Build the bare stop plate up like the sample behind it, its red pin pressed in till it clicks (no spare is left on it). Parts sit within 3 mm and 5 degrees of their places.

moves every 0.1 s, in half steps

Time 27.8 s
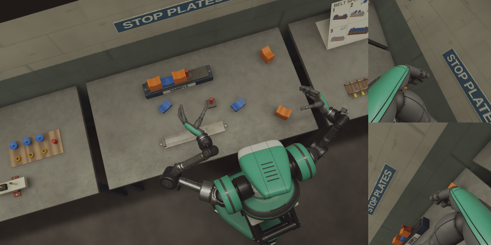C575 R618941393400496509509510599096t515488623i521606624m504606625r487607622l472604602e655999341 L481904371513495599599494487096t515512623i521394624m504394625r487393622l472396602e449968295

hold
R501496498 L501496498
R501488498e504490495 L501486496e507500512
R501478496e503478488 L502476494502500501500e514498518
R501468496502500501500e502466484 L504466495e519490515
R503462497e501460482 L504460495e521482508
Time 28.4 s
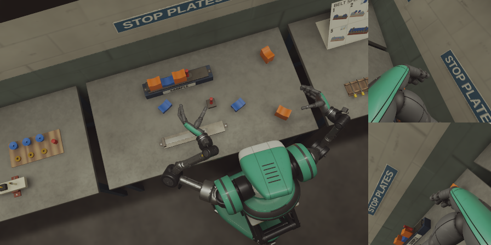C575 R618937392400496509509510599096t515488623i521606624m504606625r487607622l472604602e656999340 L481900370513494599599494487096t515512623i521394624m504394625r487393622l472396602e451967298

R502454499e503452482 L501452496e521472508
R502446499e508444486 L501446498e525466509
R501444498e509442490 L500444500e524464511
R500448500e505446489 L500448500e522466504
R500452500e504448486 L500450500e519466499
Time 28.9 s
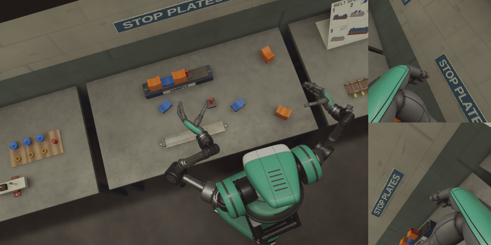C575 R618924392400496509508509599096t515488623i521606624m504606625r487607622l472604602e657999337 L481887369513494599599494487096t515512623i521394624m504394625r487393622l472396602e456959300

R500454500e502450486 L500454500e518466496
R500454500e502452486 L500454500e518466496
R500456500e501452488 L500456500e518466496
R500456500e501452488 L500456500e516466496
R498456499e503452488 L500456500e518466496
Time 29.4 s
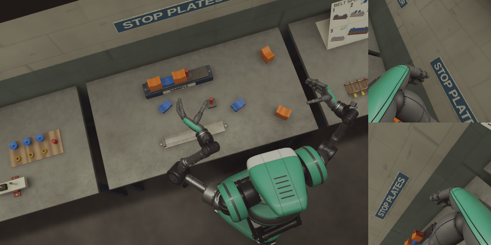C575 R618914392400496509508509599096t515488623i521606624m504606625r487607622l472604602e658993334 L481876369513494599599494487096t515512623i521394624m504394625r487393622l472396602e461950299

R500456500e501452488 L500456500e516466496
R500454500e503452490 L500454500e517464498
R500456500e503452490 L499456502e517466498
R499456502e504452493 L499456502e516466500
R499458502e502454492 L499458502e516466500
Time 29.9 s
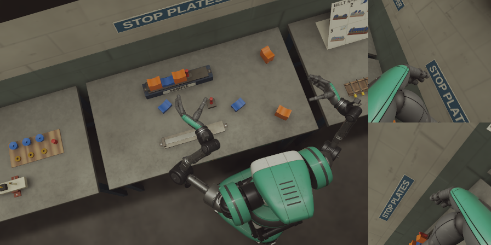C575 R618901392400496509508509599096t515488623i521606624m504606625r487607622l472604602e659981332 L481864369513494599599494487096t515512623i521394624m504394625r487393622l472396602e465941299

R499458502e502454492 L500458500e515468498
R500458500e502454492 L500458500e516466500
R500458500e502456492 L500458500e516466500
R500458500e502454494 L499458502e516466502
R500458500e502454494 L499458502e518466503
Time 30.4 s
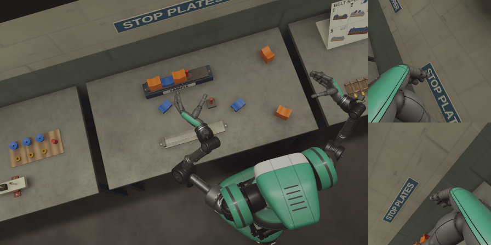C575 R618891392400496509508509599096t515488623i521606624m504606625r487607622l472604602e659970330 L481853370513494599599494487096t515512623i521394624m504394625r487393622l472396602e469932299

R499458502e502454492 L499458502e518468503
R499458502e502452492 L498458499e518466503
R500458500498500499500e502452494 L500458500e519466505
R498456499e502452494 L499458502e521466508
R498456499e502452494 L499458502e523466508
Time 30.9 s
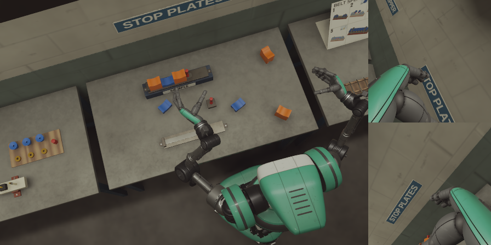C575 R618880392400496509508510599096t515488623i521606624m504606625r487607622l472604602e660958328 L481843370513494599599494487096t515512623i521394624m504394625r487393622l472396602e474924300

R499458502e502454492 L498458501e525468509
R499464502e499458489 L498462501e526472509
R499470502e495464486 L499470502e527480507
R500480500e499474489 L500480500e528488510
R500490500e502486494 L500490500e527498514
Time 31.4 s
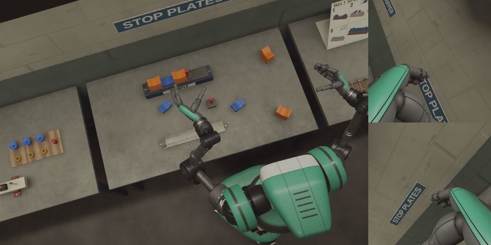C575 R618871392400496509508510599096t515488623i521606624m504606625r487607622l472604602e659948326 L481834370513494599599494487096t515512623i521394624m504394625r487393622l472396602e480918302

Le519504513
L499498502
hold
hold
hold
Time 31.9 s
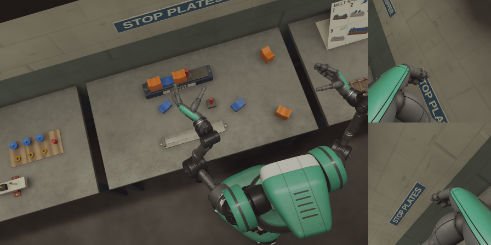C575 R618872393400496509508510599096t515488623i521606624m504606625r487607622l472604602e660948326 L481835371513494599599494487096t515512623i521394624m504394625r487393622l472396602e483919303

B501501500
B505505500
B513513500
B523522500
B531530501
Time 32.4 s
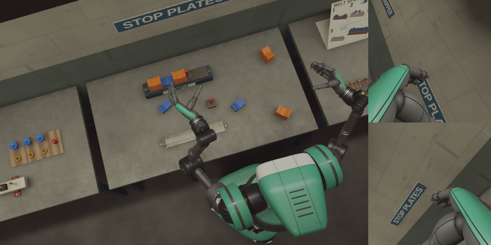C575 R612871395401495509508510599096t515488623i521606624m504606625r487607622l472604602e653948328 L475834373513494599599495487096t515512623i521394624m504394625r487393622l472396602e477919306

L479506507499500498500 B536536501
B539539501
B539539500
B537536501
B531531500
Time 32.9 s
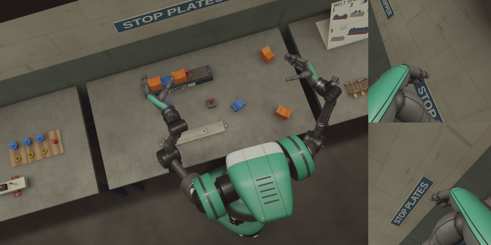C575 R584871405400496508508510599096t515488623i521606624m504606625r487607622l472604602e629948338 L447835383512494599599493488096t515512623i521394624m504394625r487393622l472396602e452918315

B525524500
L509496498 B516516500
hold
hold
hold
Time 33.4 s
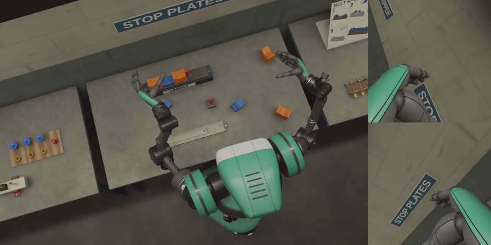C575 R577871408400496508508510599096t515488623i521606624m504606625r487607622l472604602e620948341 L440835386512494599599494487096t515512623i521394624m504394625r487393622l472396602e443918319

hold
hold
hold
E500504
E500524
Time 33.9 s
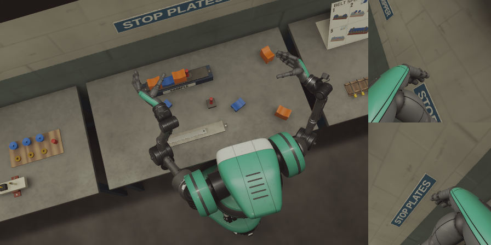C575 R577871408400496508508510599096t515488623i521606624m504606625r487607622l472604602e620948341 L440835386512495599599493488096t515512623i521394624m504394625r487393622l472396602e443918319

E501554
E501585
E501602
E501598
E501572
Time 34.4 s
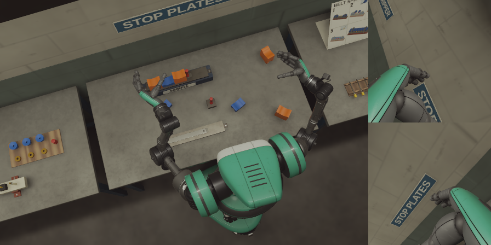C575 R577871408400496508508510599096t515488623i521606624m504606625r487607622l472604602e620948341 L441834386512495599599494488096t515512623i521394624m504394625r487393622l472396602e443918319

hold
hold
hold
hold
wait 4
Ri501500500r500487501l500497502
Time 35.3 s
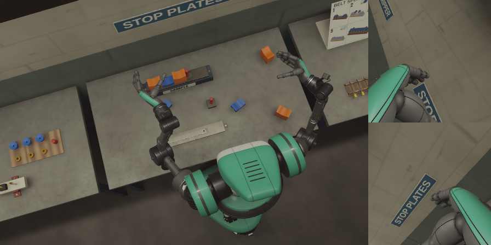C575 R577871408400496508508510599096t515488623i521606624m504606625r487607622l472604602e620948341 L441834385512494599599494488096t515512623i521394624m504394625r487393622l472396602e443918319

Ri502500500m501500500r500460494l502476507
Rm502500500r502439468l506444494
Ri502500500m502500500r503448451l507438465
Rr502474452l505460454
Rr501494473l502489463
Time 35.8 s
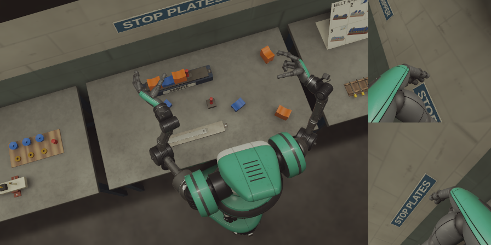C575 R577871408400496508508510599096t515488623i524605624m506606625r490540577l479538576e620948341 L441834385512494599599494487096t515512623i521394624m504394625r487393622l472396602e443918319

Rr500500490l500500487
Rt500501500i500497501m500499500r500500497l500501494
R501506504499502496500t500506501i500490501m500493500
R503514511497504489500t500511501i500485501m500488500
R505528520494510477500t500515501i500488500m500488500
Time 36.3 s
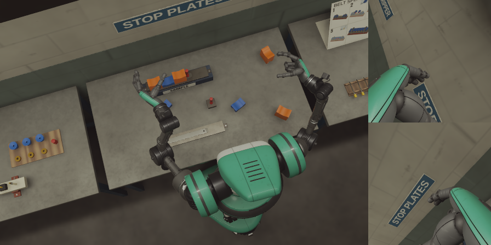C575 R578873409400499510510510599089t515493624i524595626m506600625r490540566l478539560e621948341 L441834385512494599599494487096t515512623i521394624m504394625r487393622l472396602e443918319

R508540529490514468500t500513501i500497500m500488500
R509554540487518457500t500505500i500496500m500495500
R509566548485522450500t500503500i500497500m500495500
R510574555486524448500t500506500m500499500
R509578557486524448500t500500499i500501500
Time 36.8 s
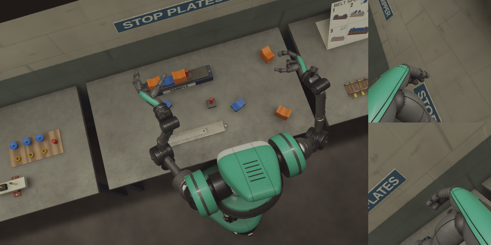C575 R580888420409536523529514595068t515506625i524588626m506589625r490540566l478539559e632940341 L441834385512494599599494487096t515512623i521394624m504394625r487393622l472396602e443918319

R508582558484524448500t500505500i500497500m500497500
R508586560484524448500t500498500i500499500m500499500
R509592563485526450500
R509594565486526454500i500501500
R509596565485524458500
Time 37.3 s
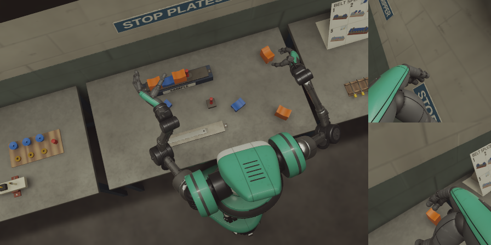C575 R584912436439573531553509584066t515506625i524587626m506588625r490540566l478539559e641927345 L441834385512495599599494488096t515512623i521394624m504394625r487393622l472396602e443918319

R509596563486524461500
R510598561489524466500
R512598562489524472500
R512600562491524479500
R510602561492524485500
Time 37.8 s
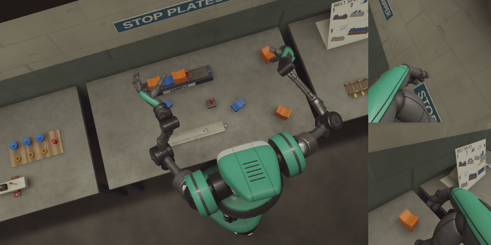C575 R588937451468589531570500571066t515506625i524587626m506588625r490540566l478539559e639920355 L441834385512495599599494488096t515512623i521394624m504394625r487393622l472396602e443918319

R508606558493522490500
R508606558495522495500e442538529
R507604556497522497500e440534527
R506604554498522499500e437532526
R501596548498518499500
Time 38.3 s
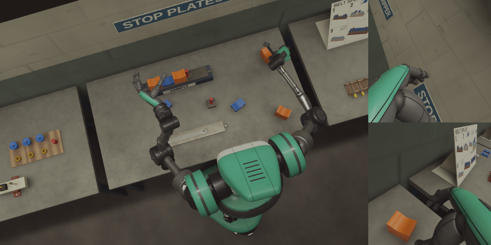C575 R591961465478592531581500558066t515506625i524587626m506588625r490540566l478539559e624929363 L441834385512495599599494488096t515512623i521394624m504394625r487393622l472396602e443918319

R498588543498514499500
R493568531
R492550521500504500500
R493528510502502501500
hold
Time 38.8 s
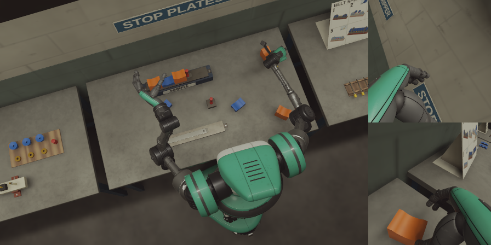C575 R591979473481593532586500551066t515506625i524587626m506588625r490540566l478539559e613932367 L441834386512495599599494488096t515512623i521394624m504394625r487393622l472396602e443918319

hold
hold
hold
R492508498t500503500i500497500m500497500
R487518496500502500500t500511500i500495500m500495500r500500499
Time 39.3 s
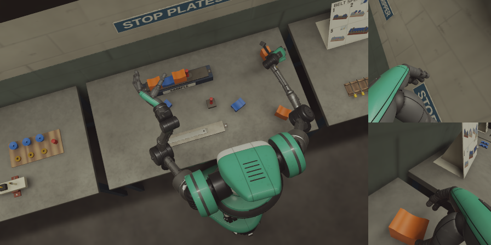C575 R590981473481593532586500551064t515507625i524586626m506586625r490540566l478539559e613932367 L441834385512494599599494487096t515512623i521394624m504394625r487393622l472396602e443918319

R484532500t500502500i500499500m500498500r500501500
R484540506t500509500i500496500m500495500
R485546510t500497500i500501500m501500500r500500501
R488546513
R492538512i500501500m500502500
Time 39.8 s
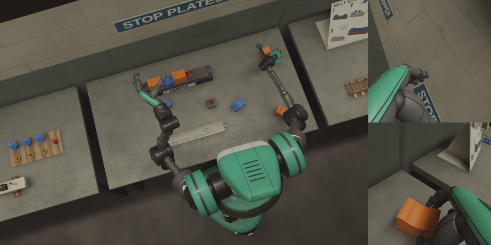C575 R586990475481593532587500550057t515512625i524584626m507583625r490540566l478539559e606934368 L441834385512495599599494488096t515512623i521394624m504394625r487393622l472396602e443918319

R493528509
R497512503500500500500
hold
hold
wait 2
Rt500505500i500496500m500495500
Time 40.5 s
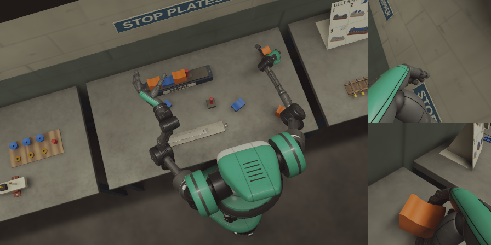C575 R586994476481593532587500550059t515510625i524584626m506584625r490540566l478539559e603934369 L441834385512494599599494487096t515512623i521394624m504394625r487393622l472396602e443918319

hold
Ri500495500m500495500
Rt500504500i500495500m500495500
Rt500504500i500495500m500495500
R500500500t500504500i500495500m500495500
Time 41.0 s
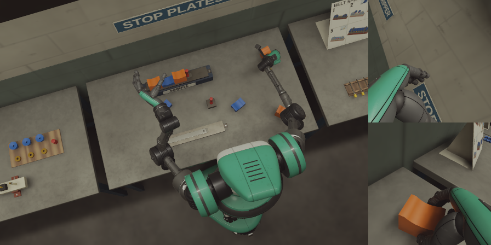C575 R586994476482593532587500550045t515517625i524577626m506576626r490540566l478539559e603934369 L441834385512495599599494487096t515512623i521394624m504394625r487393622l472396602e443918319

Rt500504500i500494500m500495500
Rt500507499i500496499m500496499r500500499
Rt502525494i499488497m500489496r500500497l501501498
Rt504541486i498481495m500482493
R500490500t505545482i497477494m499479492r500500497l501501497
R500476500t505545481i497476493m499477491r500500497
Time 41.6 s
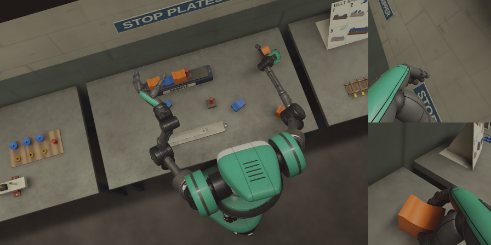C575 R585993476481593532587500550040t515520624i523575625m506574625r490540563l479540557e603934369 L441834386512495599599494488096t515512623i521394624m504394625r487393622l472396602e443918319

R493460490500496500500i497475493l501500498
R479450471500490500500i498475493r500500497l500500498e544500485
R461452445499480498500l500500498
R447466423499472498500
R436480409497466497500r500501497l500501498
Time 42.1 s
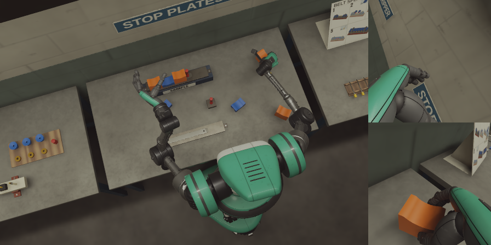C575 R577984464479593529578499562039t515520624i523575625m506574625r490540560l479540554e613935364 L441834386512494599599494487096t515512623i521394624m504394625r487393622l472396602e443918319

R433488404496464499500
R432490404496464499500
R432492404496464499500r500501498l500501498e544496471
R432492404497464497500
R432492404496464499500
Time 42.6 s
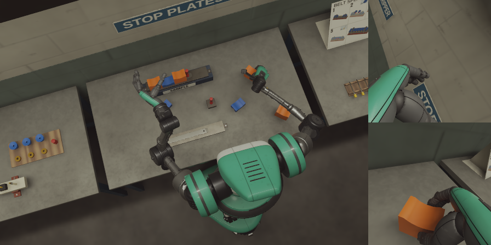C575 R561981440474594519556499583037t516522624i523572625m506574625r490542557l478542551e625936355 L441834386512494599599494487096t515512623i521394624m504394625r487393622l472396602e443918319

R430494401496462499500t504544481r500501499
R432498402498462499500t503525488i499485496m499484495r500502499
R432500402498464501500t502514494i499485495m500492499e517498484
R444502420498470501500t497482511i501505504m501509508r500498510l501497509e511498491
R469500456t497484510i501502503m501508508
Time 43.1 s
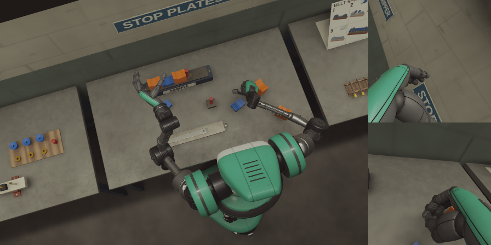C575 R545980417470595510531500595000t517549619i524559624m506553621r490541560l479539555e629936350 L441834385512494599599494487096t515512623i521394624m504394625r487393622l472396602e443918319

Rt497487508i500501502m501505506
Rt499499502i500496500
Rt500505500i500494500m500495500
R502498501500502500500t500494500i500502500m500504500 L499498498
R511494499500506500500t500487500i500509500m500511500 L492496492500498500500
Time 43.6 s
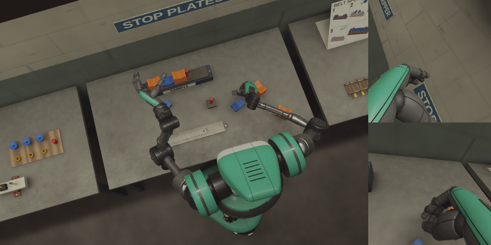C575 R545980417469595510531500595003t515539624i524557626m506556625r490540566l479539560e629936350 L440834385512495599599494488096t515512623i521394624m504394625r487393622l472396602e443918319

R521490500500510500500t500481500i500515500m500517500 L480494484500494500500
R537486502500516500500t500481500i500518500m500518500 L464490473500490500500
R548482505500524500500t500481500i500518500m500518500 L449488461500486500500
R561478505500532500500t500482500i500518500m500517500 L436482449500482500500
R567476504501536498500 L425480441500478500500e467484476
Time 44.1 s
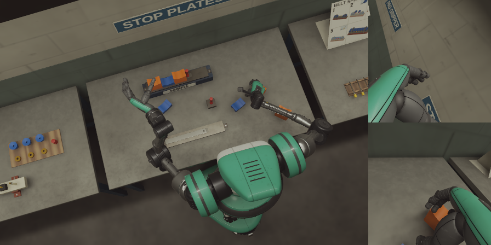C575 R554977418471595515546500589054t515513625i524582626m507581625r490540566l479539560e633934349 L430832378503495600600494497096t515512623i521394624m504394625r487393622l472396602e439917316

R573478506501536498500i500506500 L418478437500476500500e464482471
R573482506500536500500 L414478436500476500500e466482472
R573486508501538502500 L416478437500476500500e470484473
R569496507502536501500 L423480441500478500500e472484473
R557514512502530501500 L433480450500480500500
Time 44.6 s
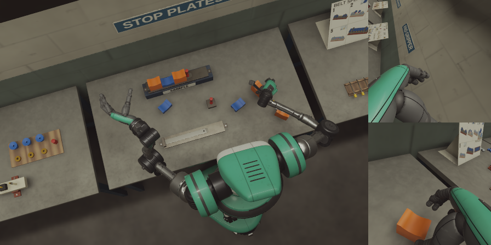C575 R574973420477594525573500568066t515506624i524587626m507587625r490540566l479539560e639929346 L407826361482495598598494518096t515512623i521394624m504394625r487393622l472396602e431913310

R540528513500522500500 L445484460500484500500
R518534511500514500500 L462490473500488500500
R504528507 L478494483500492500500
R499516504 L490498493
hold
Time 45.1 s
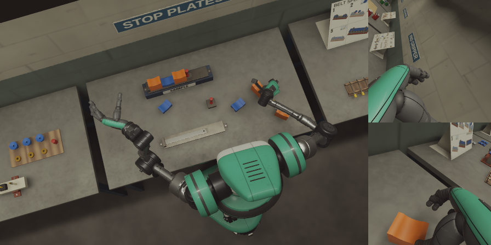C575 R578980422479594526579500562066t515506624i524587626m507587625r490540566l479539560e638932344 L399824356474495597597494525096t515512623i521394624m504394625r487393622l472396602e428911307

hold
R493506494500496500500t500502500m500499500
R487516488500494500500
R482530489500494500500t500512500i499496500m500495500r500500499l500501499e496508499
R483540495500494500500t500502500i500499500m500498500r500500501l500501500
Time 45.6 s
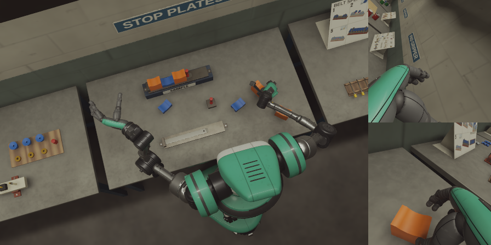C575 R575984421479594526577500564058t515512625i523586626m506585625r490540565l479539559e637933344 L399824356474495596596494525096t515512623i521394624m504394625r487393622l472396602e428911307

R484548504t500506500i500497500m500497500r499500500
R487548509t500496500m500501500r500500501
R489540509
R494528507
R497514503
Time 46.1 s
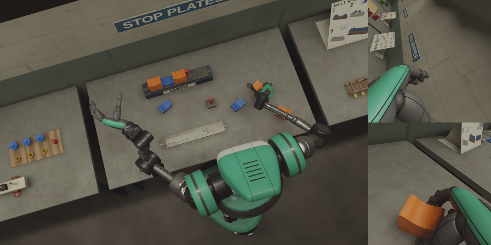C575 R572993422478594525576500565060t515510625i524584626m506585625r490540566l479540560e633938344 L399824356474495596596494525096t515512623i521394624m504394625r487393622l472396602e428911307

hold
R500500500m500499500
R500500500
hold
Rt500504500i500496500m500495500
hold
Rt500505500i500495500m500495500
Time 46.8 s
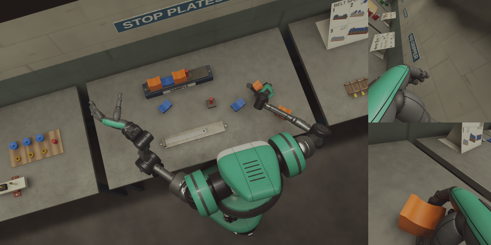C575 R572994423478594525576500565053t515513625i524581626m506580625r490540566l479540560e632938344 L399824356474495596596494525096t515512623i521394624m504394625r487393622l472396602e428911307

Rt500504500i500495500m500495500
Rt500504500i500495500m500495500
Rt500504500i500494500m500495500
Rt500504500i500494500m500501500
Rt500501500i500499500m500499500
Rt501517496i499492498m500492497r500500498l500500499
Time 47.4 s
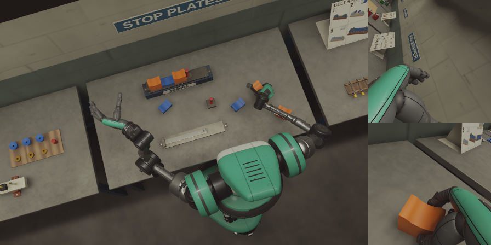C575 R572994423478594525576500565044t515516625i524575626m506576625r490540566l479540560e632938344 L400824356474495596596494525096t515512623i521394624m504394625r487393622l472396602e428911307

Rt503534490i498483496m499483495r500500497l500500497
Rt505545482i498476493m499478492l501500497
Rr500500497
R500490500t505545482i497475493m499477492r500500497l501501498
R500476500l500500498
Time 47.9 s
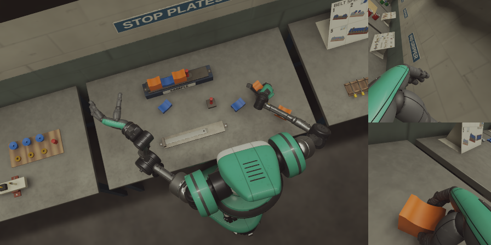C575 R572994422478594525576500565040t515520624i524574625m506574625r490540562l479540556e632938344 L399824356474495596596494525096t515512623i521394624m504394625r487393622l472396602e428911307

R490460493500494500500r500500497l500500498
R475448478500486500500r500500497l500500498
R454448458499474498500e513482506
R431462441499462498500r500501497l500501498e509486507
R416476429499454498500e501494504
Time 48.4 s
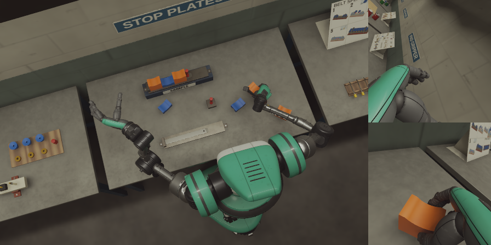C575 R564983415476595521564499577040t515519624i523574626m505573625r491540559l479540553e635935345 L400824356474495596596494525096t515512623i521394624m504394625r487393622l472396602e428911307

R413486426499452498500e496504501
R413488426499452498500t504545481r499501499l500501498e491508502
R411492425496450499500e487512503
R412494423498450499500e482514503
R412498423498450501500r500501499
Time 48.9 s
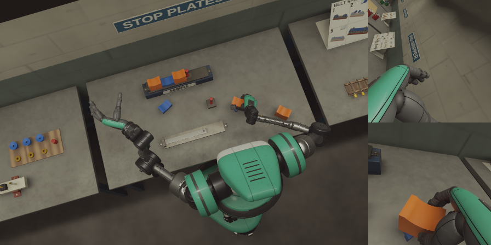C575 R542981396471595508527500596040t515519624i523574626m505574625r490542557l478542551e632937345 L399824356474495596596494525096t515512623i521394624m504394625r487393622l472396602e428911307

R413502424499452502500
R413506426499452504500
R415512426499452504500
R417516427499452504500e468520503
R428524438499460504500e472516504
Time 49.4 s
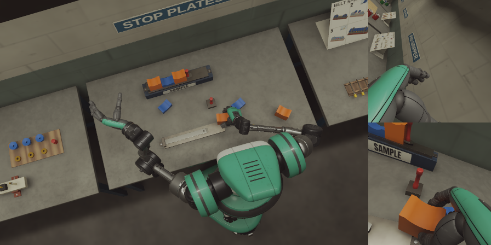C575 R520983377469595495485500599040t515519624i523574626m505574625r490542556l478542551e624943345 L399824356474495596596494525096t515512623i521394624m504394625r487393622l472396602e428911307

R450538457499472504500e480514498
R474544476499484504500e490512493
R491540489e498508491
R499526498
hold
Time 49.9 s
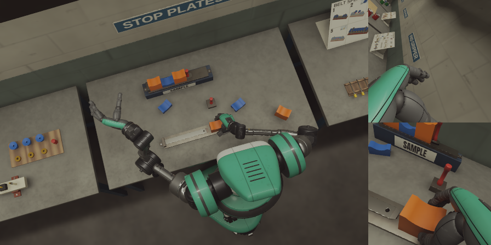C575 R512990371467594491472499596039t515519624i523574626m505574625r490542556l478542551e621946344 L400824356474495596597494525096t515512623i521394624m504394625r487393622l472396602e428911307

hold
hold
R497508497500500500500 L498500501
R490504493
R478504490
R470504487500500500500
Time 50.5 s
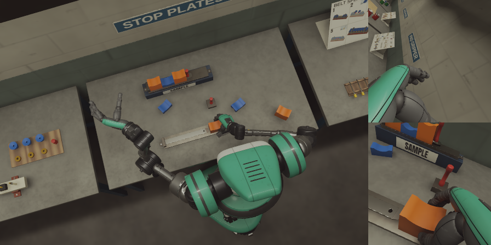C575 R510990369467594491471499596039t515520624i523574626m505574625r490542556l478542551e620947344 L400824356474495596597494525096t515512623i521394624m504394625r487393622l472396602e428911307

R466504488
R466504488
R465504490
R466504488
R462504487
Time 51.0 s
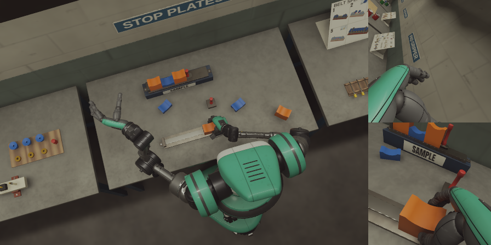C575 R503990367467594491471498596039t515520624i523574626m505574625r490542556l478542551e611951343 L400824356474495596596494525096t515512623i521394624m504394625r487393622l472396602e428911307

R454504485e454514500
R437506480e438518499
R424506476e423520495
R412506473e412520490
R408506472e408514487
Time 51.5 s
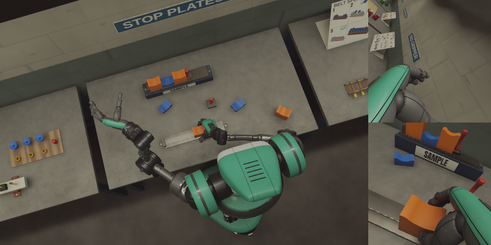C575 R486990363467594491471498596039t514520624i523574626m505574625r490542556l478542551e595956342 L400824356474495596596494526096t515512623i521394624m504394625r487393622l472396602e428911307

R409506470e409508485
R411506471e409502485
R410506473
R408506472
R413506471e414484488
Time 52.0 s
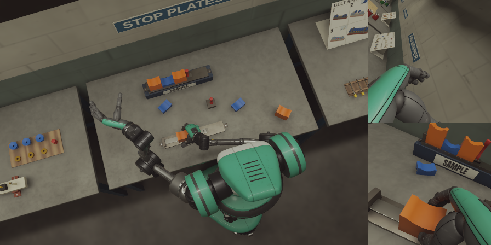C575 R464990356467594491471499596039t514520624i523574626m505574625r490542556l478542551e572956339 L400824356474495596596494526096t515512623i521394624m504394625r487393622l472396602e428911307

R420506475e421474507
R437506480e436470519
R452506486e450472521
R467506491e465478515
R475506493e473484509
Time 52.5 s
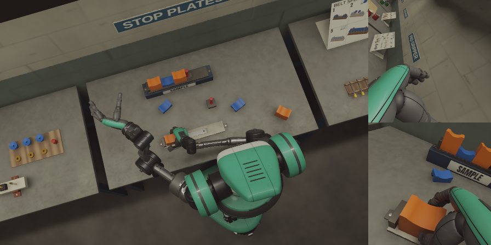C575 R449990352467594492471498596039t514520624i522574626m505574625r490542556l478542551e557950342 L400824356474495596596494526096t515512623i521394624m504394625r487393622l472396602e428911307

R487506496e484490504
hold
hold
hold
R496504499t504535489i499481495m500482494
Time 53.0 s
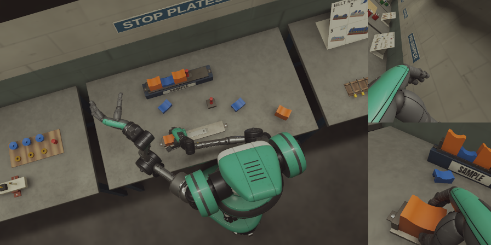C575 R448990351467594492471499596039t513519624i522574626m505574625r490542556l478542551e556948343 L400824356474495596597494525096t515512623i521394624m504394625r487393622l472396602e428911307

R499502498t501512498i500493499m500494499e499494512
Rt500499500i500501500m500501500e499492518
R500500500t500499500i500501500m500501500
Rt500499500i500502500m500502500e500492515
R502496501t500498500i500502500m500502500e501488519
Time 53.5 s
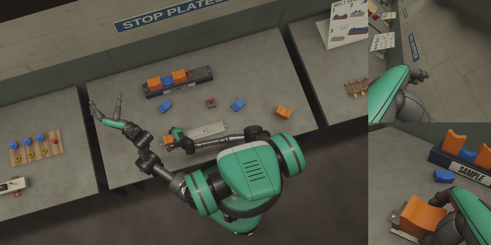C575 R447990351467594491471499596045t513517624i522576626m505576626r490542556l478542551e556947346 L399825356474495596596494525096t515512623i521394624m504394625r487393622l472396602e428911307

R504484501t501494500i500505500m500505500r500499501l500499501e499482527
R508468502t502490500i501510500m501510500r500497503e500478535
R512444503t502489500i501512500m501512500r500498506l501498505e502476536
R518430509500498500500t501493500i501507500m501507500l501499504e510484530
R543432525504496499500t500498500e536494535
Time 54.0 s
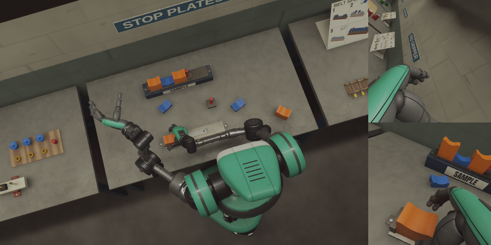C575 R450980351467594492471498596068t515506624i523588626m506588626r490540561l479540555e557942353 L399824356474495596596494525096t515512623i521394624m504394625r487393622l472396602e428911307

R572450541507494496500r500500502l500499505e562498545
R593472553510492494500t500501500r500500502e588496550
R597486561509490496500r500500502e601492547
R600496564509490496500r500500502e608488543
R601502562509488496500r500500502e612484536
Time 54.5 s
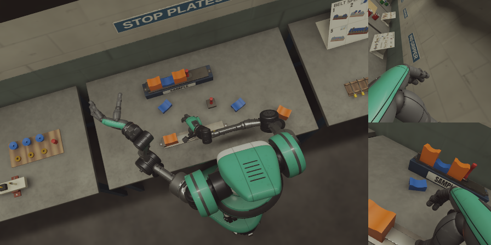C575 R471973364469595497464492593067t515506624i523588626m506588626r490540564l478539559e578941364 L400824356474495596597494525096t515512623i521394624m504394625r487393622l472396602e428911307

R601502562507488496500r500500502e614476530
R601502562505488495500e616468522
R601502562505490495500e616460516
R601504562503490497500e614452507
R601506562501488496500
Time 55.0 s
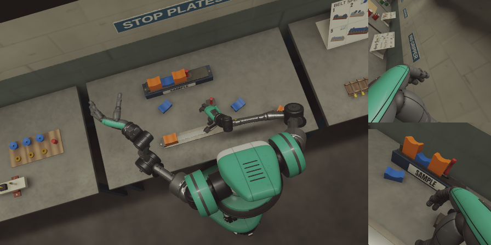C575 R496974379473596499455488588067t515506624i523588626m506588626r490540566l478539560e607932369 L399824356474495596597494525096t515512623i521394624m504394625r487393622l472396602e428911307

R601508562499488498500
R601510562499488498500
R600512564496488499500
R600516564492486498500
R600518564490488497500
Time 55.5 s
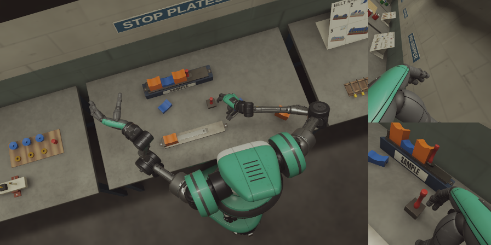C575 R522977395475597494445491583067t515506624i523588626m506588626r490540566l478539560e631917365 L399824356474495596597494525096t515512623i521394624m504394625r487393622l472396602e428911307

R600522564490488497500
R595526560490488499500
R585534553490488499500
R567538542492490500500
R539540523494494498500
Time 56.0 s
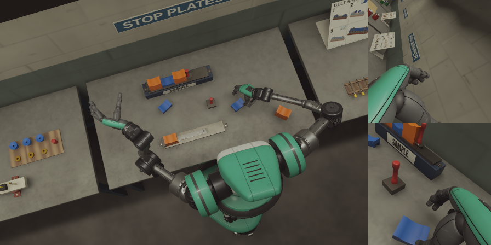C575 R543985408477596483436498577067t515506624i523588626m506588626r490540566l478539560e640907361 L400824356474495596597494525096t515512623i521394624m504394625r487393622l472396602e428911307

R516534509
R502522499
hold
hold
R500500500
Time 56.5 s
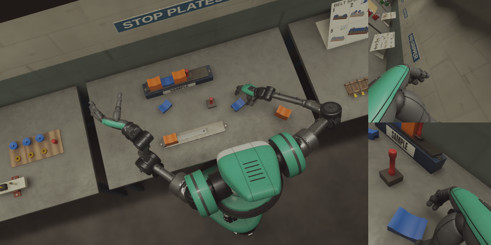C575 R546990409478596482436500577067t515506624i523588626m506588626r490540566l478539560e639908361 L399824356474495596596494525096t515512623i521394624m504394625r487393622l472396602e428911307

hold
R497504495t500503500i500497500m500496500e499496504
R494512486
R491524481i500497500
R488538478498500499500t501509500i500497500m500496499r500500499l500500499
R487544480t500501500i500499500m500500499r499500500l501500500
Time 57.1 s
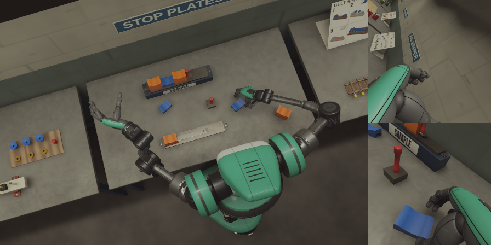C575 R544994406478596481436500577060t515510624i523585626m506584625r490540566l478539560e638910362 L399824356474495596596494525096t515512623i521394624m504394625r487393622l472396602e428911307

R489538487r500500501
R494526492r500500501
Rm500501501
hold
hold
hold
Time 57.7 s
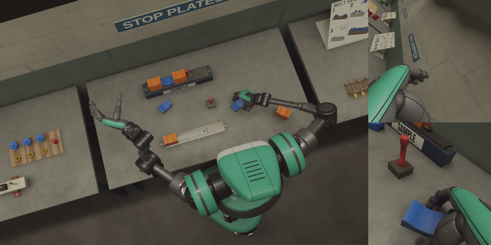C575 R542999404478596481436500577060t515510624i523584626m506585626r490540566l479539560e636913362 L399824356474495596596494525096t515512623i521394624m504394625r487393622l472396602e428911307

Rt500505500i500496500m500495500
hold
Rt500505500m500495500
Rt500504500i500495500m500495500
Rt500504500i500495500m500494500
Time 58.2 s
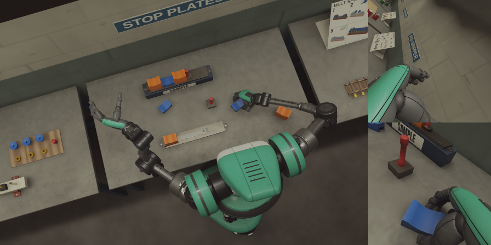C575 R542999404478596481436500577048t515516624i523579626m506578626r490540566l479539560e636913362 L399824356474495596596494525096t515512623i521394624m504394625r487393622l472396602e428911307

Rt500504500i500495500m500494500
Rt500504500i500494500m500494500
Rt500499500i500494500m500499500
Rt500508499i500496499m500495498r500500499
Rt502526494i499489497m500488495r500500497l500501498
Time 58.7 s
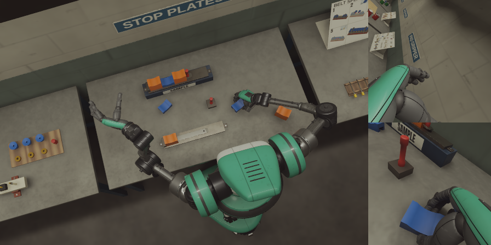C575 R542999404478596481436500577043t515516624i524573626m506573625r490540566l479539560e636913362 L399824356474495596596494525096t515512623i521394624m504394625r487393622l472396602e428911307

Rt504543485i498482494m500481492l500500497
Rt505546482i498478494m499479492r500500497
R500490500t505546482i498477494m499477492r500500497l501500497
R498476499r500500497
R488460490500504500500i498476493r500500497l501501498
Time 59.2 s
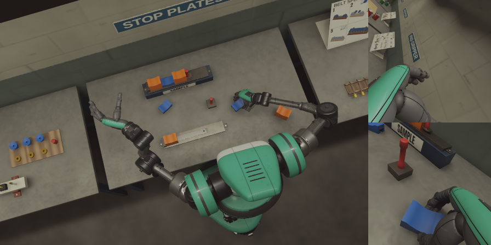C575 R542997404478596481436500577040t515519624i524573625m506573625r490540561l479539555e637912362 L399824356474495596596494525096t515512623i521394624m504394625r487393622l472396602e428911307

R473448472500510500500m499477491r500500497l500500498
R454452448500516500500
R434466425500522500500r500501497l500500498
R419482411500528500500
R413492409500530500500e449570504
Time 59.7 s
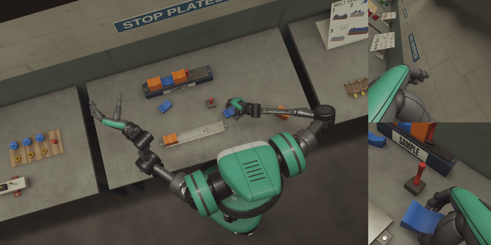C575 R530989390476596485448500586040t515519624i524573625m506573625r490540558l479540553e635917361 L400824356474495596596494525096t515512623i521394624m504394625r487393622l472396602e428911307

R415500412500530500500r500501499l500501499e434580504
R419508413500530500500e422586497
R431522422499526502500e425584487
R450536442499520502500r499501499l500501499e439566481
R472546467500510500500e461542483
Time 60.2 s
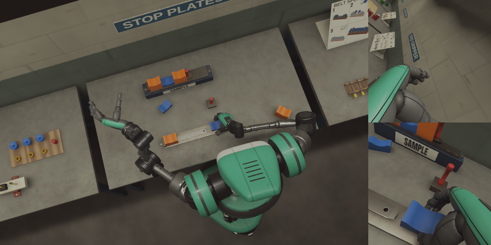C575 R511993371472596491471500596040t515519624i524573625m506573625r490542557l478541551e619937360 L399825356474495596596494525096t515512623i521394624m504394625r487393622l472396602e428911307

R488540484
R497528495500500500500
hold
hold
hold
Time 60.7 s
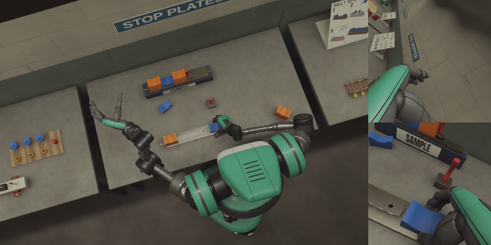C575 R510997370471595492472500596039t515519624i524573625m506573625r490542556l478541551e616939358 L400824356474495596596494525096t515512623i521394624m504394625r487393622l472396602e428911307

hold
R495506496500502500500
R489504495
R477504492
R471504492
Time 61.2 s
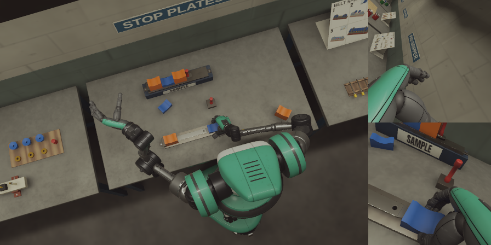C575 R507996369471595492473500596040t515519624i524573625m506573625r490542556l478541551e614941358 L400824356474495596596494525096t515512623i521394624m504394625r487393622l472396602e428911307

R466504488
R468504489
R466504488
R457504484
R454504485e456514500
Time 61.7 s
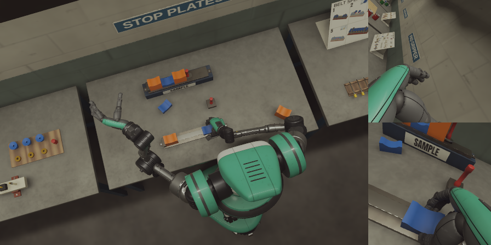C575 R499996366471595492473500596039t514519624i524573625m506573625r490542556l478541551e606945357 L400824356474495596596494526096t515512623i521394624m504394625r487393622l472396602e428911307

R447504483e449514498
R435504482e433518494
R423504478t508545482i497476493r500501499e422520488
R414504474e415518486
R412504473e413514484
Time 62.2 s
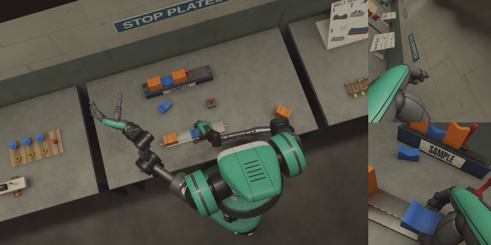C575 R481996361471595492473500596040t515519624i524573625m506573625r490543556l478541551e589949355 L400824356474495596596494526096t515512623i521394624m504394625r487393622l472396602e428911307

R416504474e418508481
R423504478e424504481
R440504483e440500483
R458504488e458498486
R469504491e470498489
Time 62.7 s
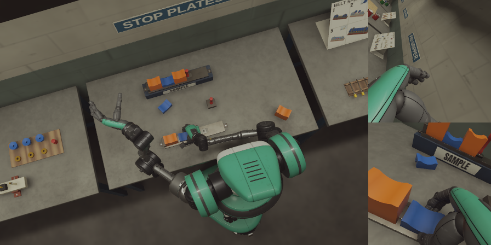C575 R466996356471596492472500596040t515519624i524573625m506573625r490543556l478541551e572950352 L400824356474495596596494526096t515512623i521394624m504394625r487393622l472396602e428911307

R475504493
hold
R492504498
hold
hold
R496502499t506535488i498482495m500482494
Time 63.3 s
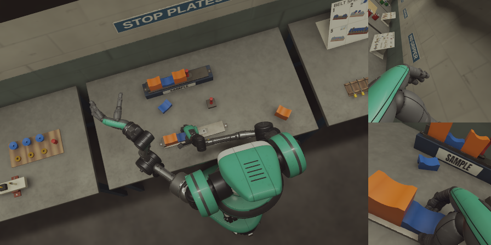C575 R464996356472596492473500596039t514519624i524573625m505573625r490543556l478541551e569949351 L400824356474495596597494525096t515512623i521394624m504394625r487393622l472396602e428911307

R498500499t502513498i499494499m500494499
Rt500499500i500501500m500501500
R498498499t500499500
R500498500t500499500i500502500m500502500
R502496501t501499500i500502500m500502500
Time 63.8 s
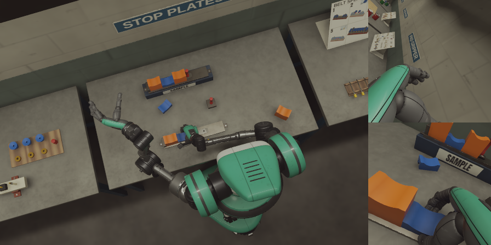C575 R464996356471595492472500596045t513516624i523576626m505576626r490543556l478541551e570949351 L399824356474495596596494525096t515512623i521394624m504394625r487393622l472396602e428911307

R504484501t501494500i500505500m500505500r500499501l500499501
R506468502t502490500i500510500m500510500r500499502l501498503
R506444502t501489500i500512500m501512500r500500505l501498505
R508428502t501494500i500508500m501507500r500499504e501488519
R509418498t500498500r500499507e496486520
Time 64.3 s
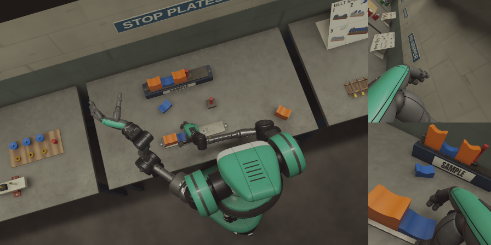C575 R465984356471595492472500596068t515505624i523588626m506588626r490541560l479539555e570948353 L399824356474495596597494525096t515512623i521394624m504394625r487393622l472396602e428911307

R509420496l500500502e493486517
R506436493r500499505e491490510
R504456495r500500502l500500502e492492508
R501478498
R500490500l501500502
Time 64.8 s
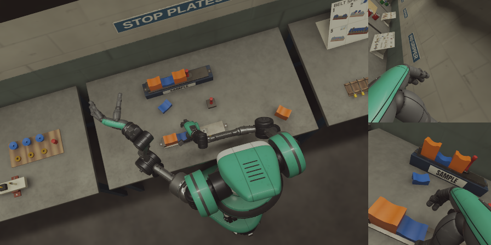C575 R467972355471595492472500596067t515505624i523588626m506587626r490540566l478539558e569946356 L399824356474495596596494525096t515512623i521394624m504394625r487393622l472396602e428911307

hold
hold
Rl500500501
B497502500
B488506500
B477512500
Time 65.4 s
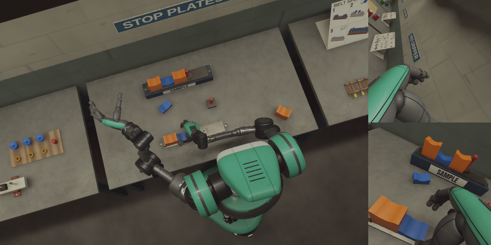C575 R467973354472595491472500596067t515505624i523588626m506587626r490540566l479539560e569946354 L399825355474495597596494525096t515512623i521394624m504394625r487393622l472396602e428911305

B469516500
B468516500
B473513500
B484508500
hold
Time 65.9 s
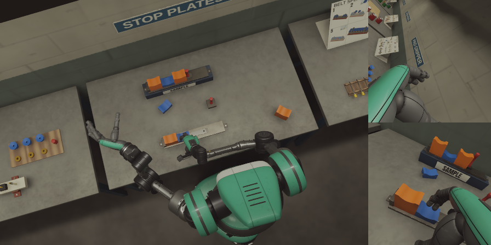C575 R466972336472596493472499596067t515505624i523588626m506587626r490540566l479539560e568946339 L399824336474494596596493525096t515512623i521394624m504394625r487393622l472396602e428911290

hold
hold
hold
hold
hold
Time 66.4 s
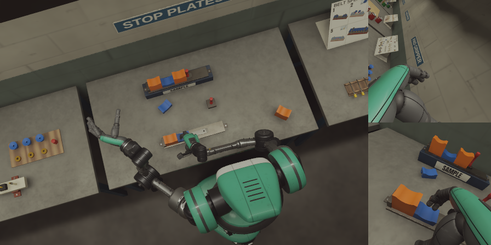C575 R466972338472596492472500596067t515505624i523588626m506587626r490540566l479539560e568946339 L399824339474495596596494525096t515512623i521394624m504394625r487393622l472396602e428911290

hold
hold
R510500515500502500500
R522496525502504501500
R541494541502508499500
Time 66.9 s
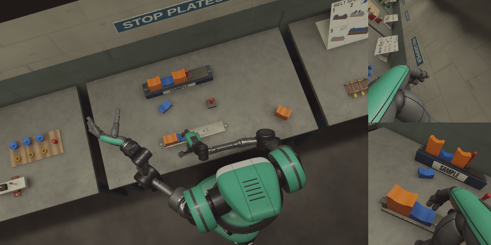C575 R469972342471596493474499597067t515505624i523588626m506587626r490540566l479539560e570946340 L399825340474495596597494525096t515512623i521394624m504394625r487393622l472396602e428911290

R554492553502512499500
R568492569505516497500e558492523
R578492578505516497500e568488525
R585492580505516497500e575486523
R588494577505518497500e578488518
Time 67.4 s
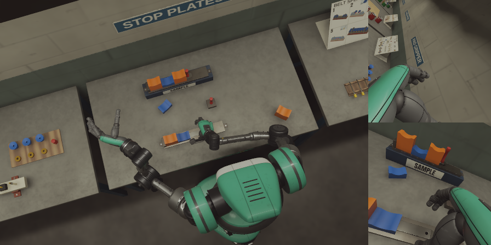C575 R487970360473596500487496599067t515505624i523588626m506587626r490540566l479539560e585944345 L399825339474495596597494525096t515512623i521394624m504394625r487393622l472396602e428911290

R591492574505518497500e577484513
R593494570504518499500e581482508
R596494566502518499500e584478503
R599496563502518499500e583474501
R602494560502518499500e587468495
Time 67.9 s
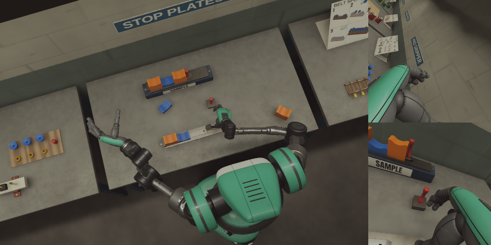C575 R511969377474596507502493600067t515505624i523588626m506587626r490540566l479539560e606939346 L399824339474495596597494525096t515512623i521394624m504394625r487393622l472396602e428911290

R605496555502516499500e588464491
R607496549502516499500e589456488
R610500545502516501500
R611498540502516501500
R614500532499516502500
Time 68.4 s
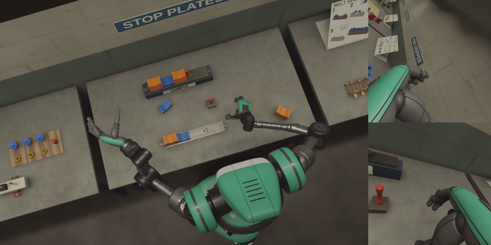C575 R538968388475596512516492598067t515505624i523588626m506587626r490540566l479539560e629927342 L399824339474495596597494525096t515512623i521394624m504394625r487393622l472396602e428911290

R615500526499516502500
R617502520499516502500
R617502514498514501500
R618504508497514503500
R618504500497514503500
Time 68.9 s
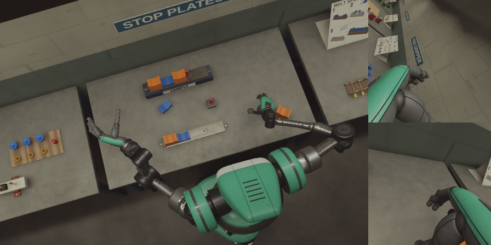C575 R567970392474596514529494595067t515505624i523588626m506587626r490540566l479539560e648902335 L399824339474495596597494525096t515512623i521394624m504394625r487393622l472396602e428911290

R619506496497514503500
R619506492497512503500e511362468
R619506492496512505500
R619506492496512505500
R617510491495512503500
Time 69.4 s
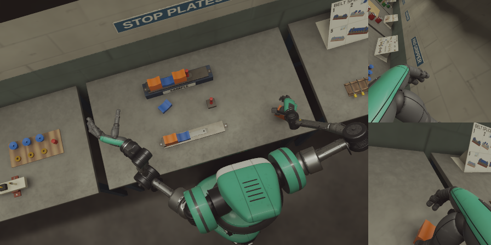C575 R594971391472595515539497592067t515505624i523588626m506587626r490540566l479539560e651870327 L399824339474495596597494525096t515512623i521394624m504394625r487393622l472396602e428911290

R604522492495510503500
R584532497497510503500
R552536500
R522532502498504499500
R504520501
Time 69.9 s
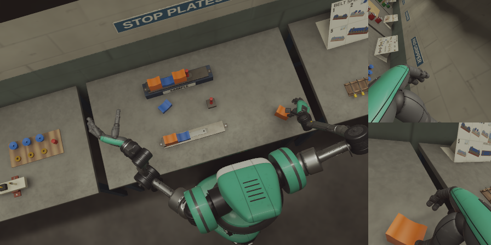C575 R611979390471595514545501589067t515505624i523588626m506587626r490540566l479539560e651867323 L399824339474495596597494525096t515512623i521394624m504394625r487393622l472396602e428911290

hold
hold
R498500499
hold
R497504495t500504500i500496500m500497500
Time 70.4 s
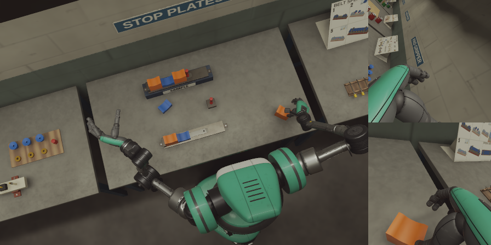C575 R611980390471595514545501589067t515505624i523588626m506587626r490540566l479539560e651868324 L399824339474495596596494525096t515512623i521394624m504394625r487393622l472396602e428911290

R493510488502502501500t501512500i500495500m500494499r500500499l500500499
R487520480t500502500i500499500m500498500r500500501l501500500
R483534479502502501500t500506500i500497500m500496499r500499500
R482546484t500497500i501500500m500501500r500500501
R482552497500502500500t500498500i500499500
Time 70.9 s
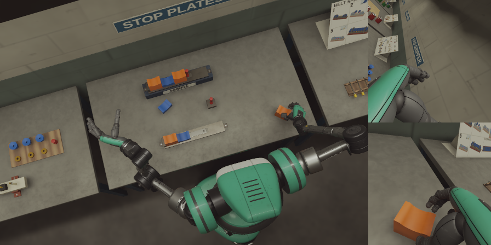C575 R607987386471594515546500589056t515512624i524584626m506583625r490540566l479539560e652874326 L399824339474495596596494525096t515512623i521394624m504394625r487393622l472396602e428911290

R486546504
R488538507
R493524504
hold
hold
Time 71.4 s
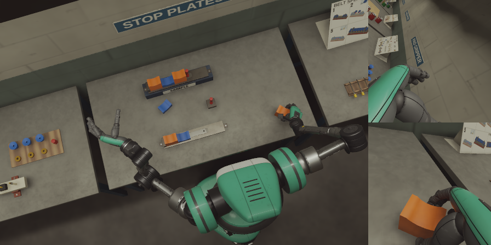C575 R605994387471595515547500588059t515510624i523584626m506584625r490540566l479539560e652883328 L399824339474495596597494525096t515512623i521394624m504394625r487393622l472396602e428911290

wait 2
Rt500503500i500498500m500497500
Rt500505500i500496500m500495500
Ri500495500
Rt500504500i500495500m500495500
Rt500504500i500495500m500495500
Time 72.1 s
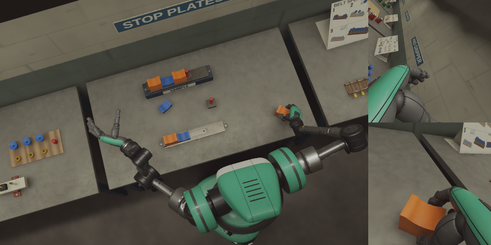C575 R605994387471595515547500588049t515515624i523578626m506578625r490540566l479539560e652883328 L399824339474495596596494525096t515512623i521394624m504394625r487393622l472396602e428911290

Rt500504500i500495500m500495500
Rt500504500i500495500m500495500
Rt499500500i500499500m501500500
Rt501516497i500492498m500493498r500500498l500500499
Rt503534490i499484496m499485495r500500497l500500497
R498498499t505546482i498477493m499478491
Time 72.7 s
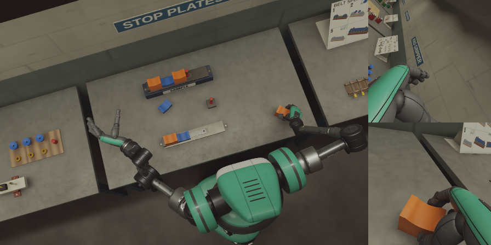C575 R605994387471595515547500588040t515519624i524574625m506574625r490540564l479539558e652883328 L399824339474495596596494525096t515512623i521394624m504394625r487393622l472396602e428911290

R500484500t505544483m499479492r500500497l501500497
R494468498500498500500t505545482i497475493m499477491r500500497l501500497
R476452497500494500500
R448446492500488500500r500500497l500500498
R418456487500480500500r500500497l500500498
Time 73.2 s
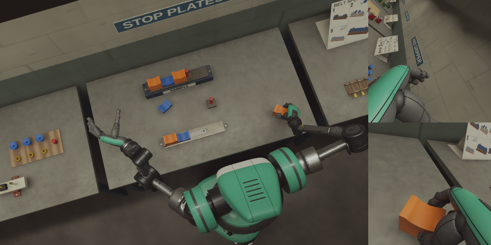C575 R599985386471595514542500591040t515519624i523574625m505573625r490540560l479539554e652878327 L399824339474495596596494525096t515512623i521394624m504394625r487393622l472396602e428911290

R395472483501474498500
R383484481501472498500t505545481m500478492r500501497l500501498
R381488481500472500500
R381490481500472500500
R381492481500472500500
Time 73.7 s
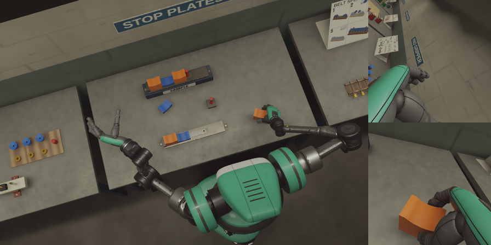C575 R570981381470595506519499598039t515520624i523574625m505574625r491541557l479540552e651891331 L399824339474495596596494525096t515512623i521394624m504394625r487393622l472396602e428911290

R379492480500472500500r499501499l500501499
R381496481499472502500
R381498481499472502500
R381502481499472502500r500502499l500501500
R381506481499472502500
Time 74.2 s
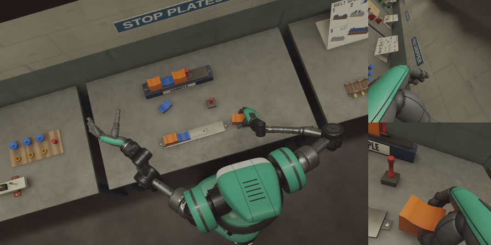C575 R540981376469595498494500600039t515520624i523574625m505574625r490542556l478542551e641915338 L399824339474495596596494525096t515512623i521394624m504394625r487393622l472396602e428911290

R381510479501472502500
R385512480501472502500e421570523
R391516482501474502500e421556523
R416528487499480502500
R444542491499486502500
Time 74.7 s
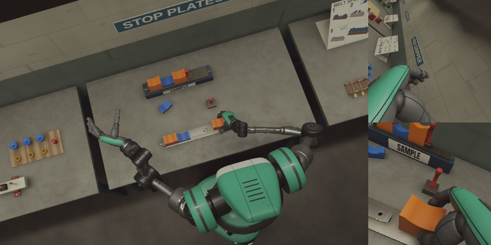C575 R514986372469595491473500596039t515520624i523574625m505574625r490543556l478542551e623932343 L398824339474495596596494526096t515512623i521394624m504394625r487393622l472396602e428911290

R474542495
R492532498 L502498499
R502518499
hold
hold
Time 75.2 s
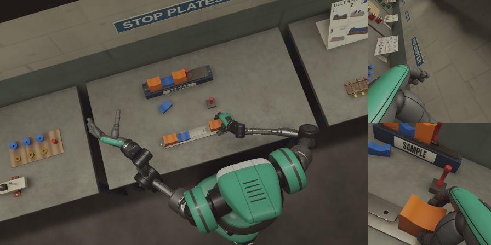C575 R512990371468594492471499596039t516520624i523574625m506574625r490543556l478542551e619935343 L399824339474495596597494525096t515512623i521394624m504394625r487393622l472396602e428911290

R502512499t503544482
hold
R501508496500500500500
R498504491500498500500
R497502489
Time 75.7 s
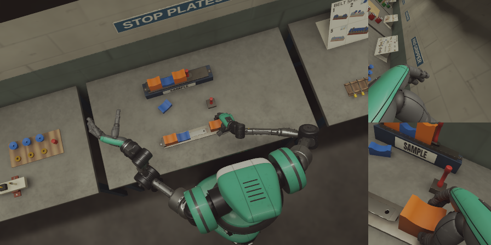C575 R511990371468594491470499596039t515520624i523574625m506574625r490543556l478542551e620935343 L399824339474495596597494525096t515512623i521394624m504394625r487393622l472396602e428911290

R496504486500498500500
R497504489
R500504492
hold
hold
hold
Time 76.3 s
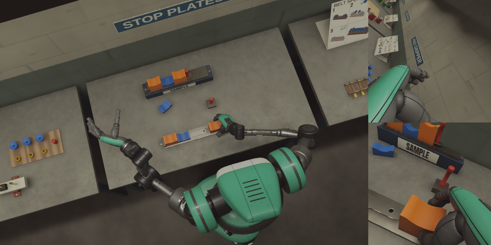C575 R511990369468594491470498595039t515520624i523574625m506574625r490543556l478542551e619936342 L399824339474495596596494525096t515512623i521394624m504394625r487393622l472396602e428911290

R495504495500502500500
R488502492502504501500
R478502490
R474504490500502500500
R468504489
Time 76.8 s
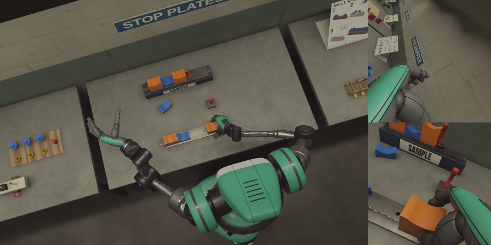C575 R506990368467594492471498596039t514520624i523574625m506574625r490543556l478542551e616938342 L399824339474495596596494525096t515512623i521394624m504394625r487393622l472396602e428911290

R468504489
R468504489e468512503
R465504486e467512505
R458504486
R449504483
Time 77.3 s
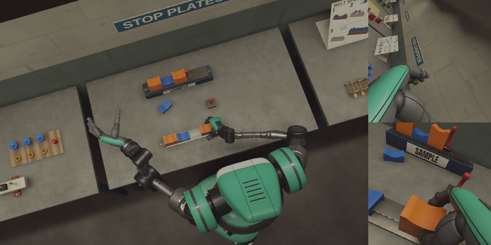C575 R497990365467594492471498596039t514520624i523574625m505574625r490543556l478542551e607942343 L399824339474495596596494525096t515512623i521394624m504394625r487393622l472396602e428911290

R439504479
R436504478
R443504480
R457504484
R470504489
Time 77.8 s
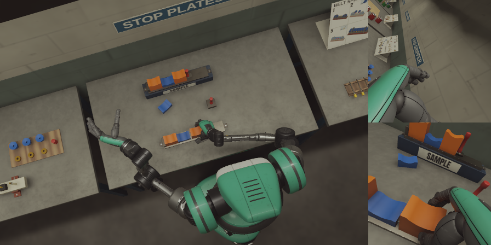C575 R484990361467594492472498596039t514520624i523574625m505574625r490543556l478542551e594946342 L399824339474495596596494525096t515512623i521394624m504394625r487393622l472396602e428911290

R477504492e475500501
R485504494
hold
hold
hold
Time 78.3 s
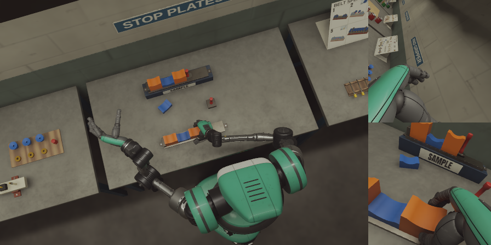C575 R482990361468594493472498596039t513520624i522574625m505574625r490543556l478542551e591946342 L400824339474495596597494525096t515512623i521394624m504394625r487393622l472396602e428911290

R495504496t504535488i499481495m500482494
R497502495t501512498i500493499m500494499
R499500496t500499500i500501500m500501500
Rt500499500i500501500m500501500
R499500498t500499500i500502500m500501500
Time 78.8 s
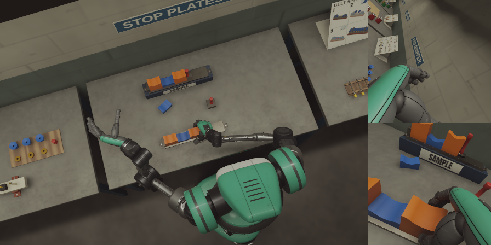C575 R482990361467594492472498596044t513518624i522576625m505576625r490543556l478542551e591946342 L399824339474495596596494525096t515512623i521394624m504394625r487393622l472396602e428911290

R501498498t501498500i500502500m500502500
R504486499t501494500i500505500m500505500r500499501l500499501
R508470500t501491500i501510500m501510500r500499502l500500503
R509448505t501494500r500498506l500499504
R512432510502500499500i501503500m501503500r500499504l501497504
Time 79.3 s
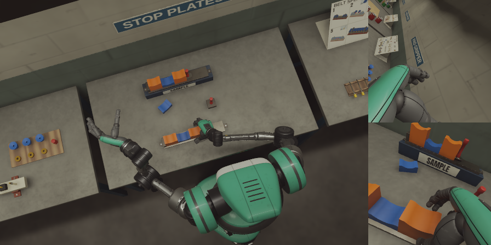C575 R483983361467594493471498596062t514510624i523586626m506586626r490541560l478541554e592945343 L399824339474495596597494525096t515512623i521394624m504394625r487393622l472396602e428911290

R518424526509492496500t501500500i501497500m501498500r500499507l501498505
R524426548517484492500t501501500r500499505l500500503e522460539
R527442568520478489500m500498500l500500503e529452544
R528456578522476488500e530452540
R530468585521474485500r500500501
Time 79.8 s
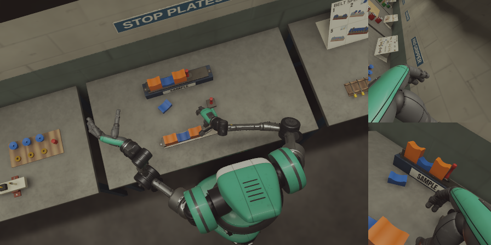C575 R490968375475597503456486589058t515511624i524583626m506583626r490540565l478539559e598936351 L399824339474495596597494525096t515512623i521394624m504394625r487393622l472396602e428911290

R531472588519470485500l501500501
R530474592511468482500
R532480592505468481500
R529486589500470479500
R528494585495472480500
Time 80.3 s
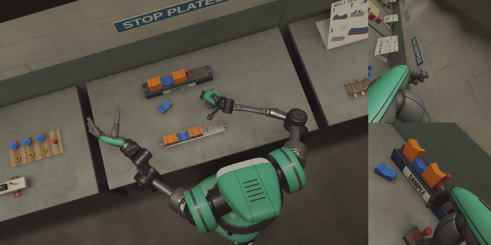C575 R498964398491599504432491573057t515511624i524583626m506583626r490540566l479539560e603924359 L399824339474495596596494525096t515512623i521394624m504394625r487393622l472396602e428911290

R523508573495476482500
R519524559496480484500
R511532534496488491500
R506530516499494496500
R501520502
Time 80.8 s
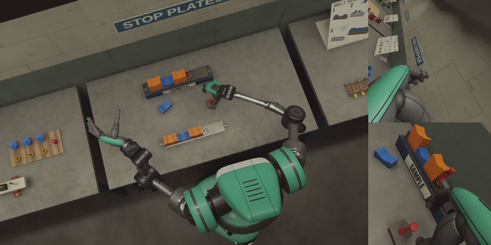C575 R501970408500600500423499564057t515511624i524583626m506583626r490540566l479539560e600921361 L399824339474495596596494525096t515512623i521394624m504394625r487393622l472396602e428911290

hold
hold
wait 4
R501498498
hold
hold
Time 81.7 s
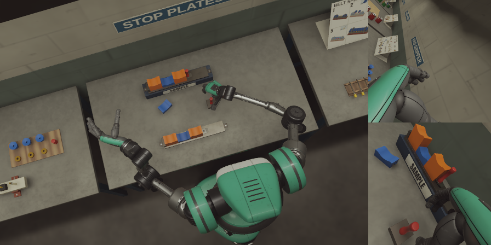C575 R501970408499600501423499564057t515511624i524583626m506583626r490540566l479539560e600921361 L399824339474495596596494525096t515512623i521394624m504394625r487393622l472396602e428911290

hold
R502510494498500499500t500506500i500495500m500494500
R501520488t500512500i500489500m500488500
R502534486i500488500m500488500
R501536490t501511499i499495499m500495498r500500499l500500499e501508496
R502536494t500499500i500498500m500498500r499500500l500499500
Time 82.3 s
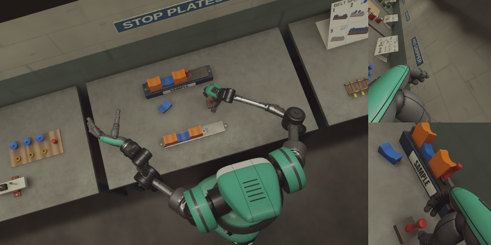C575 R502975406500600500423500564036t515521624i524572626m506572626r490540566l479539560e600923360 L399824339474495596596494525096t515512623i521394624m504394625r487393622l472396602e428911290

R502528499501500498500t500499500i500499500m500499500r499500500l500499500
R501518498t501513497i499490498m500491498r500500499l500500499
R500506500t500501500i500499500m500499500r501500500l500501500
Rt500508499i500496499m500496499r500500499
Rt499494501i501504501m500504501r500500501
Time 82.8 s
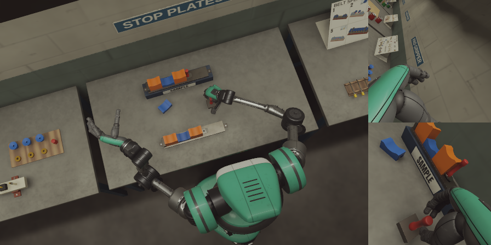C575 R502980405501600500423501564025t516528623i523567625m506567624r490540565l478539559e600924360 L399824339474495596596494525096t515512623i521394624m504394625r487393622l472396602e428911290

Rt499496501
Rt500501501i500498501m500497501
Rt500503501m500496501
Rt500505500i500495500
Rt500505500i500494500m500495500
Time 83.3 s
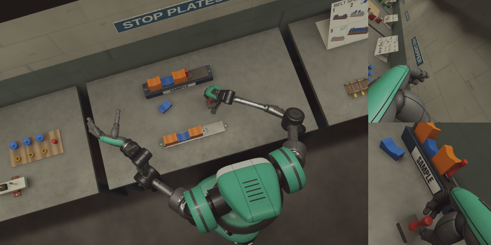C575 R502980405501600500423500564021t515529624i524565625m506565626r490540566l478540560e600924360 L399824339474495596596494525096t515512623i521394624m504394625r487393622l472396602e428911290

Ri500494500m500494500
Rt500504500i500495500
Rt500504500i500494500m500494500
Rt500499500i500499500m500497500
Rt500508498i499495499m500496498r500500499l501500499
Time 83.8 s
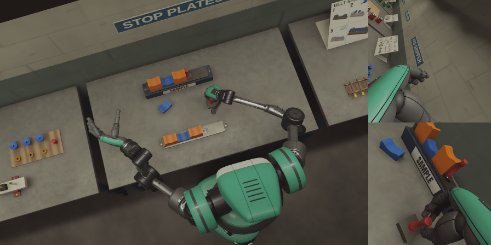C575 R502980405500600500423500564014t515530625i524559626m506559626r490540566l478540560e600924360 L399824339474495596596494525096t515512623i521394624m504394625r487393622l472396602e428911290

Rt501518494i498492497m500493496r500500497l500500497
Rt502525491i498489496m500491495l501500497
Rt503523491r500500497
R500492500t503523492i498488496m499489495r500500497l501501498
R500480500m499488495l500500498
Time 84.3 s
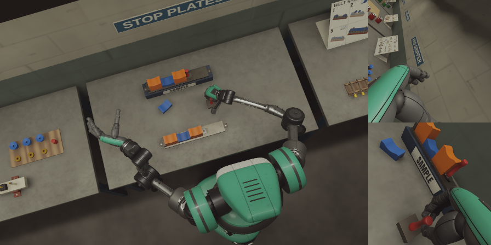C575 R502979405501600500423500564010t515534624i524559626m506559625r490540562l479540556e600924360 L399824339474495596596494525096t515512623i521394624m504394625r487393622l472396602e428911290

R500464500r500500497l500500498
R499454498i497488495r500500497l500500498
R498452479
R494462448r500501497l500501498
R493476423
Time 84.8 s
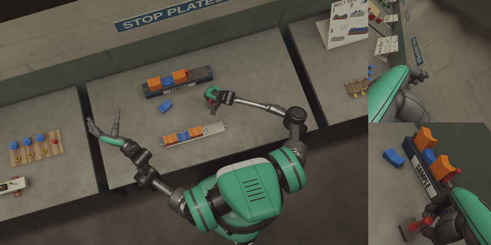C575 R501969399500600500423500564010t515533624i523559626m506559626r490540558l478541553e602922361 L399824339474495596597494525096t515512623i521394624m504394625r487393622l472396602e428911290

R493488409
R492496404r500501499l500501498e510508493
R490502404498500499500
R488508411
R484514418t504523491r499501499
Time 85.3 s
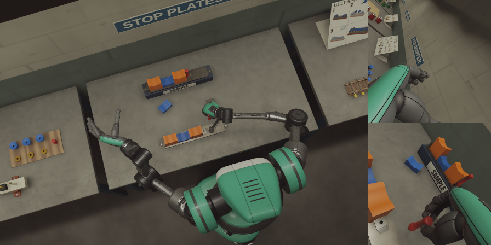C575 R499969376500600500423500564010t515533624i523559626m506559626r490541557l478542551e604924358 L399824339474495596596494525096t515512623i521394624m504394625r487393622l472396602e428911290

R477516433
R471514448
R471512463
R474510474
R482506484
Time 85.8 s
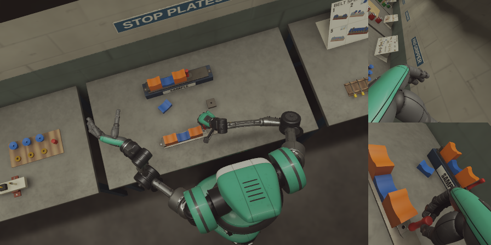C575 R492973366501600500423501564010t515534624i524559626m506558626r490542556l478542551e598929357 L399824339474495596596494525096t515512623i521394624m504394625r487393622l472396602e428911290

R490502491
hold
hold
R500502494
R499504489502500501500
R498506491
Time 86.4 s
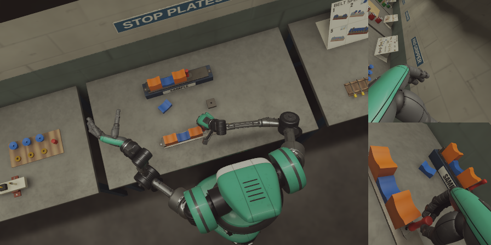C575 R492973364500600500423500564010t515534624i524559626m506558626r490542556l478542551e596930356 L399824339474495596596494525096t515512623i521394624m504394625r487393622l472396602e428911290

R499504496
hold
R500502500
R500504500
R500506500
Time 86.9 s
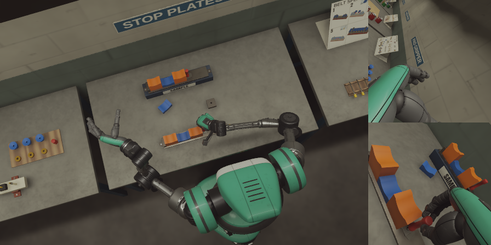C575 R491974364500600500423500564010t515534624i524559626m506558626r490542556l478542551e596931356 L399824339474495596596494525096t515512623i521394624m504394625r487393622l472396602e428911290

R500508500
R500508500
R500506500
hold
Rt502522491r500501500
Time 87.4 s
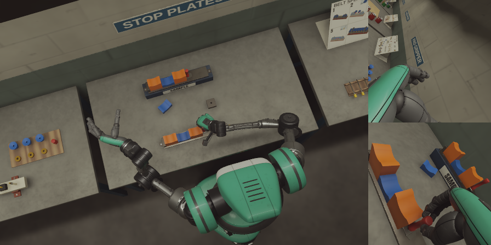C575 R491976364500600500423500564010t515534624i524559626m506558626r490542556l478542551e596931356 L399824339474495596596494525096t515512623i521394624m504394625r487393622l472396602e428911290

hold
hold
R500506500
R500510500
R501514498
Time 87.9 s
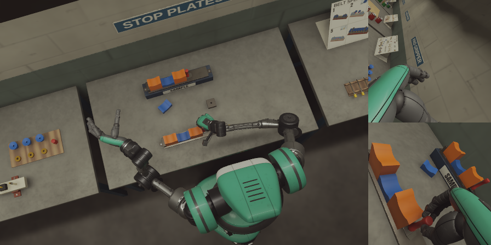C575 R491976364500600501423500564010t515534624i523559626m506558626r490543556l478542551e596932356 L399824339474495596596494525096t515512623i521394624m504394625r487393622l472396602e428911290

R502516499
Re502498501
hold
hold
hold
Rt502517495i499491497m500491496
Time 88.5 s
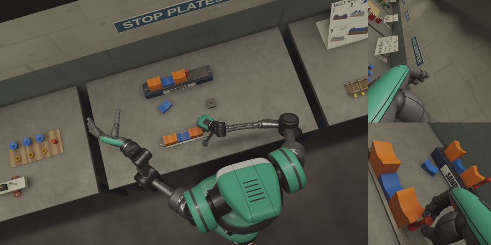C575 R491978363500600501423500564010t515533624i523559626m506558626r490543556l478542551e596931356 L399824339474495596596494525096t515512623i521394624m504394625r487393622l472396602e428911290

R500502500t501506499i500497499m500497499
Rt500499500i500501500m500501500
Ri499502500
R500500500499500502500t500499500i499502500m500502500
R500498500t500498500i500502500m500503500
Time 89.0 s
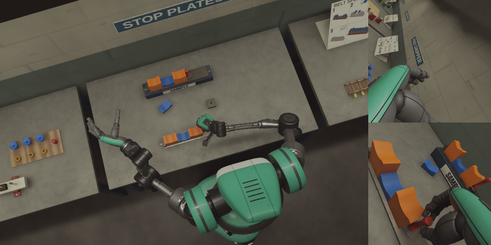C575 R491978364500600500423500564015t515531624i523561626m506560626r490543556l478542551e596932356 L399824339474495596596494525096t515512623i521394624m504394625r487393622l472396602e428911290

R500486500t500495500i500506500m500507500r500499501l500499501
R502472499t500490500i500509500m500510500r500498504
R507460496506500502500t500493500m500508500r500499504l500499504
R514458494509500505500t500497500m500504500r500499507l501497505
R524470490516500509500l501499506
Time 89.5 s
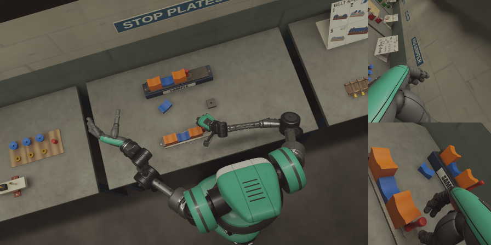C575 R493971363498600504423496564033t515523624i523570626m506570626r490541561l478540554e598930356 L399824339474495596596494525096t515512623i521394624m504394625r487393622l472396602e428911290

R529486487520498510500r500499505
R527504487517498507500r500500502l500501503
R517512490511498505500r500500502l500500502
R507512496r500500501
hold
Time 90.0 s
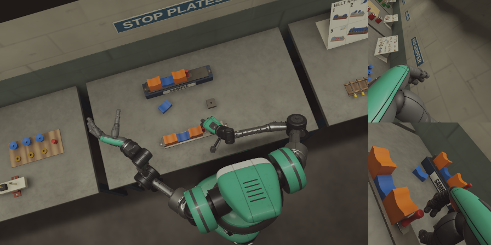C575 R497971361492599515423484562032t515523624i523570626m506570626r490541566l478539559e605931354 L399824339474495596597494525096t515512623i521394624m504394625r487393622l472396602e428911290

hold
hold
hold
R502508501
R502516501
R502520501
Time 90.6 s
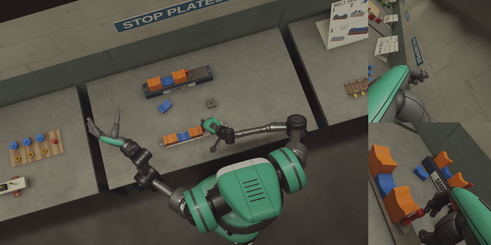C575 R498972361492599515423484562032t515523624i523570626m506570626r490540566l478539559e606931353 L399824339474495596597494525096t515512623i521394624m504394625r487393622l472396602e428911290

R500516500
R500516500e498500501
R501520498501502498500i500499500
R502524499
R504526499
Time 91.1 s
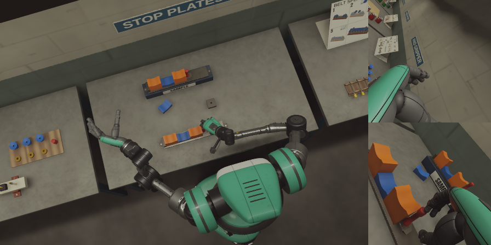C575 R497975361491598516424482562033t515523624i523571625m506570626r490540566l478539559e605932353 L399824339474495596597494525096t515512623i521394624m504394625r487393622l472396602e428911290

R506526502
Ri501498500
R502518501i501498500
hold
hold
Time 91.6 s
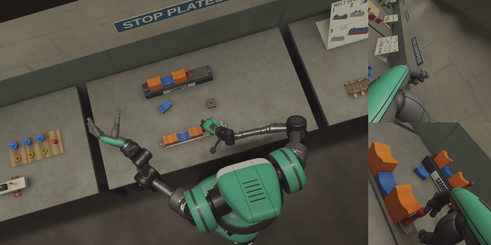C575 R497976361490598517424482562032t515523624i524570625m506570626r490540566l478539559e606932353 L399824339474495596597494525096t515512623i521394624m504394625r487393622l472396602e428911290

R502496499499500498500t500494500i500505500m500505499
R504474501500500500500t500489500i500513500m500511499
R508450508499502504500t500484500i500520500m500516500
R520436516496504505500t500485500m500515500
R544442529495510511500i500508500
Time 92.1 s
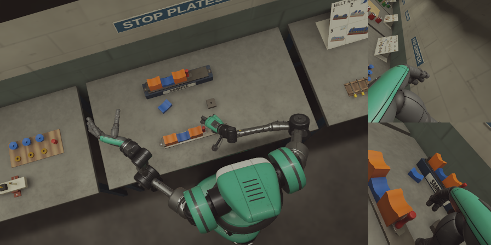C575 R500966363488598515426481564066t515507625i524589625m506587625r490540566l478539559e608930354 L398824339474495596597494525096t515512623i521394624m504394625r487393622l472396602e428911290

R567452544491514518500e582454490
R582464554488518521500e602444479
R584466557488518521500e599436474
R575472550490516520500
R563476543491514516500
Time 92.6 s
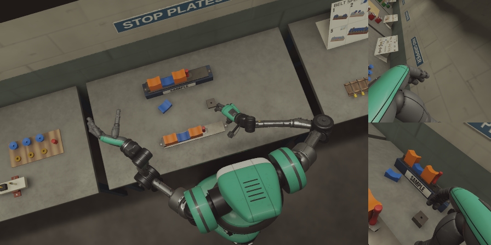C575 R518958376472596510440475576071t515504624i524590625m506590625r490540566l478539559e630916349 L399824339474495596597494525096t515512623i521394624m504394625r487393622l472396602e428911290

R545482531492510512500
R529488521496508507500
R516494511499504504500
hold
hold
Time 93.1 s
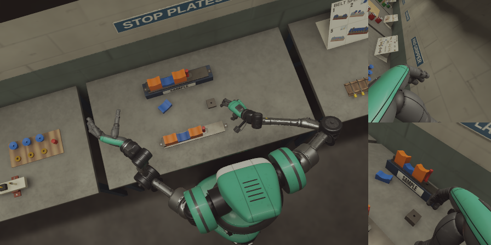C575 R523956379468594508445474579071t515504624i524590625m506590625r490540566l478539559e638910345 L399824339474495596597494525096t515512623i521394624m504394625r487393622l472396602e428911290

hold
hold
hold
hold
hold
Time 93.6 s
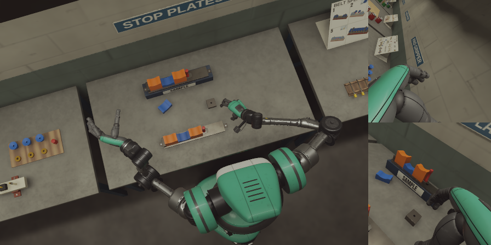C575 R523956379468594508445474579071t515504624i524590625m506590625r490540566l478539559e638910345 L399824339474495596596494525096t515512623i521394624m504394625r487393622l472396602e428911290

hold
hold
hold
hold
hold
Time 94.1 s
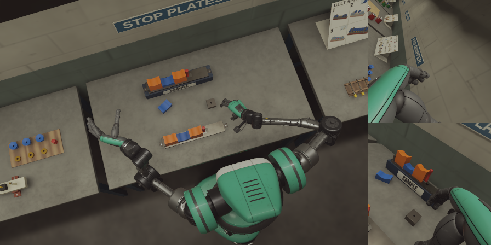C575 R523956379468594508445474579071t515504624i524590625m506590625r490540566l478539559e638910345 L399824339474495596596494525096t515512623i521394624m504394625r487393622l472396602e428911290

done
